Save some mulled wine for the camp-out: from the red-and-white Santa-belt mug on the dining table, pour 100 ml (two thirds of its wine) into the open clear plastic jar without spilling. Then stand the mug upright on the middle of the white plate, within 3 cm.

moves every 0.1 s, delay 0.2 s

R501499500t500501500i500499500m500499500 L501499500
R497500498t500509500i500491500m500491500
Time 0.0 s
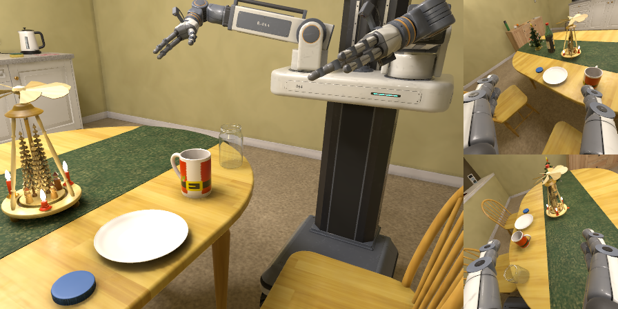C521 R450520550470549418416527547126t500425646i512574647m488574647e493494594 L548521420412539472483530594126t500575645i512426647m488426647e612500460

R492501494501501500500t500508502i500497501m500497501
R488505484503502500500t500514504i500490503m500490503
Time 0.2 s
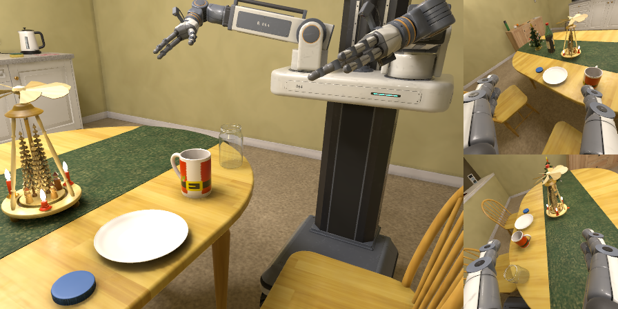C521 R450520549470549418416527547126t500426646i512573647m488573647e493494594 L548521420412539472483530594126t500575645i512426647m488426647e612500460

R487509470504504500500t500502499i500497499m500497499
R487512459505505500500t500499498i500498499m500498499
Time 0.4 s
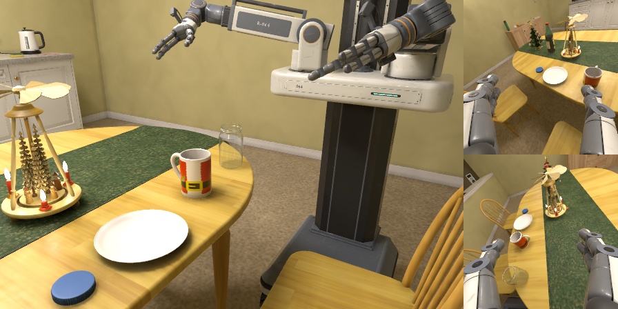C521 R448520548469550419416527548119t500433647i512569647m488569647e491495593 L548521420412539472483530594126t500575645i512426647m488426647e612500460

R489513452505505500500t500497497i500501498m500501498
R493513448505505500500t500500499
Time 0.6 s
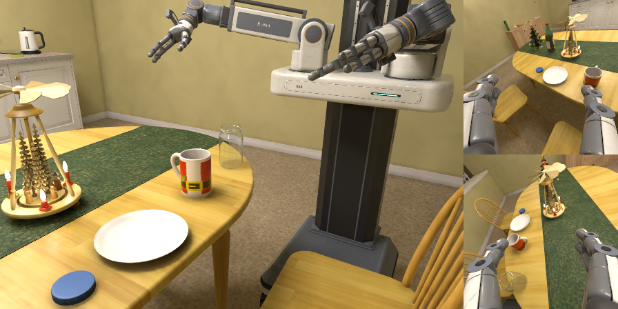C521 R445523540467552421418526551109t500437647i512563648m488563648e490495587 L548521420412539472483530594126t500575645i512426647m488426647e612500460

R497514447505505500500t500513503i500489502m500489502
R502514447505505500500t500501500i500498500m500498500
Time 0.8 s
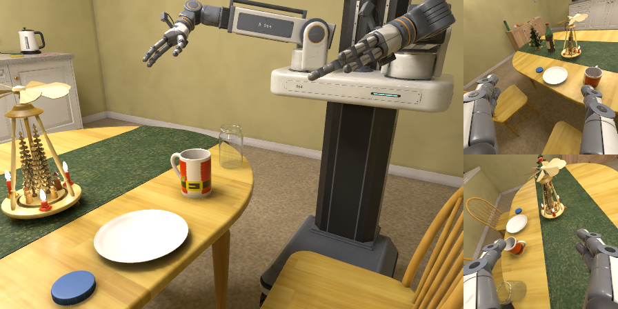C521 R442526530465555425420524555113t500435646i512565647m488565647e489496578 L548521420412539472483530594126t500575645i512426647m488426647e612500460

R506513448505505500500t500510501i500493501m500493501
R511513448504504500500t500496499i500503499m500503499
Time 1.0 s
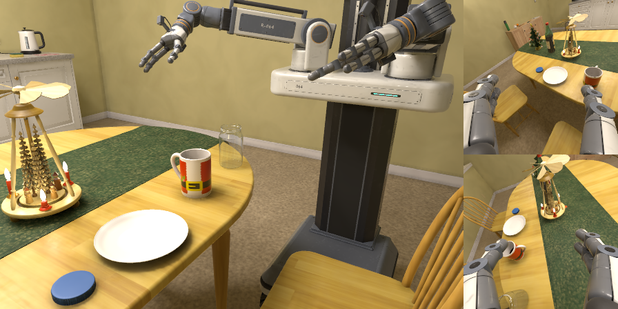C521 R442530518462558428422522558103t500440647i512560648m488560648e489497568 L548521420412539472483530594126t500575645i512426647m488426647e612500460

R514513449504504499500t500506500i500495500m500495500
R518514451505504499500t500494499i500504499m500504499
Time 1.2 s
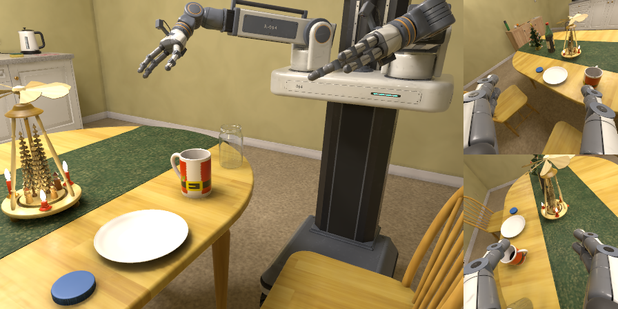C521 R443533507460561432424520562099t500442647i512559648m488559648e491498558 L548521420412539472483530594126t500575645i512426647m488426647e612500460

R521515452505505500500
R526516454505505500500t500494499
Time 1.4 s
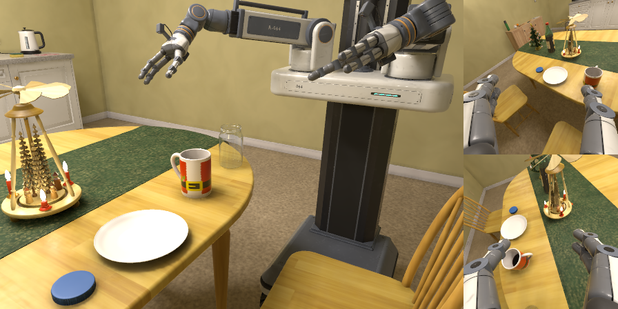C521 R446536496459564435426518565098t500443647i512558648m488558648e494500548 L548521420412539472483530594126t500575645i512426647m488426647e612500460

R529517457505504500500t500497499
R532520461505505500500
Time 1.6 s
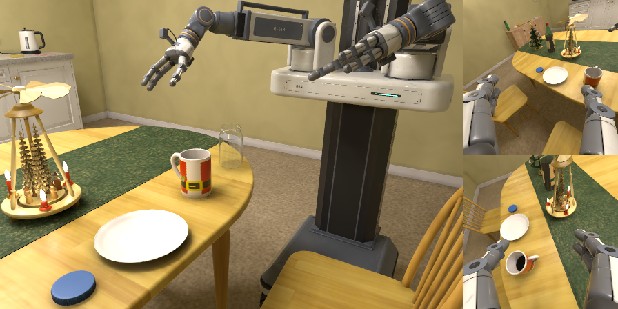C521 R451540486456566439428516568106t500438646i512562647m488562647e498501538 L548521420412539472483530594126t500575645i512426647m488426647e612500460

R535522465506506500500
R537526471507506499500
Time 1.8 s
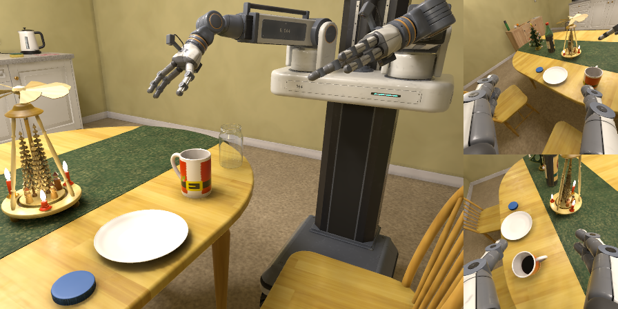C521 R457544477455568443431513571108t500437646i512562647m488562647e504503529 L548521420412539472483530594126t500575645i512426647m488426647e612500460

R536530477507507499500
R531533485507507499500
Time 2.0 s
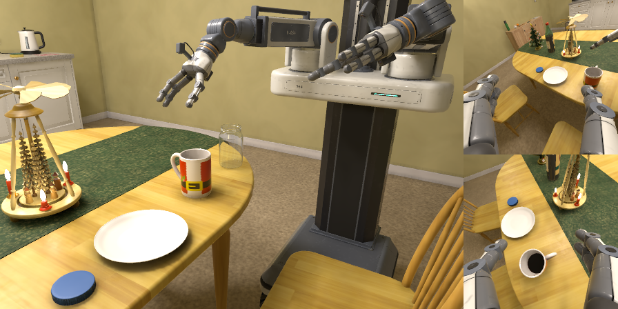C521 R465549470452571448434510575109t500436646i512563647m488563647e511506521 L548521420412539472483530594126t500575645i512426647m488426647e612500460

R524531494507507499500
R516525501506506499500
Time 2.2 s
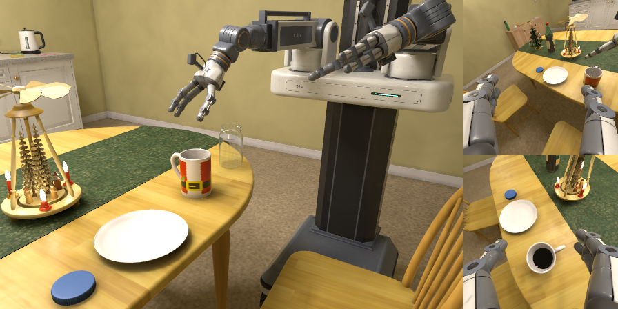C521 R472557465450574455438506578109t500436646i512563647m488563647e517510514 L548521420412539472483530594126t500575645i512426647m488426647e612500460

R509516504504504499500
R504508504
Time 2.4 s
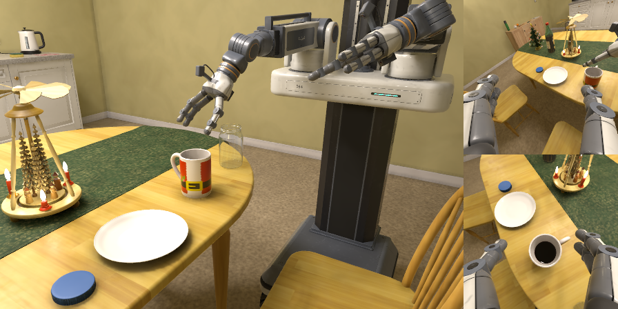C521 R477563465448576461442502582109t500436646i512563647m488563647e522514510 L548521420412539472483530594126t500575645i512426647m488426647e612500460

R501502502501500500500
R500500501501500500500
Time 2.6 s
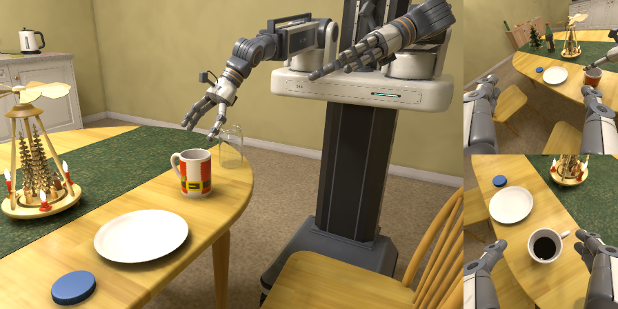C521 R478566465448577464444501583109t500436646i512563647m488563647e524517508 L548521420412539472483530594126t500575645i512426647m488426647e612500460

hold
hold
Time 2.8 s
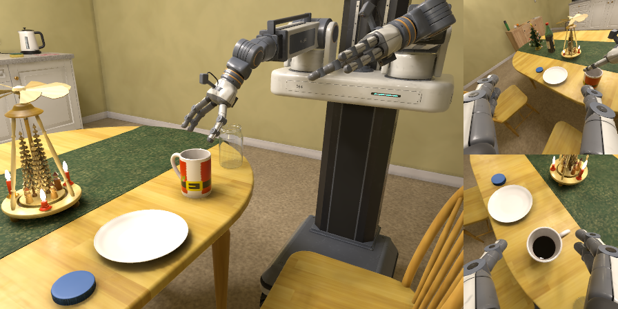C521 R478567466447577465444500583109t500436646i512563647m488563647e524517508 L548521420412539472483530594126t500575645i512426647m488426647e612500460

hold
R500498501
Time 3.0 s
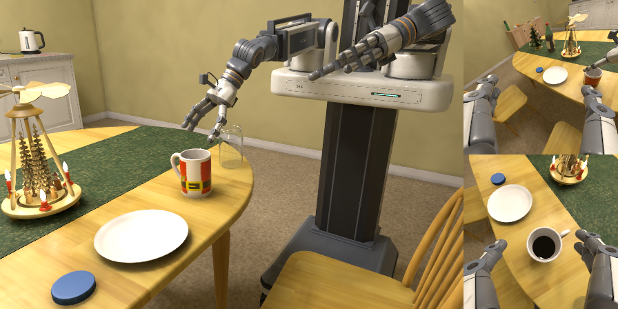C521 R478567466448578465444500583109t500436646i512563647m488563647e524517508 L548521420412539472483530594126t500575645i512426647m488426647e612500460

R501497501
hold
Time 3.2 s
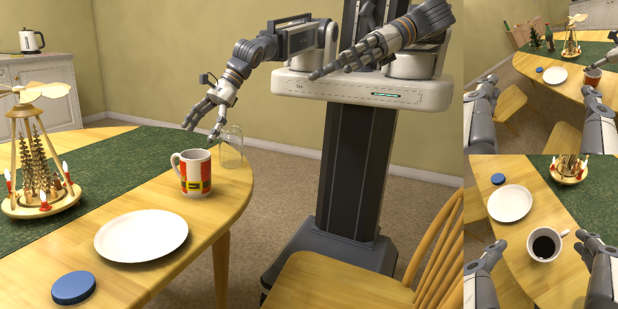C521 R478567466448578465444500583109t500436646i512563647m488563647e524517508 L548521420412539472483530594126t500575645i512426647m488426647e612500460

hold
R500500501
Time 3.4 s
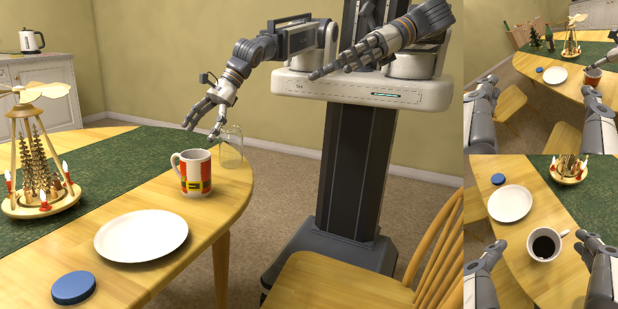C521 R478566466448578465444500583109t500436646i512563647m488563647e524517508 L548521420412539472483530594126t500575645i512426647m488426647e612500460

R500506501
R499515501t500502500
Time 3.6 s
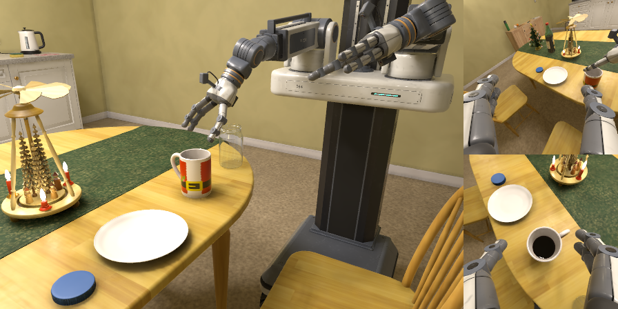C521 R478566466448578465444500583109t500436646i512563647m488563647e524517508 L548521420412539472483530594126t500575645i512426647m488426647e612500460

R495527500t500506501i500497501m500497501
R492537500t500503500i500497500m500497500
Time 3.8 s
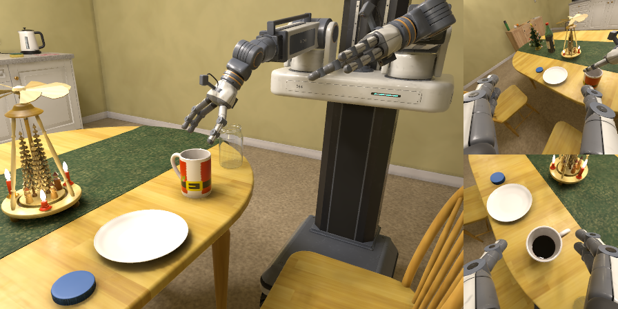C521 R478569466448578465444500583109t500436646i512563647m488563647e524518508 L548521420412539472483530594126t500575645i512426647m488426647e612500460

R494540500t500505501i500496501m500496501
R499538501t500513501i500490501m500490501
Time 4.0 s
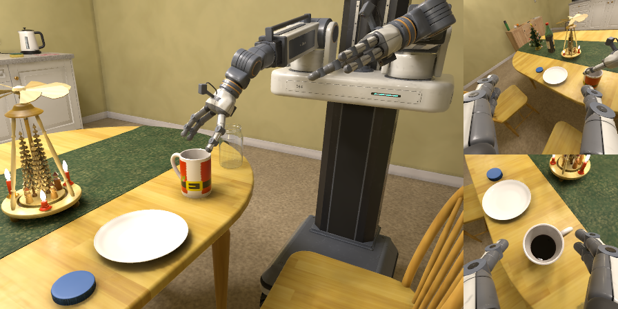C521 R477575466448578465444500583105t500440646i512562647m488562647e523522508 L548521420412539472483530594126t500575645i512426647m488426647e612500460

R501532501t500502499i500497499m500497499
R501526501t500499499i500499499m500499499
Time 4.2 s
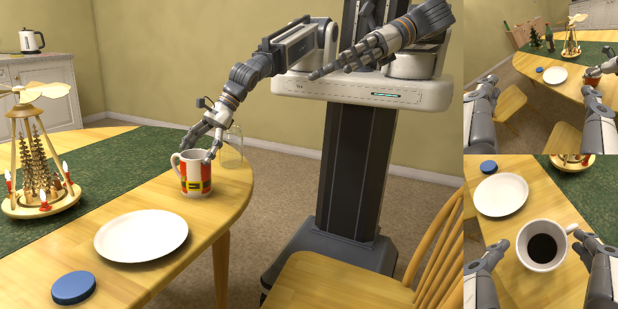C521 R475584466448578465444500583100t500442646i512559648m488559648e522529507 L548521420412539472483530594126t500575645i512426647m488426647e612500460

R501518500t500497499i500499499m500499499
R500510501t500499500i500499500m500499500
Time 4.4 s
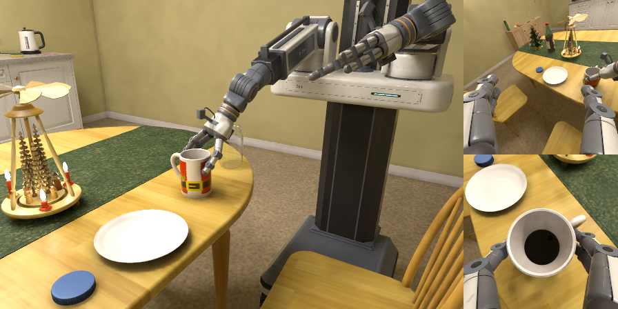C521 R476591466448578465444500583091t500446646i512555647m488555647e522535507 L548521420412539472483530594126t500575645i512426647m488426647e612500460

R500503500t500510500i500491500m500491500
Rt500501500i500500499m500500499
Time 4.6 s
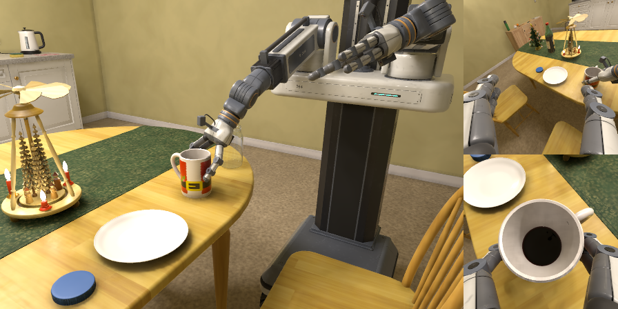C521 R476595466448578465444500583093t500444646i512555647m488555647e522539507 L548521420412539472483530594126t500575645i512426647m488426647e612500460

Rt500508500i500494500m500494500
Rt500499500i500497500m500497500
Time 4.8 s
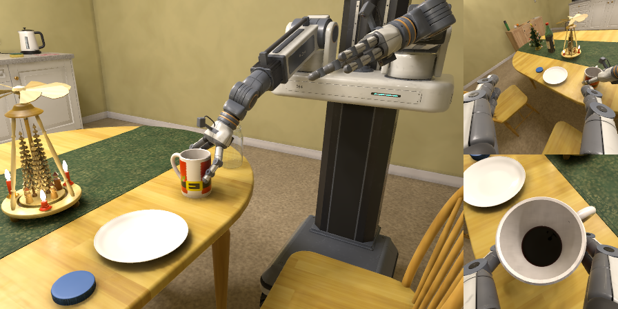C521 R475595465448578465444500583085t500448646i512551647m488551647e521540507 L548521420412539472483530594126t500575645i512426647m488426647e612500460

Rt500501500i500495500m500495500
Rt500501500i500499500m500495500
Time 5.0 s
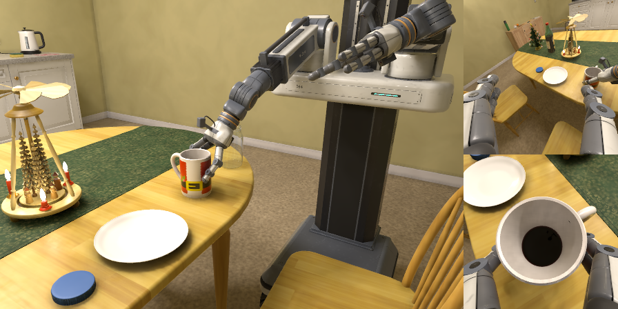C521 R476595465448578465444500583083t500450646i512550647m488550647e521540506 L548521420412539472483530594126t500575645i512426647m488426647e612500460

Rt500503500i500501500m500501500
Rt500503500i500501500m500501500
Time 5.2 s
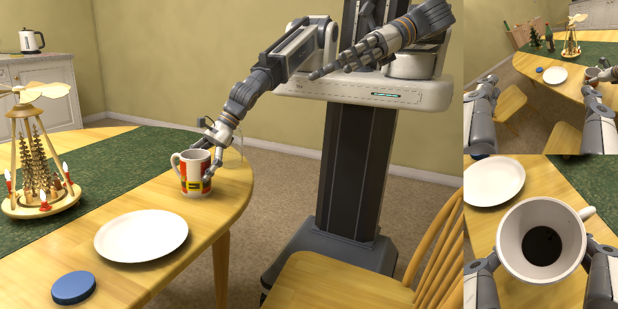C521 R475595466448578465444500583082t500450646i512549647m488549647e521540506 L548521420412539472483530594126t500575645i512426647m488426647e612500460

Rt500501500i500498500m500498500
Rt500513499i500488500m500487500
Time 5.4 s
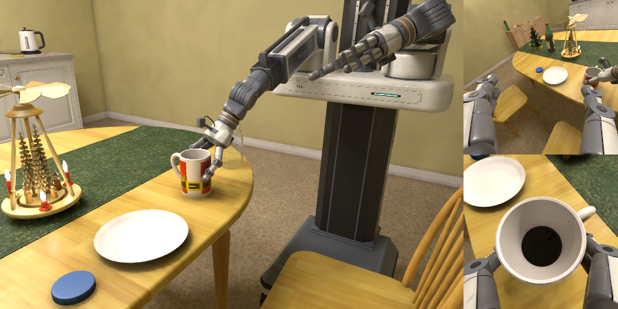C521 R475595466448578465444500583081t500451646i512549647m488549647e521540506 L548521420412539472483530594126t500575645i512426647m488426647e612500460

Rt500525496i500479498m500477498
Rt500532494i500474497m500473497
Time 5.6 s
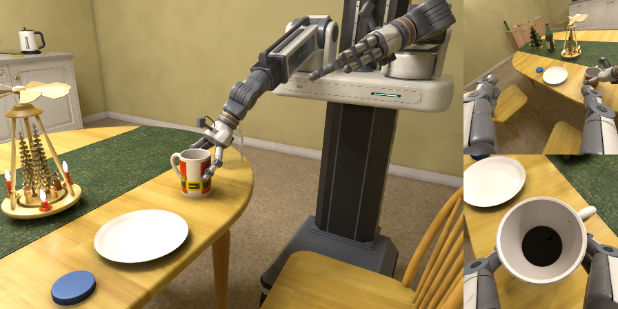C521 R475595465448578465444500583080t500451646i512549647m488549647e521540506 L548521420412539472483530594126t500575645i512426647m488426647e612500460

hold
Rt500532494i500474497m500472496
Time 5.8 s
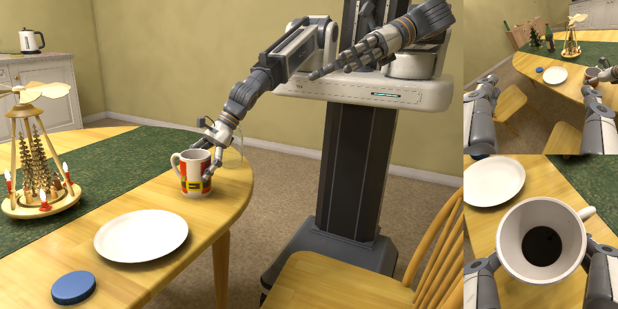C521 R475595465448578465444500583076t500453646i512547647m488547647e521540506 L548521420412539472483530594126t500575645i512426647m488426647e612500460

hold
hold
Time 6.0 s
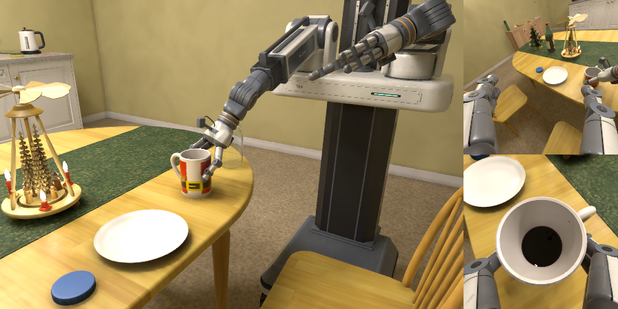C521 R475595465448578465444500583076t500454645i512547647m488547647e521540506 L548521420412539472483530594126t500575645i512426647m488426647e612500460

R501493501
R500487502500499500500
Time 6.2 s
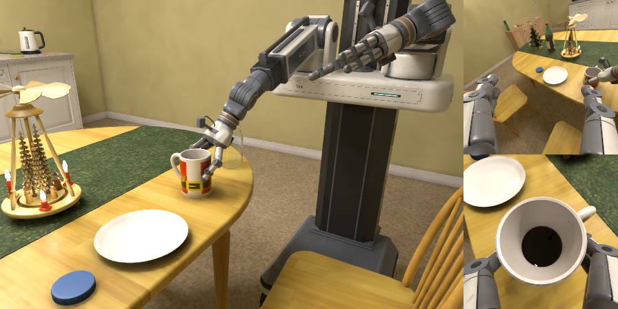C521 R475595465448578465444500583076t500454645i512547647m488547647e521540506 L548521420412539472483530594126t500575645i512426647m488426647e612500460

R498479505500496500500
R497474509500492500500
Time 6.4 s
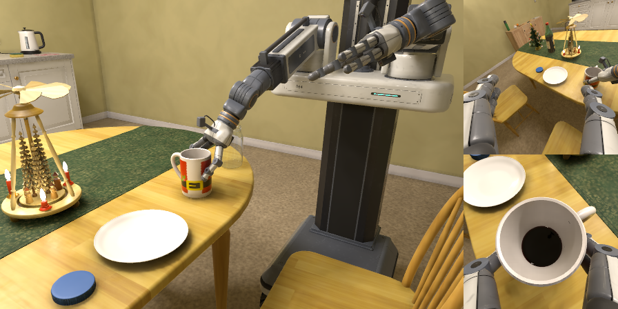C521 R476594466448578465444500583076t500454645i512547647m488547647e521539506 L548521420412539472483530594126t500575645i512426647m488426647e612500460

R496473514500487500500
R495475516500483500500
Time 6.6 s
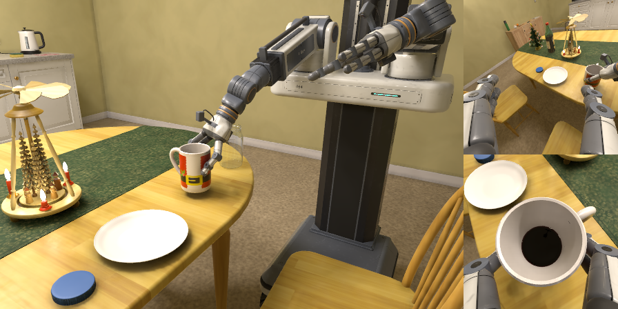C521 R475590467449578463441500581076t500454645i512547647m488547647e521536508 L548521420412539472483530594126t500575645i512426647m488426647e612500460

R494478518500482499500
R494482519501482498500
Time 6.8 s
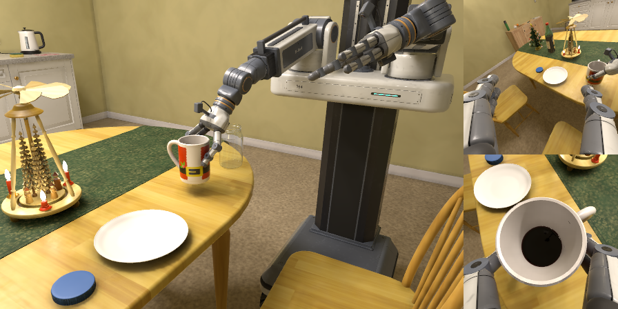C521 R474585469454578458433500574076t500454645i512547647m488547647e519532512 L548521420412539472484530594126t500575645i512426647m488426647e612500460

R495484520502481497500
R497485520503481497500
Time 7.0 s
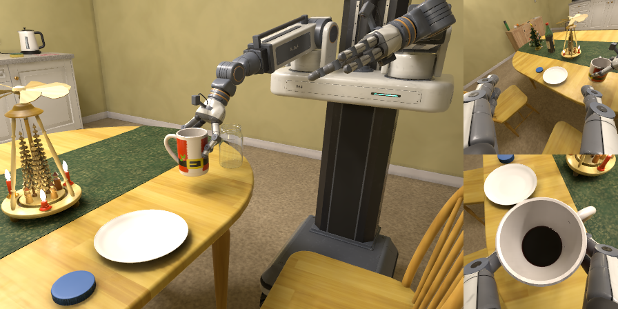C521 R473581473461579453424501564076t500454645i512547647m488547647e515528518 L548521420412539472484530594126t500575645i512426647m488426647e612500460

R498486521503481497500
R499487522503482497500
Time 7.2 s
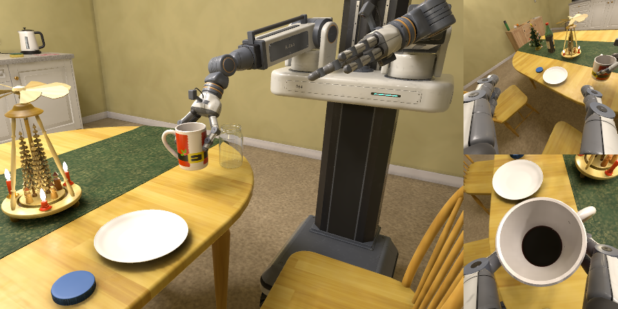C521 R472578477470581449415502553076t500454645i512547647m488547647e511525523 L548521420412539472484530594126t500575645i512426647m488426647e612500460

R500488523503482497500
R500489523504482497500
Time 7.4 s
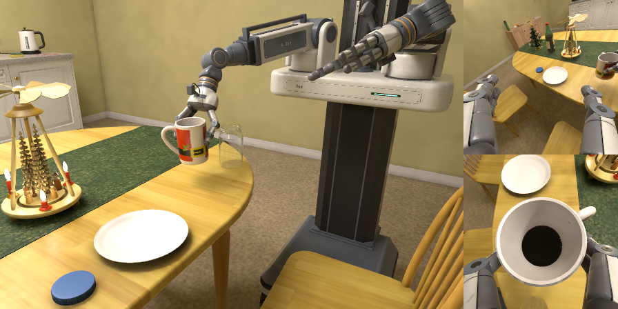C521 R472576482479582447409502541076t500454645i512547647m488547647e506523527 L548521420412539472484530594126t500575645i512426647m488426647e612500460

R500490522505482497500
R500491521506482497500
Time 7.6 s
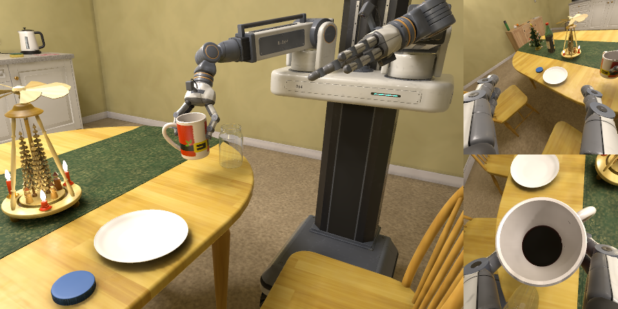C521 R472574486488584447404504528076t500454645i512547647m488547647e502520531 L548521420412539472484530594126t500575645i512426647m488426647e612500460

R500491521506482497500
R500491520505482498500
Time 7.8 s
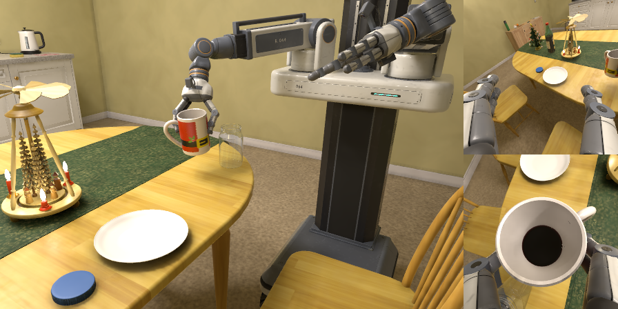C521 R472572491496586449401505516076t500454645i512547647m488547647e497518534 L548521420412539472484530594126t500575645i512426647m488426647e612500460

R500491520506482498500
R500492520506482498500
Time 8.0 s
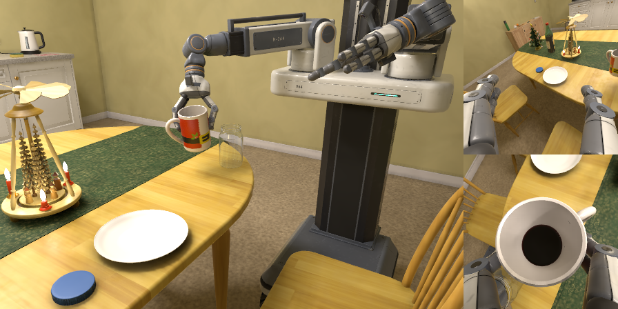C521 R472571495505588453400507502076t500454645i512547647m488547647e493516535 L548521420412539472484530594126t500575645i512426647m488426647e612500460

R500492519506482499500
R501493518507482499500
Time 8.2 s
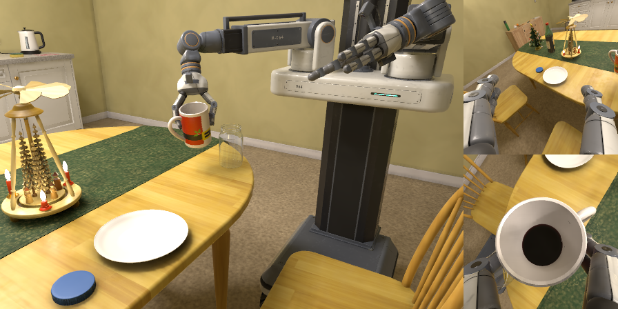C521 R472570500512590458401508489076t500454645i512547647m488547647e489514536 L548521420412539472484530594126t500575645i512426647m488426647e612500460

R501493518507483500500
R501493518507483500500
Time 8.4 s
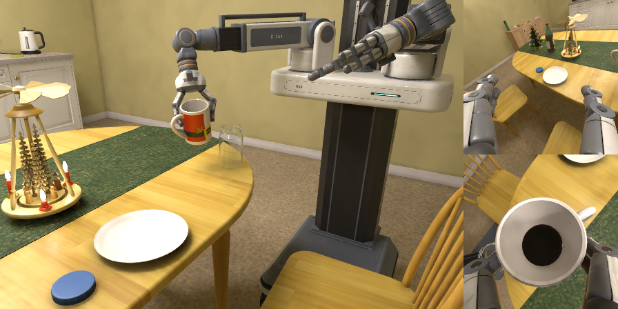C521 R472569504518591464403509477076t500454645i512547647m488547647e485513536 L548521420412539472484530594126t500575645i512426647m488426647e612500460

R502493518507483501500
R503494517508482501500
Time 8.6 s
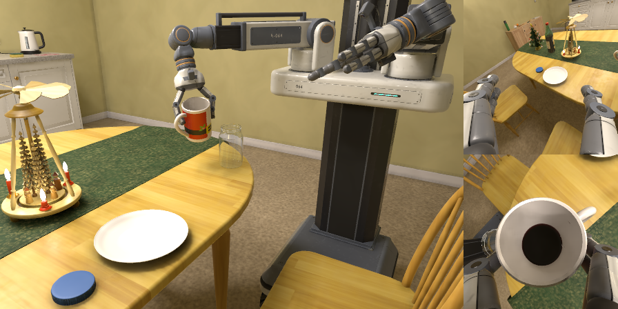C521 R472568508522593471407511465076t500454645i512547647m488547647e482511536 L548521420412539472484530594126t500575645i512426647m488426647e612500460

R504494517508482501500
R504495517508483502500
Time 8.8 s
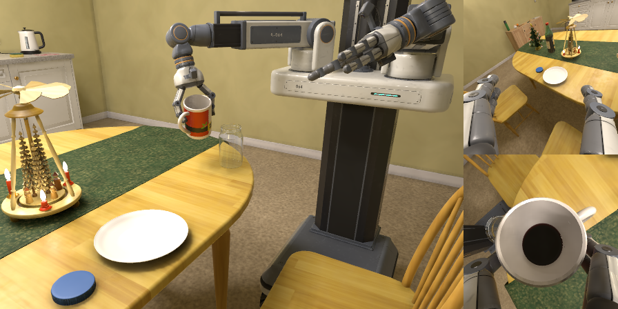C521 R472567512524595479412512454076t500454645i512547647m488547647e481510535 L548521420412539472484530594126t500575645i512426647m488426647e612500460

R504495516508483503500
R505495515508483503500
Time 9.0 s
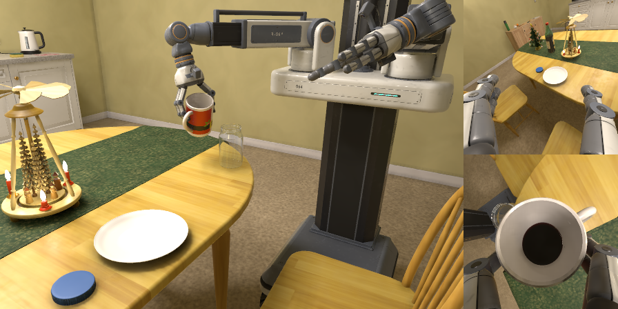C521 R473566515526596488419515443076t500454645i512547647m488547647e480509534 L548521420412539472483530594126t500575645i512426647m488426647e612500460

R506495515508484504500
R507496514508484505500
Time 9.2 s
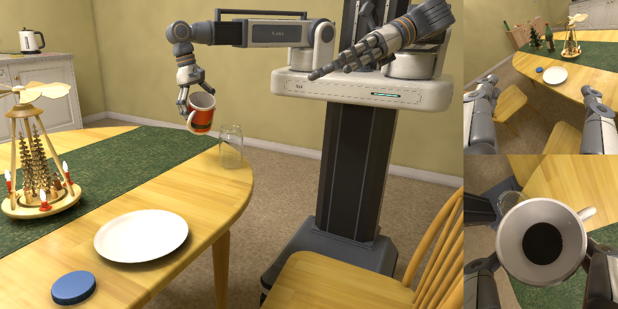C521 R474566519525597497426517434076t500454645i512547647m488547647e481508532 L548521420412539472483530594126t500575645i512426647m488426647e612500460

R509496513509484506500
R510497512509484506500
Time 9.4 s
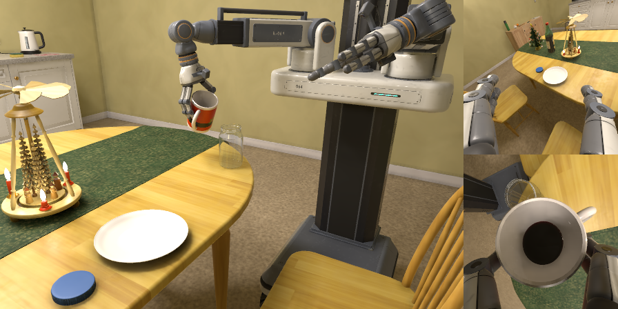C521 R475566522521598505434518427076t500454645i512547647m488547647e484507531 L548521420412539472483530594126t500575645i512426647m488426647e612500460

R511497510508486506500
R511498508508488507500
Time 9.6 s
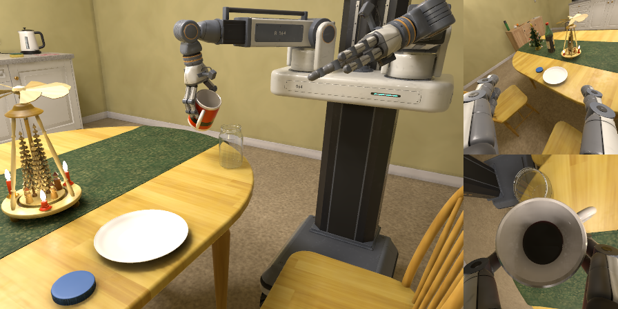C521 R477566525516598514442520421076t500454645i512547647m488547647e488507530 L548521420412539472483530594126t500575645i512426647m488426647e612500460

R510499506507491507500
R509499504505493506500
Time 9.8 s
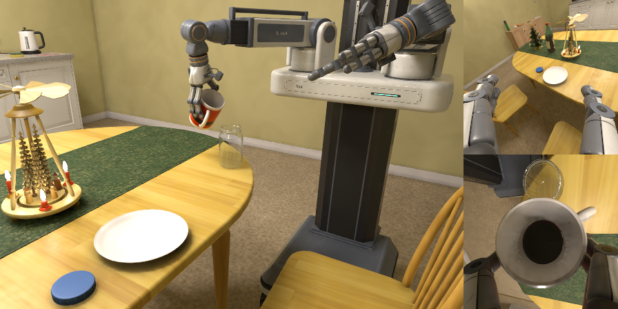C521 R479566527510597521450523417076t500454645i512547647m488547647e493507528 L548521420412539472483530594126t500575645i512426647m488426647e612500460

R507498502503495504500
R505497501502497502500
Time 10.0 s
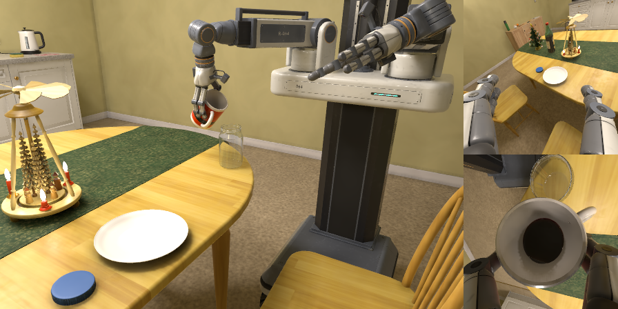C521 R480566528503597526454524415076t500454645i512547647m488547647e498507527 L548521420412539472483530594126t500575645i512426647m488426647e612500460

R503497500501499501500
hold
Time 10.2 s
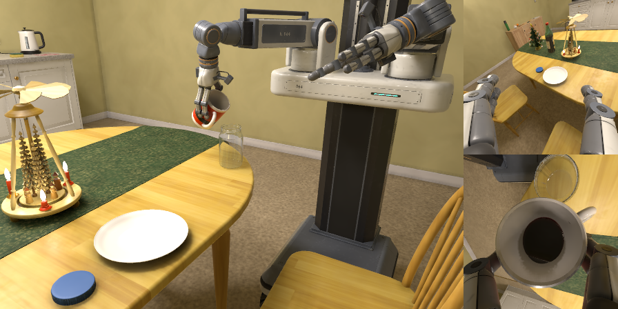C521 R482566529500596528456525414076t500454645i512547647m488547647e502508527 L548521420412539472483530594126t500575645i512426647m488426647e612500460

hold
R503499501503500504500
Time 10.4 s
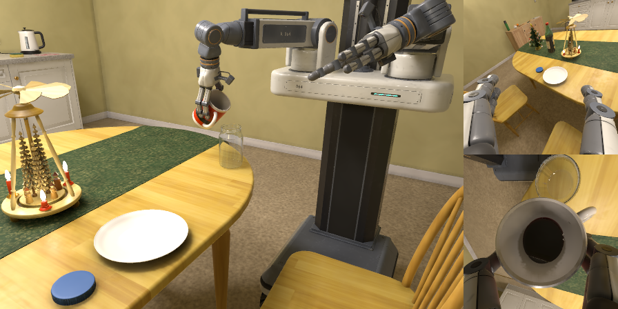C521 R482566529499596528456525414076t500454645i512547647m488547647e503508526 L548521420412539472483530594126t500575645i512426647m488426647e612500460

R506500501507500508500
R508499499510500511500
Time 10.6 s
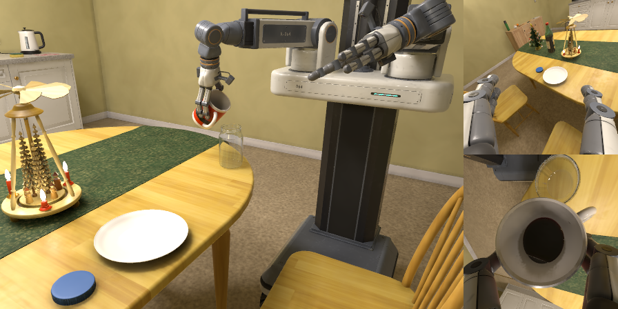C521 R482566529499596529456525414076t500454645i512547647m488547647e503508526 L548521420412539472483530594126t500575645i512426647m488426647e612500460

R508498497511500513500
R507496496511500513500
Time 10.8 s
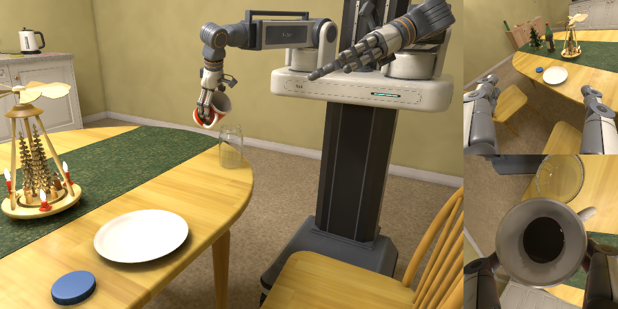C521 R483567529492593535454528415076t500454645i512547647m488547647e506509525 L548521420412539472483530594126t500575645i512426647m488426647e612500460

R506495496510500512500
R505495497508500510500
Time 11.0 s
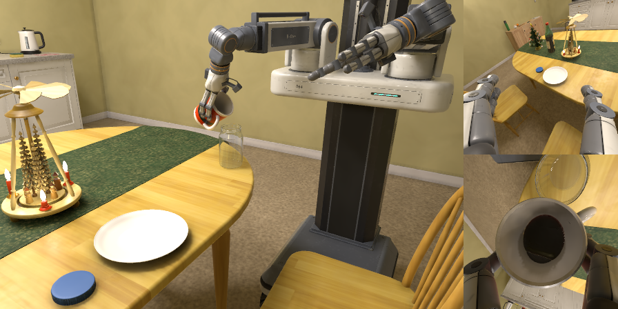C521 R484567528483589542452530418076t500454645i512547647m488547647e511511521 L548521420412539472483530594126t500575645i512426647m488426647e612500460

R504496498507500508500
R503496498506500506500
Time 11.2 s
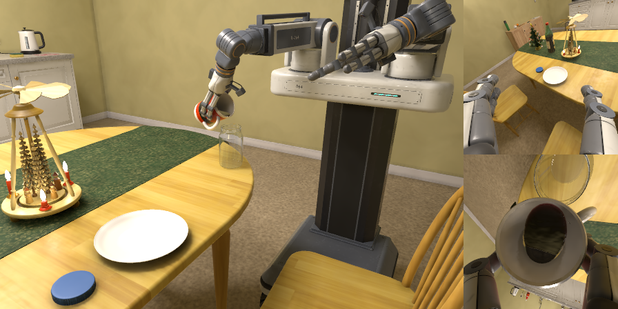C521 R485566528476584548449532420076t500454645i512547647m488547647e516513518 L548521420412539472483530594126t500575645i512426647m488426647e612500460

R502497499504500504500
R502497500502500503500
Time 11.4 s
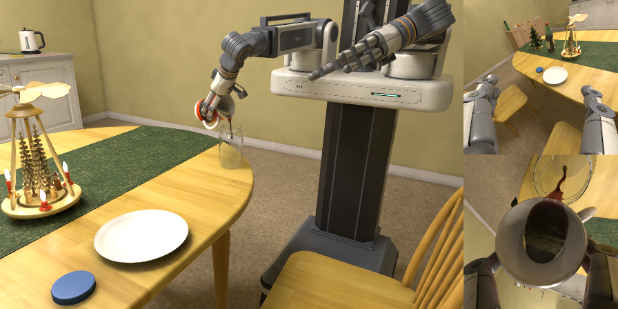C521 R486565527472580552447533422076t500454645i512547647m488547647e519514515 L548521420412539472483530594126t500575645i512426647m488426647e612500460

R502497500502500502500
R502497499502500502500
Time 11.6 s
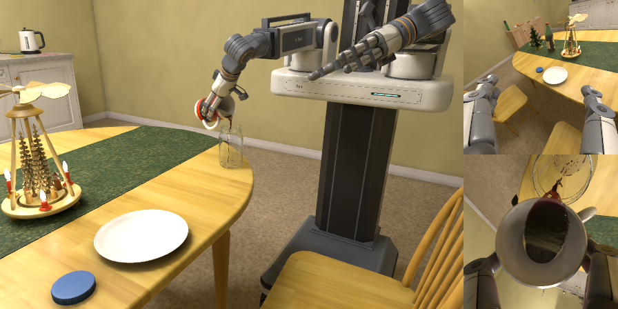C521 R486565527470578554446533422076t500454645i512547647m488547647e520515514 L548521420412539472483530594126t500575645i512426647m488426647e612500460

hold
R501497500501500502500
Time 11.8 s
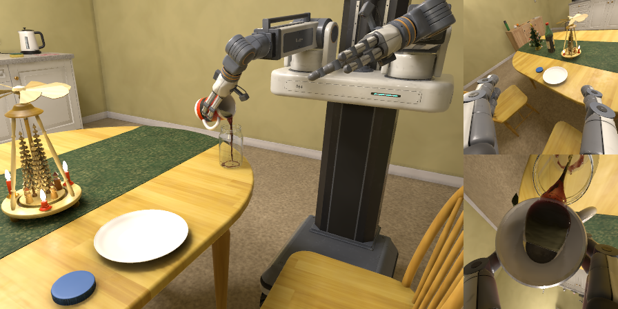C521 R486565527469577556446534423076t500454645i512547647m488547647e521516513 L548521420412539472483530594126t500575645i512426647m488426647e612500460

R501497500502500502500
R501497500502500502500
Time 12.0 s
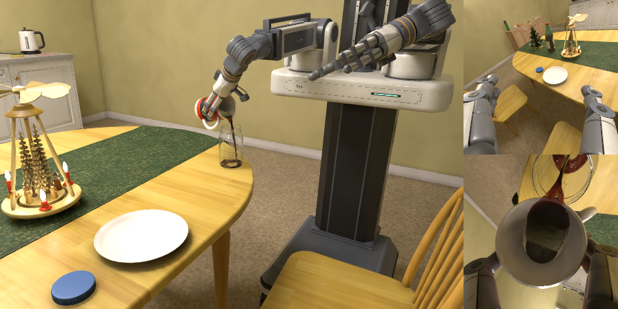C521 R486565527468576556445534423076t500454645i512547647m488547647e521516513 L548521420412539472483530594126t500575645i512426647m488426647e612500460

R501497500501500502500
R502497500501500502500
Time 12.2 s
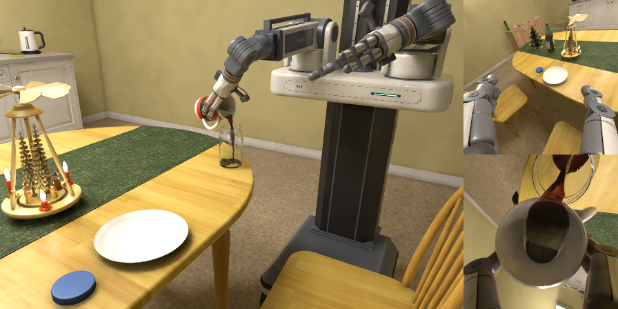C521 R486565527467575557445534424076t500454645i512547647m488547647e522517512 L548521420412539472483530594126t500575645i512426647m488426647e612500460

R502498500502500502500
R501498500502500502500
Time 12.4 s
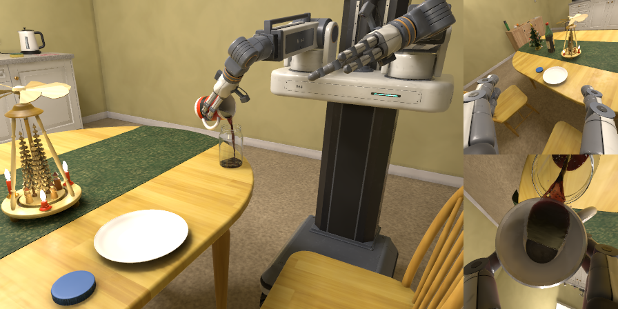C521 R486565527466574558444534424076t500454645i512547647m488547647e522517512 L548521420412539472483530594126t500575645i512426647m488426647e612500460

R501498500501500502500
R502497500501500502500
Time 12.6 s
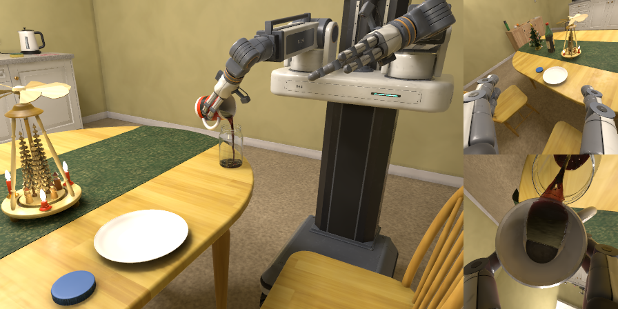C521 R487565527465573559444534424076t500454645i512547647m488547647e523518511 L548521420412539472483530594126t500575645i512426647m488426647e612500460

R502497499502500502500
R501497499502500502500
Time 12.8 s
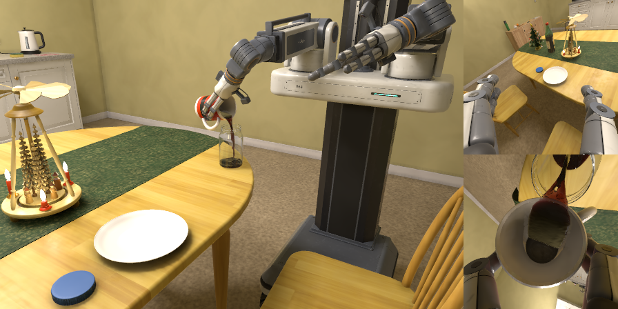C521 R487565527464572559444534425076t500454645i512547647m488547647e523518511 L548521420412539472483530594126t500575645i512426647m488426647e612500460

R501497500502500502500
R502496500501500502500
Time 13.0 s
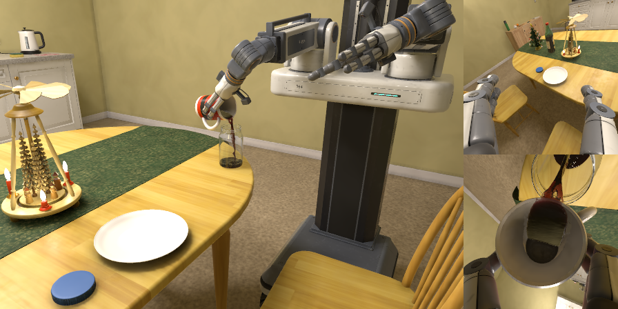C521 R487564526463571560443534425076t500454645i512547647m488547647e524518510 L548521420412539472483530594126t500575645i512426647m488426647e612500460

R502497500501500502500
R502497499
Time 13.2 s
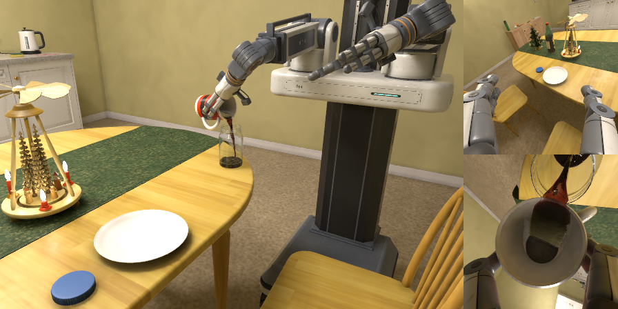C521 R487564526462569561443535426076t500454645i512547647m488547647e524519510 L548521420412539472483530594126t500575645i512426647m488426647e612500460

R502497499501500501500
R502497499501500501500
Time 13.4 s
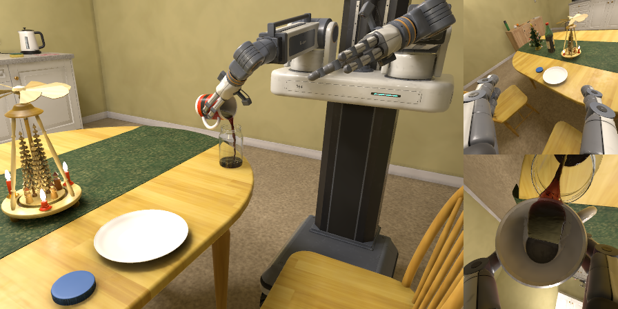C521 R487564526461568562442534426076t500454645i512547647m488547647e525519509 L548521420412539472483530594126t500575645i512426647m488426647e612500460

R502498499
R503498499
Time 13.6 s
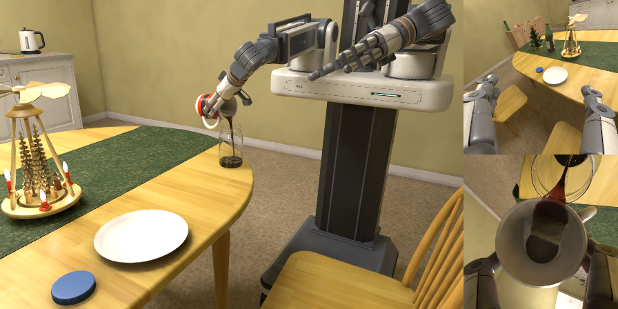C521 R487564526461568562442534426076t500454645i512547647m488547647e525519509 L548521420412539472483530594126t500575645i512426647m488426647e612500460

hold
R500499501495500495500
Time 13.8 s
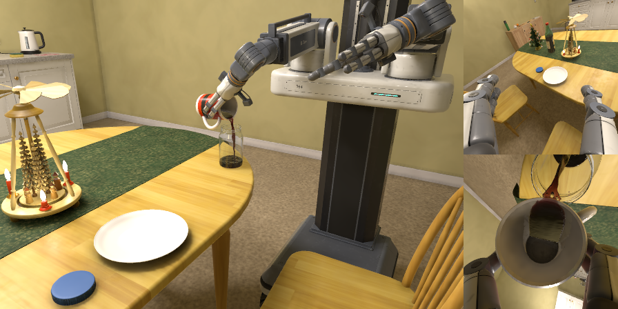C521 R488564525461568562442535426076t500454645i512547647m488547647e526519508 L548521420412539472483530594126t500575645i512426647m488426647e612500460

R498500503489500489500
R497500504487500486500
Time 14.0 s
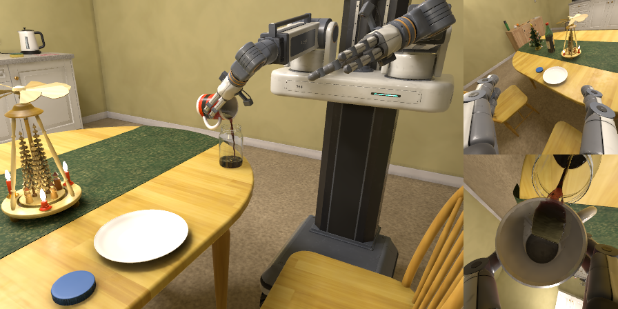C521 R488564525461568562442535426076t500454645i512547647m488547647e526519508 L548521420412539472483530594126t500575645i512426647m488426647e612500460

R497500504487500485500
R495499504487500486500
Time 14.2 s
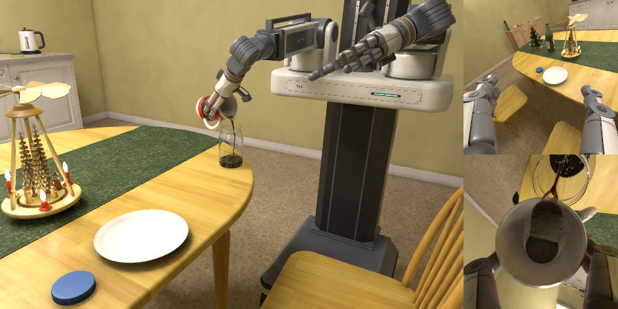C521 R487565526469577555446533423076t500454645i512547647m488547647e523516511 L548521420412539472484530594126t500575645i512426647m488426647e612500460

R495498505487500486500
R495497505488500487500
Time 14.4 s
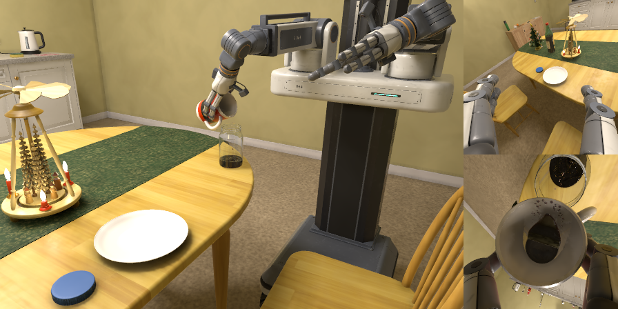C521 R487565526478585547449531420076t500454645i512547647m488547647e519513515 L548521420412539472483530594126t500575645i512426647m488426647e612500460

R496496505489500488500
R498496504491500490500
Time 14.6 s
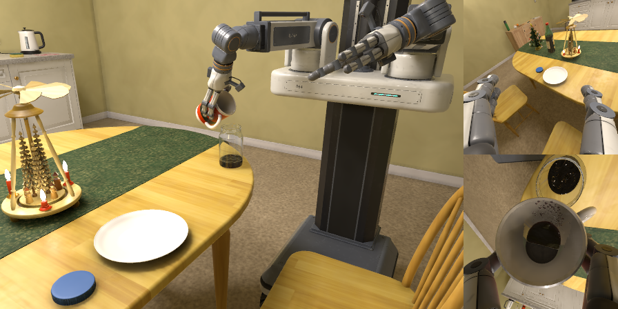C521 R486565527487591539453529417076t500454645i512547647m488547647e514510520 L548521420412539472484530594126t500575645i512426647m488426647e612500460

R499495502493500493500
hold
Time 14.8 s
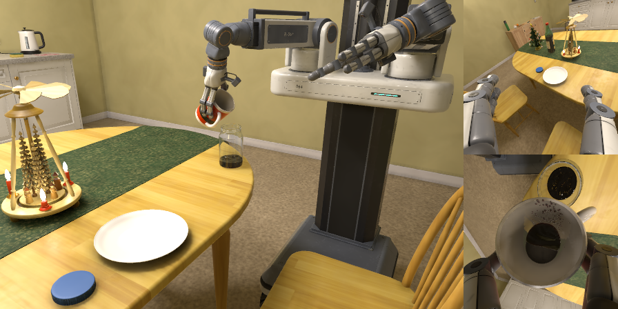C521 R485565528495595532455526415076t500454645i512547647m488547647e509508524 L548521420412539472484530594126t500575645i512426647m488426647e612500460

R500496500499500499500
R501497500
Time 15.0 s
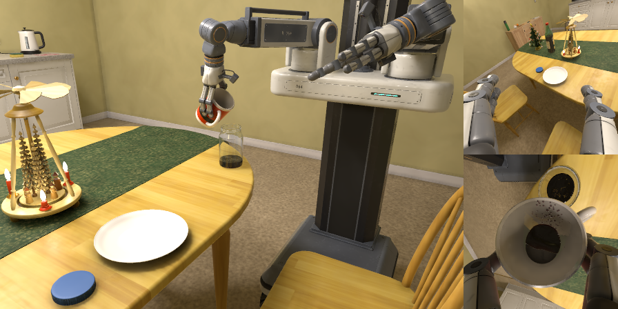C521 R485565528499596527456524413076t500454645i512547647m488547647e506507526 L548521420412539472484530594126t500575645i512426647m488426647e612500460

hold
hold
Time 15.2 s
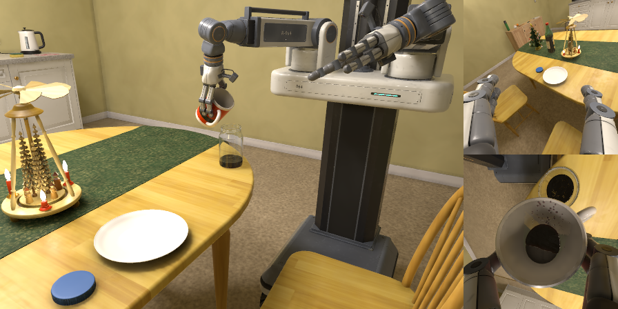C521 R485564528500596527457524413076t500454645i512547647m488547647e505507527 L548521420412539472484530594126t500575645i512426647m488426647e612500460

hold
hold
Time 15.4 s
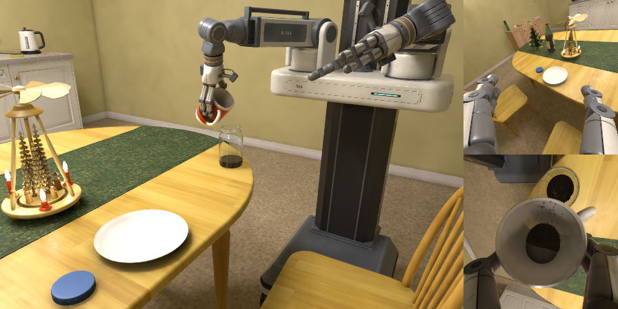C521 R485564528500596527457524413076t500454645i512547647m488547647e505507527 L548521420412539472484530594126t500575645i512426647m488426647e612500460

R501498500
hold
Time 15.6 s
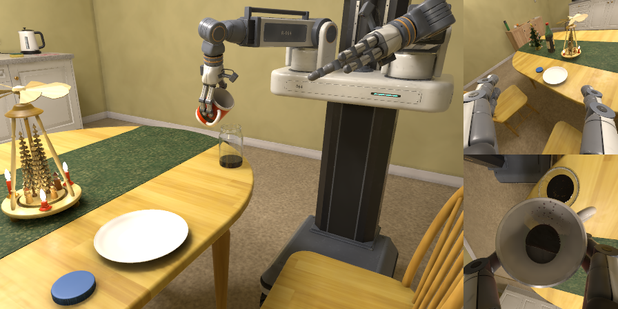C521 R485564528500596527457525413076t500454645i512547647m488547647e505507527 L548521420412539472484530594126t500575645i512426647m488426647e612500460

hold
R501498501
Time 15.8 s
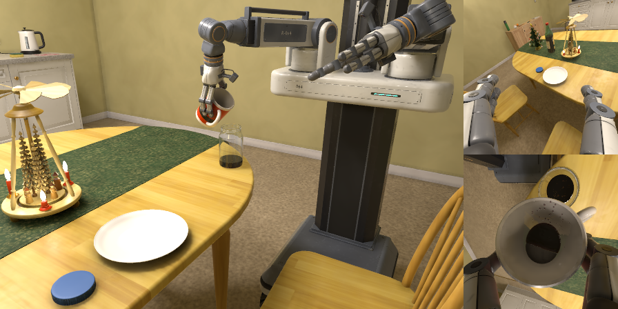C521 R485565528500596527457525413076t500454645i512547647m488547647e505507527 L548521420412539472484530594126t500575645i512426647m488426647e612500460

hold
R500497499499500499500
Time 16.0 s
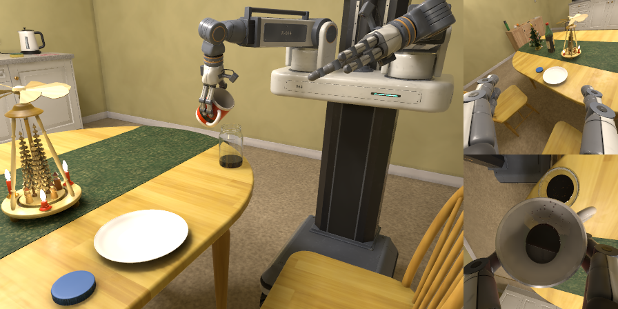C521 R485565528500596527457525413076t500454645i512547647m488547647e505507526 L548521420412539472483530594126t500575645i512426647m488426647e612500460

R497496495498501497500
R493495488495503495500
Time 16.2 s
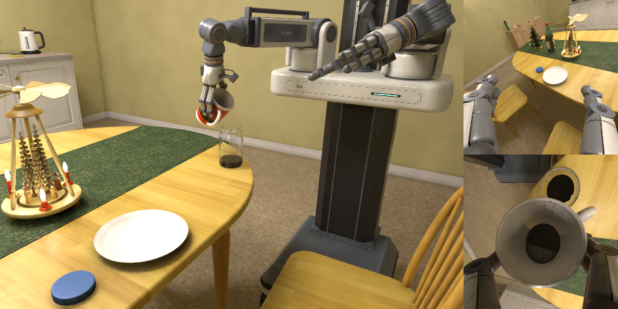C521 R485565528500596527457525413076t500454645i512547647m488547647e505507527 L548521420412539472483530594126t500575645i512426647m488426647e612500460

R489496479492506493500
R486497472491509491500
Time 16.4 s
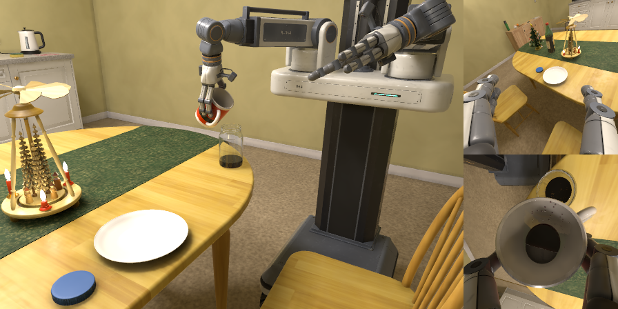C521 R484564526503597525456524413076t500454645i512547647m488547647e504506526 L548521420412539472483530594126t500575645i512426647m488426647e612500460

R485498467491512491500
R486499465491514493500
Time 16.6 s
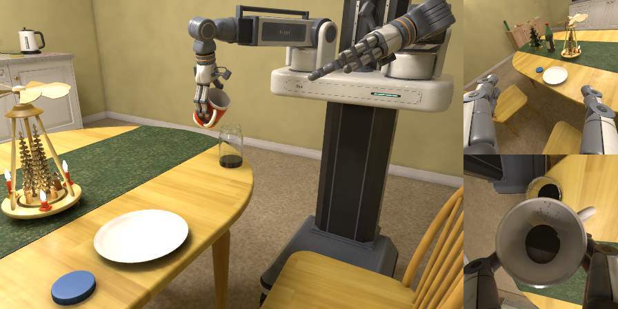C521 R482564521510598519453521414076t500454645i512547647m488547647e498506525 L548521420412539472483530594126t500575645i512426647m488426647e612500460

R488500465492515494500
R489500465492516495500
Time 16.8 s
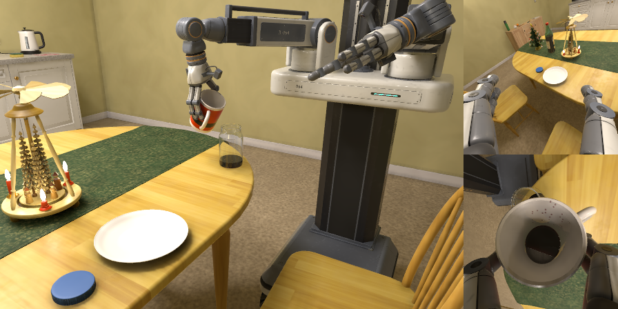C521 R479564513518598511447519418076t500454645i512547647m488547647e490505521 L548521420412539472483530594126t500575645i512426647m488426647e612500460

R489500464492516496500
R490501464492516496500
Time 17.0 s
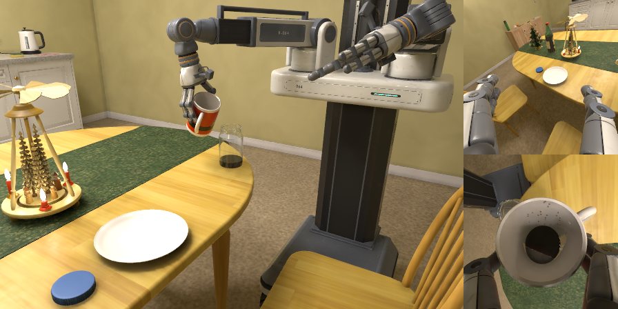C521 R476565505523597504439518423076t500454645i512547647m488547647e484506518 L548521420412539472483530594126t500575645i512426647m488426647e612500460

R490502464492517497500
R490502465493517498500
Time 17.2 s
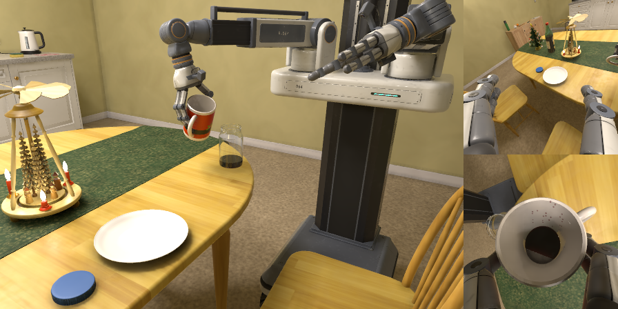C521 R474565497526596495430516430076t500454645i512547647m488547647e480507515 L548521420412539472483530594126t500575645i512426647m488426647e612500460

R491501465493517498500
R492501465492517499500
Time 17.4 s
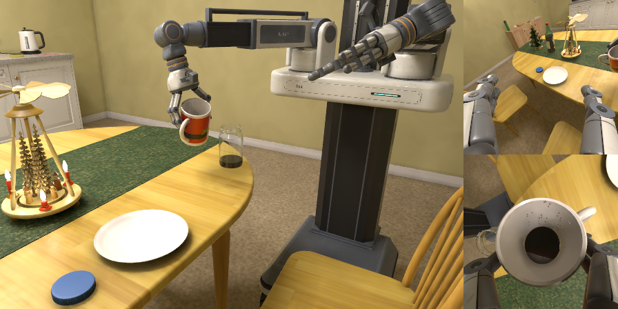C521 R471566489528595487422514439076t500454645i512547647m488547647e476508512 L548521420412539472483530594126t500575645i512426647m488426647e612500460

R492502465492517500500
R493503464493517500500
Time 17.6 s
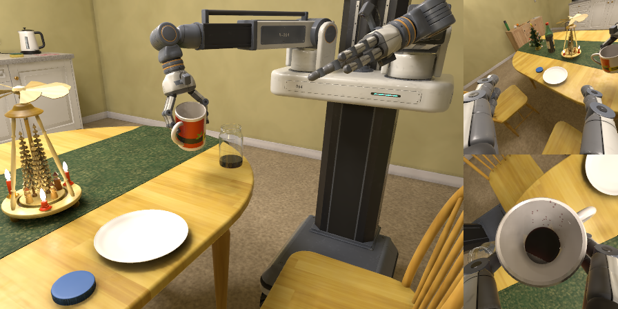C521 R469567481527594479415513448076t500454645i512547647m488547647e474509509 L548521420412539472483530594126t500575645i512426647m488426647e612500460

R493503464493517500500
R492503465493518501500
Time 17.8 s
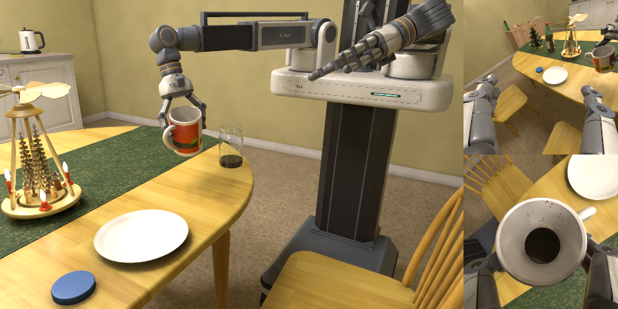C521 R467568473524593471410511459076t500454645i512547647m488547647e474511507 L548521420412539472483530594126t500575645i512426647m488426647e612500460

R493503465493518501500
R493504464494517501500
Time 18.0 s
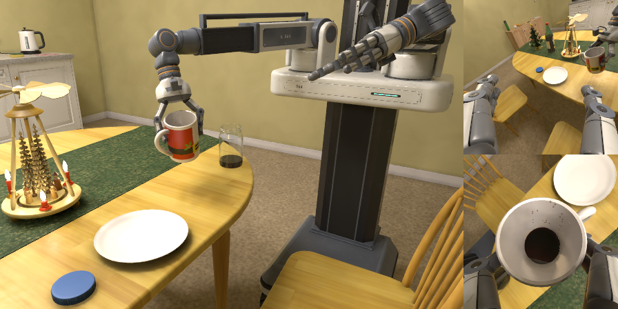C521 R466569465521591464405509470076t500454645i512547647m488547647e473513503 L548521420412539472483530594126t500575645i512426647m488426647e612500460

R493504464494517502500
R494505464493518503500
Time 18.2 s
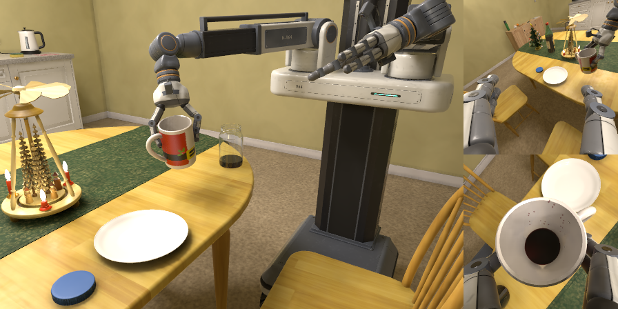C521 R464571457515589457402508482076t500454645i512547647m488547647e474515500 L548521420412539472483530594126t500575645i512426647m488426647e612500460

R494505464493518503500
R494506463494517503500
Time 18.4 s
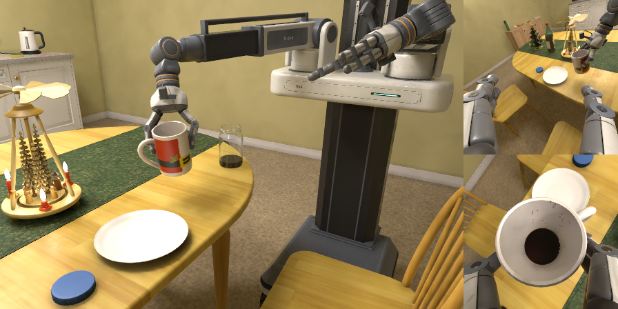C521 R462572449508587452400507494076t500454645i512547647m488547647e476517496 L548521420412539472483530594126t500575645i512426647m488426647e612500460

R493507463494517504500
R494508463494517504500
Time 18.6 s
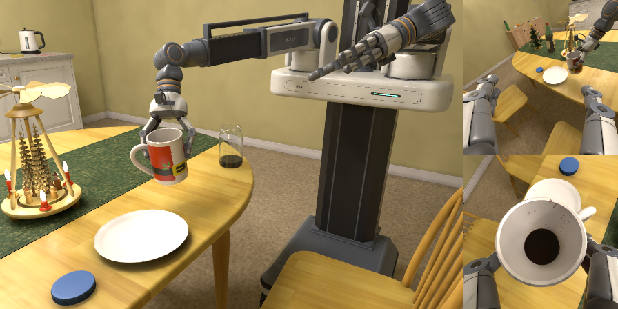C521 R460574441501585448400505507076t500454645i512547647m488547647e478519491 L548521420412539472483530594126t500575645i512426647m488426647e612500460

R494509462495517504500
R494512461495517505500
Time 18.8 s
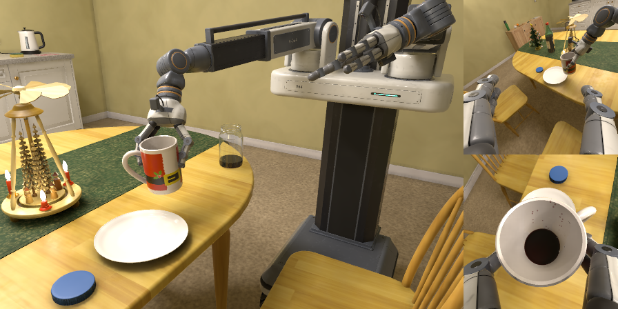C521 R458576432492583445402504520076t500454645i512547647m488547647e481522486 L548521420412539472483530594126t500575645i512426647m488426647e612500460

R494515461496516505500
R495516466497513504500
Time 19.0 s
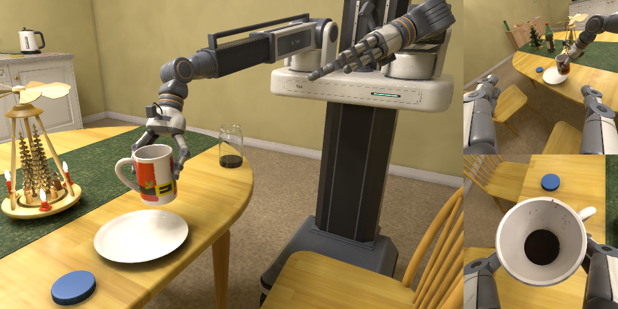C521 R457579424483581444405502532076t500454645i512547647m488547647e483525479 L548521420412539472483530594126t500575645i512426647m488426647e612500460

R496516474499508502500
R498514485500504501500
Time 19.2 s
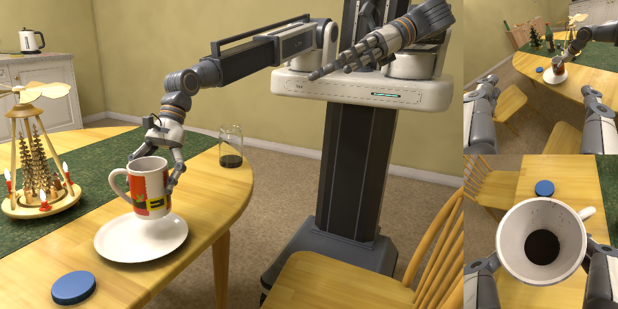C521 R455583415475579444409501542076t500454645i512547647m488547647e486530471 L548521420412539472483530594126t500575645i512426647m488426647e612500460

R499510493
R500505498
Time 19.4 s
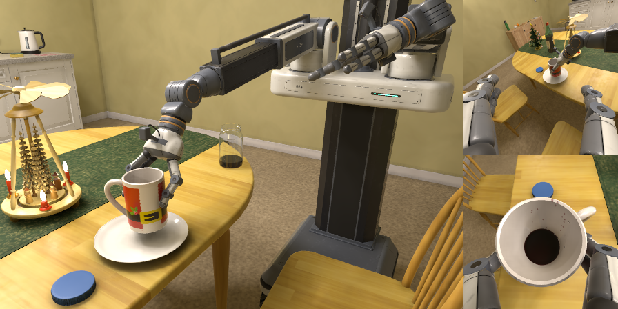C521 R454587410471579445411500547076t500454645i512547647m488547647e487534465 L548521420412539472483530594126t500575645i512426647m488426647e612500460

hold
hold
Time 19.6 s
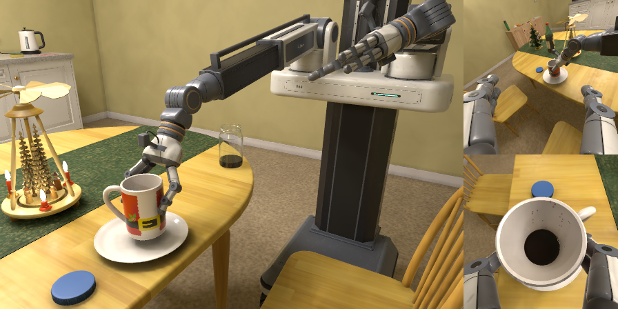C521 R454590409471579445412500547076t500454645i512547647m488547647e487536463 L548521420412539472483530594126t500575645i512426647m488426647e612500460

hold
hold
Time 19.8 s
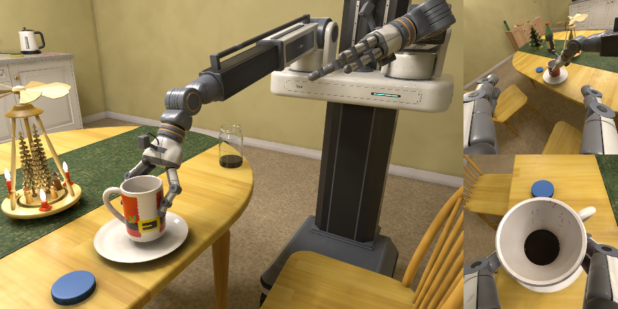C521 R454590409471578445412500547076t500454645i512547647m488547647e487537462 L548521420412539472483530594126t500575645i512426647m488426647e612500460

hold
R501496501
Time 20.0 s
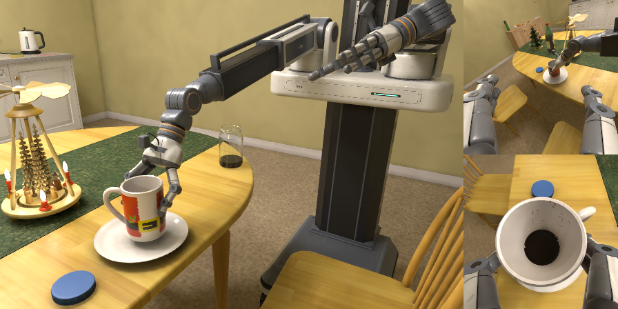C521 R454590409471578445412500547076t500454645i512547647m488547647e487537463 L548521420412539472483530594126t500575645i512426647m488426647e612500460

hold
R500496502
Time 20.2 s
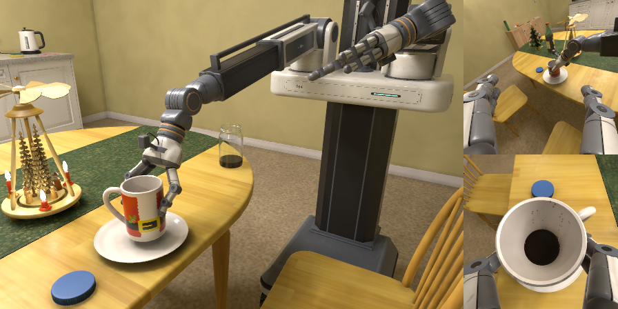C521 R454590409471578445412500547076t500454645i512547647m488547647e487537463 L548521420412539472483530594126t500575645i512426647m488426647e612500460

hold
hold
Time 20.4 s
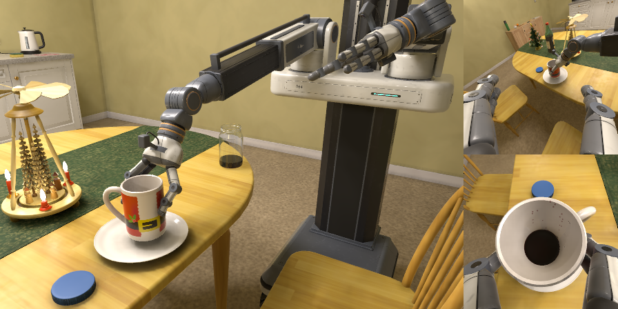C521 R454590409471578445412500547076t500454645i512547647m488547647e487537463 L548521420412539472483530594126t500575645i512426647m488426647e612500460

hold
R501500500
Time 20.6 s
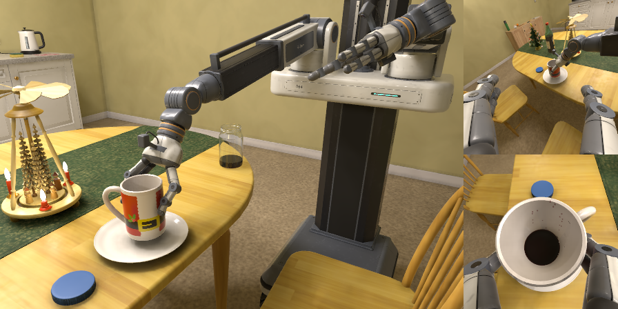C521 R454589409471578445412500547076t500454645i512547647m488547647e487537463 L548521420412539472484530594126t500575645i512426647m488426647e612500460

R501502501
R501503501499500501500
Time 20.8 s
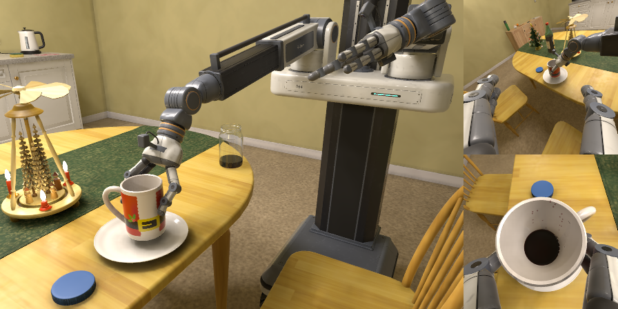C521 R454590409471578445412500547076t500454645i512547647m488547647e487537463 L548521420412539472484530594126t500575645i512426647m488426647e612500460

R501503501
R501503501
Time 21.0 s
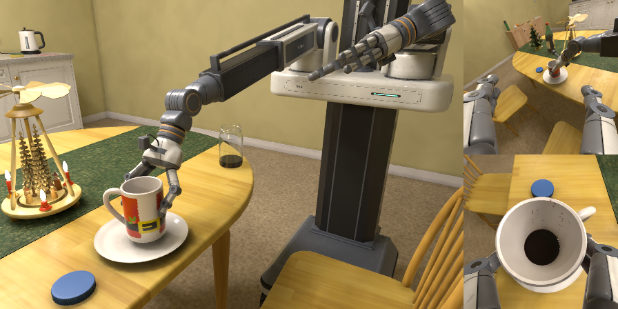C521 R454591409471578445412500547076t500454645i512547647m488547647e487538463 L548521420412539472483530594126t500575645i512426647m488426647e612500460

R501503501
R501503501
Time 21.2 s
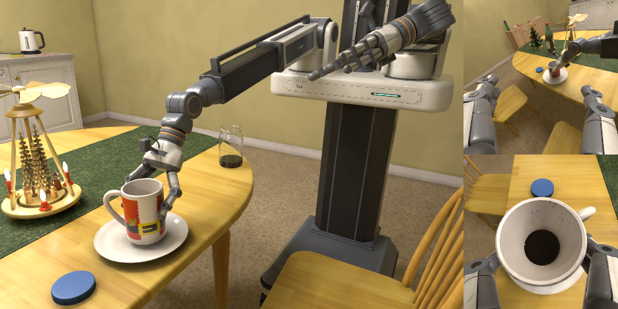C521 R454592409470578445412499547076t500454645i512547647m488547647e487539463 L548521420412539472483530594126t500575645i512426647m488426647e612500460

R501503501
R501503501
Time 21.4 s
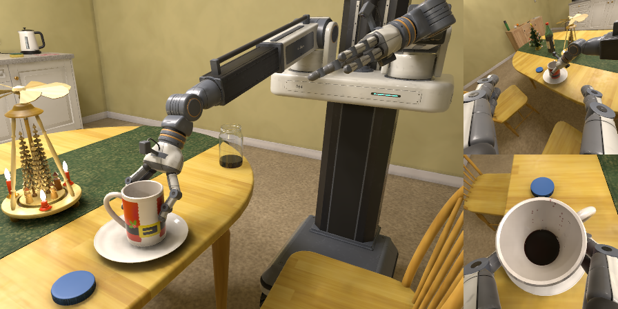C521 R454593409470578445412499547076t500454645i512547647m488547647e487540463 L548521420412539472483530594126t500575645i512426647m488426647e612500460

R501497501
hold
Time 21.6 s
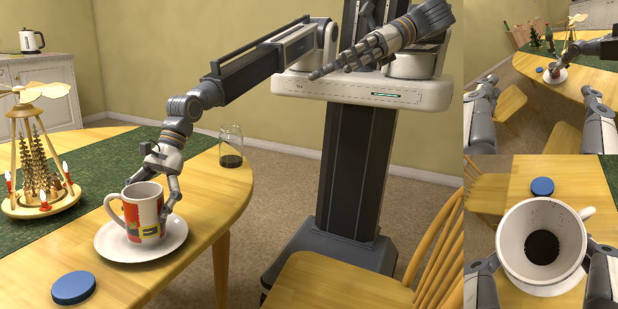C521 R454594409470578445412499547076t500454645i512547647m488547646e487541463 L548521420412539472483530594126t500575645i512426647m488426647e612500460

hold
hold
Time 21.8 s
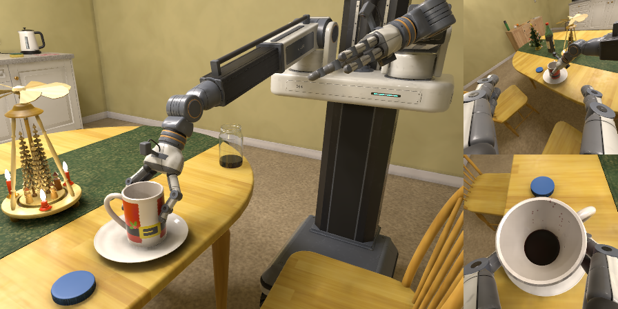C521 R454594409470578445412499547076t500454645i512547647m488547646e487541463 L548521420412539472483530594126t500575645i512426647m488426647e612500460

hold
hold
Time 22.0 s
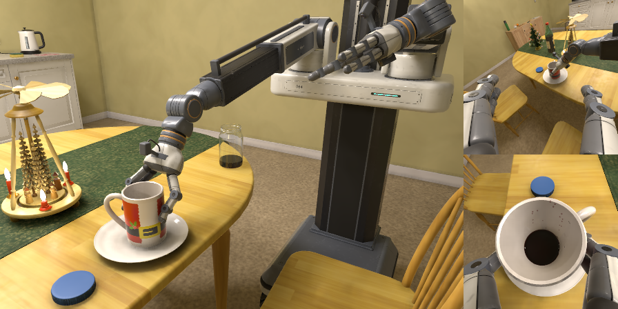C521 R454594409470578445412499547076t500454645i512547647m488547646e487541463 L548521420412539472483530594126t500575645i512426647m488426647e612500460

R500498501t500521498i500483499m500482499
Rt500505500i500496500m500496500
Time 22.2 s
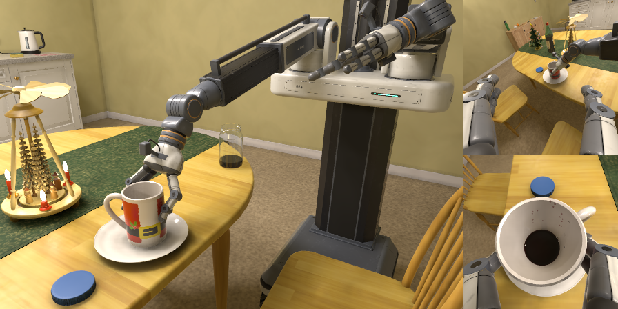C521 R454594409470578445412499547076t500454645i512547647m488547646e487541463 L548521420412539472483530594126t500575645i512426647m488426647e612500460

Rt500499500i500501500m500501500
Rt500498500i500502500m500502500
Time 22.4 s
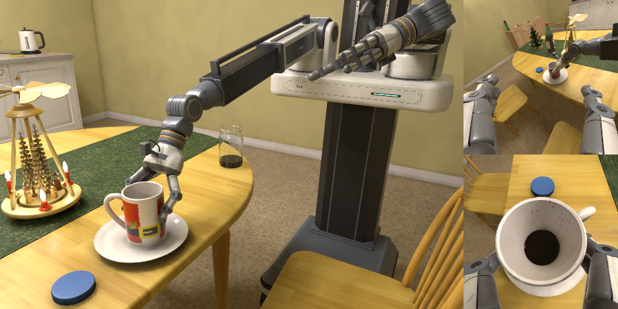C521 R454594409470578445412499547076t500453645i512547647m488547647e487541463 L548521420412539472483530594126t500575645i512426647m488426647e612500460

Rt500497500i500503500m500503500
Rt500495500i500505500m500505500
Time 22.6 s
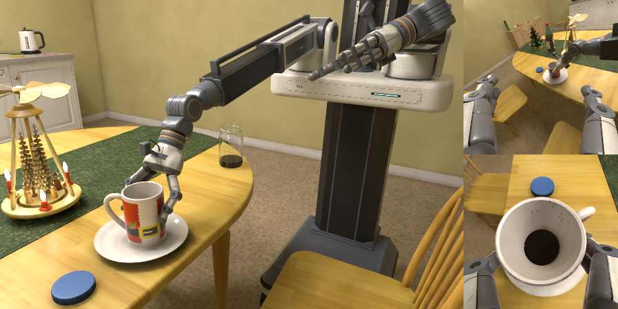C521 R454594409470578445412499547079t500451645i512548647m488548646e487541463 L548521420412539472483530594126t500575645i512426647m488426647e612500460

R501499501t500489500i500510500m500510500
Rt500492500i500507500m500507500
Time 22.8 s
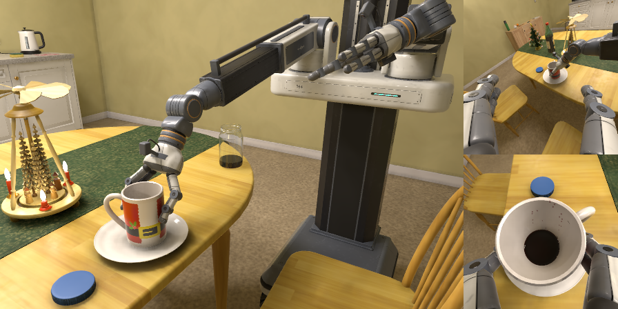C521 R454594409470578445412499547082t500450645i512550647m488550647e487541463 L548521420412539472483530594126t500575645i512426647m488426647e612500460

hold
hold
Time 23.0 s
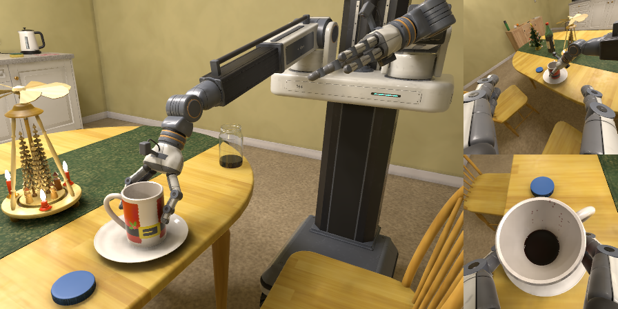C521 R454594409470578445412499547095t500444646i512555647m488555647e487541463 L548521420412539472483530594126t500575645i512426647m488426647e612500460

hold
hold
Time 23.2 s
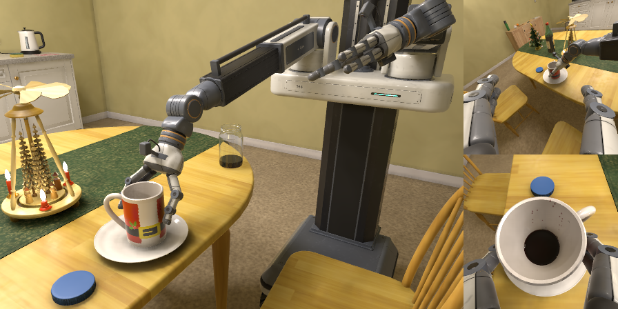C521 R454594409470578445412499547098t500441646i512557647m488557647e487541463 L548521420412539472483530594126t500575645i512426647m488426647e612500460

R501497501t500495500i500505500m500505500
R502492503t500487500i500514500m500514500
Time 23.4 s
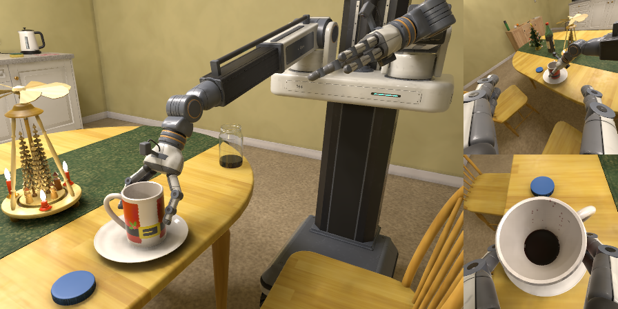C521 R454594409470578445412499547098t500441646i512557647m488557647e487541463 L548521420412539472483530594126t500575645i512426647m488426647e612500460

R503485506
R506476511
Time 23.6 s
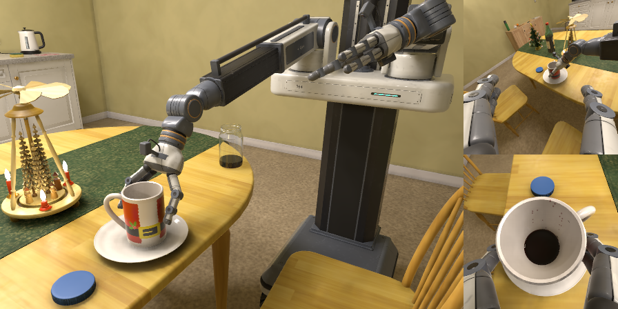C521 R454593409470578445412499547104t500439646i512560647m488560647e487541463 L548521420412539472483530594126t500575645i512426647m488426647e612500460

R509467516m500502500
R512461521
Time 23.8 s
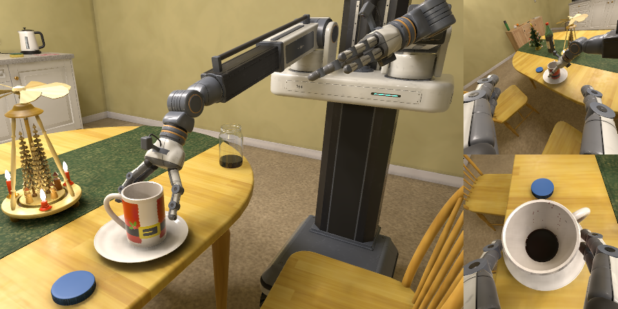C521 R455590411470578445412499547123t500429646i512570647m488570647e488539464 L548521420412539472483530594126t500575645i512426647m488426647e612500460

R513458524
R515458526
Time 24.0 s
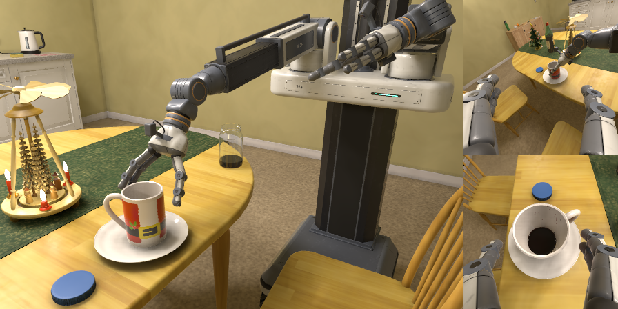C521 R457583415470578445412499547125t500428646i512571647m488571647e490533467 L548521420412539472483530594126t500575645i512426647m488426647e612500460

R515460527
R514465525
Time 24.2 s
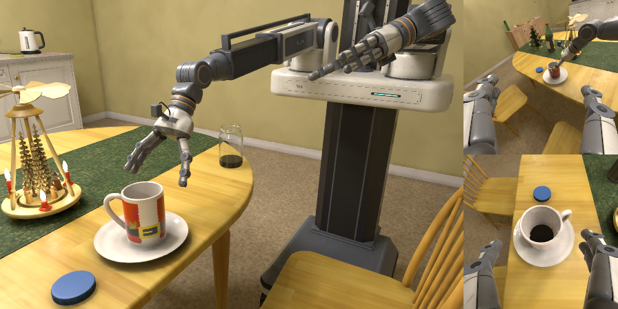C521 R460574420470578445412499547126t500428646i512571647m488571647e493526472 L548521420412539472483530594126t500575645i512426647m488426647e612500460

R511471521
R508480515
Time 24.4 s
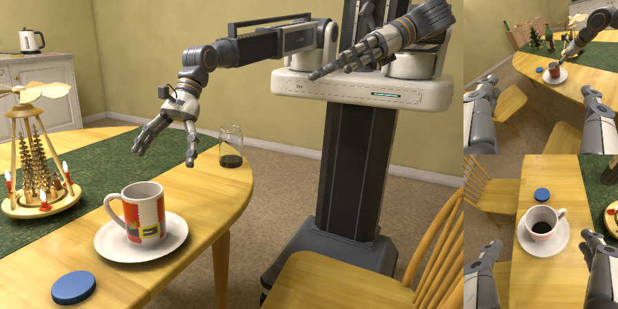C521 R463566426470578445412499547126t500428646i512571647m488571647e496519478 L548521420412539472483530594126t500575645i512426647m488426647e612500460

R505487509
R503494504
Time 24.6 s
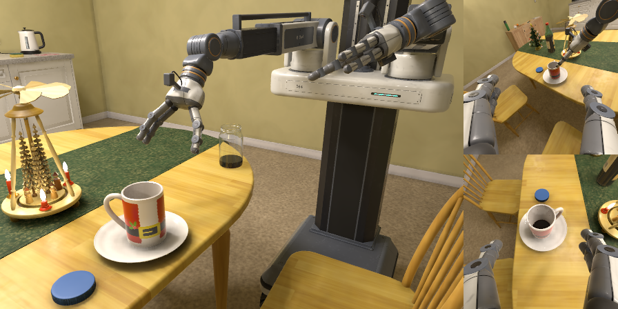C521 R465560430470578445412499547126t500428646i512571647m488571647e499513483 L548521420412539472483530594126t500575645i512426647m488426647e612500460

R501497502
hold
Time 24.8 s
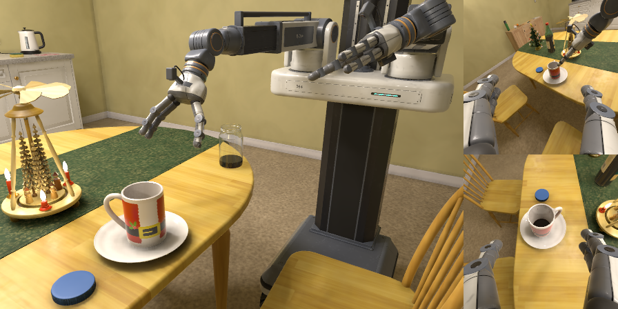C521 R466559431470578445412499547126t500428646i512571647m488571647e500511485 L548521420412539472483530594126t500575645i512426647m488426647e612500460

hold
hold
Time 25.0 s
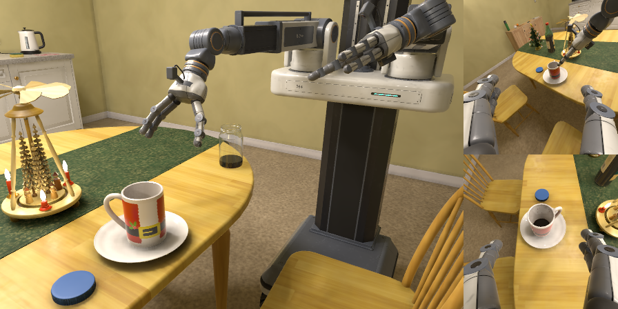C521 R466559431470578445412499547126t500428646i512571647m488571647e500511485 L548521420412539472483530594126t500575645i512426647m488426647e612500460

hold
hold
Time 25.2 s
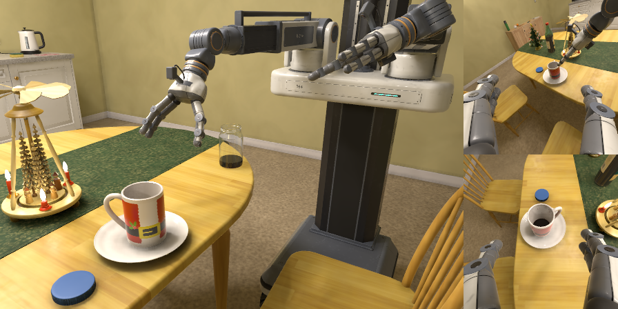C521 R466559431470578445412499547126t500428646i512571647m488571647e500511485 L548521420412539472483530594126t500575645i512426647m488426647e612500460

hold
hold
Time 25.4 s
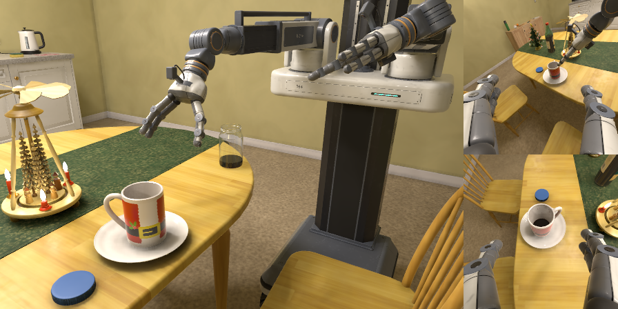C521 R466559431470578445412499547126t500428646i512571647m488571647e500511485 L548521420412539472483530594126t500575645i512426647m488426647e612500460

hold
hold
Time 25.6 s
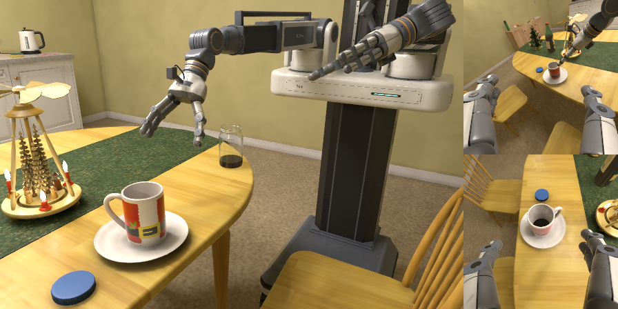C521 R466559431470578445412499547126t500428646i512571647m488571647e500511485 L548521420412539472483530594126t500575645i512426647m488426647e612500460

hold
hold
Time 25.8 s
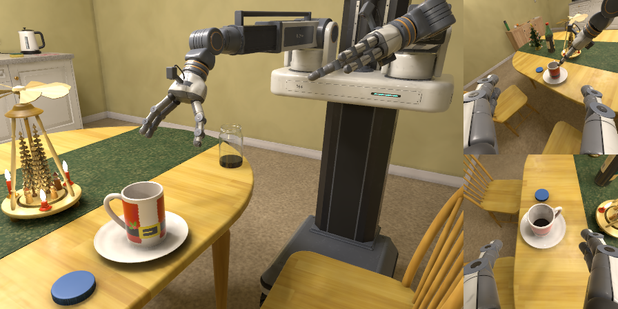C521 R466559431470578445412499547126t500428646i512571647m488571647e500511485 L548521420412539472483530594126t500575645i512426647m488426647e612500460

hold
hold
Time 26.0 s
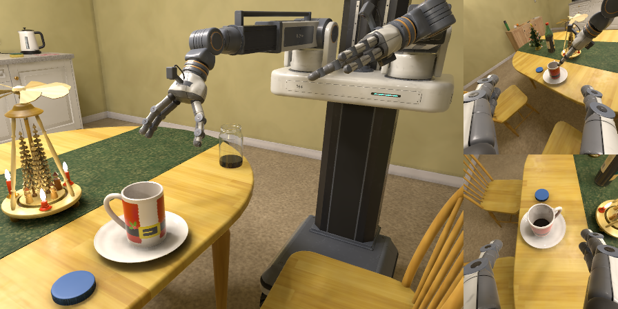C521 R466559431470578445412499547126t500428646i512571647m488571647e500511485 L548521420412539472483530594126t500575645i512426647m488426647e612500460

hold
hold
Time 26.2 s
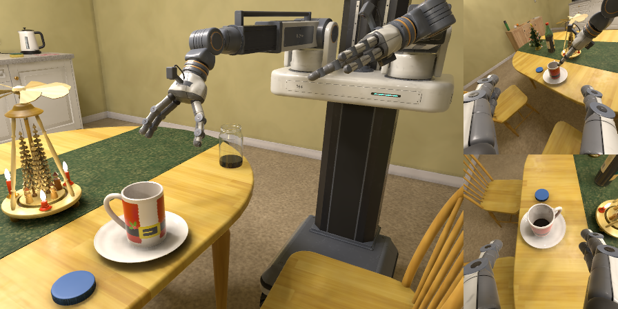C521 R466559431470578445412499547126t500428646i512571647m488571647e500511485 L548521420412539472483530594126t500575645i512426647m488426647e612500460

done
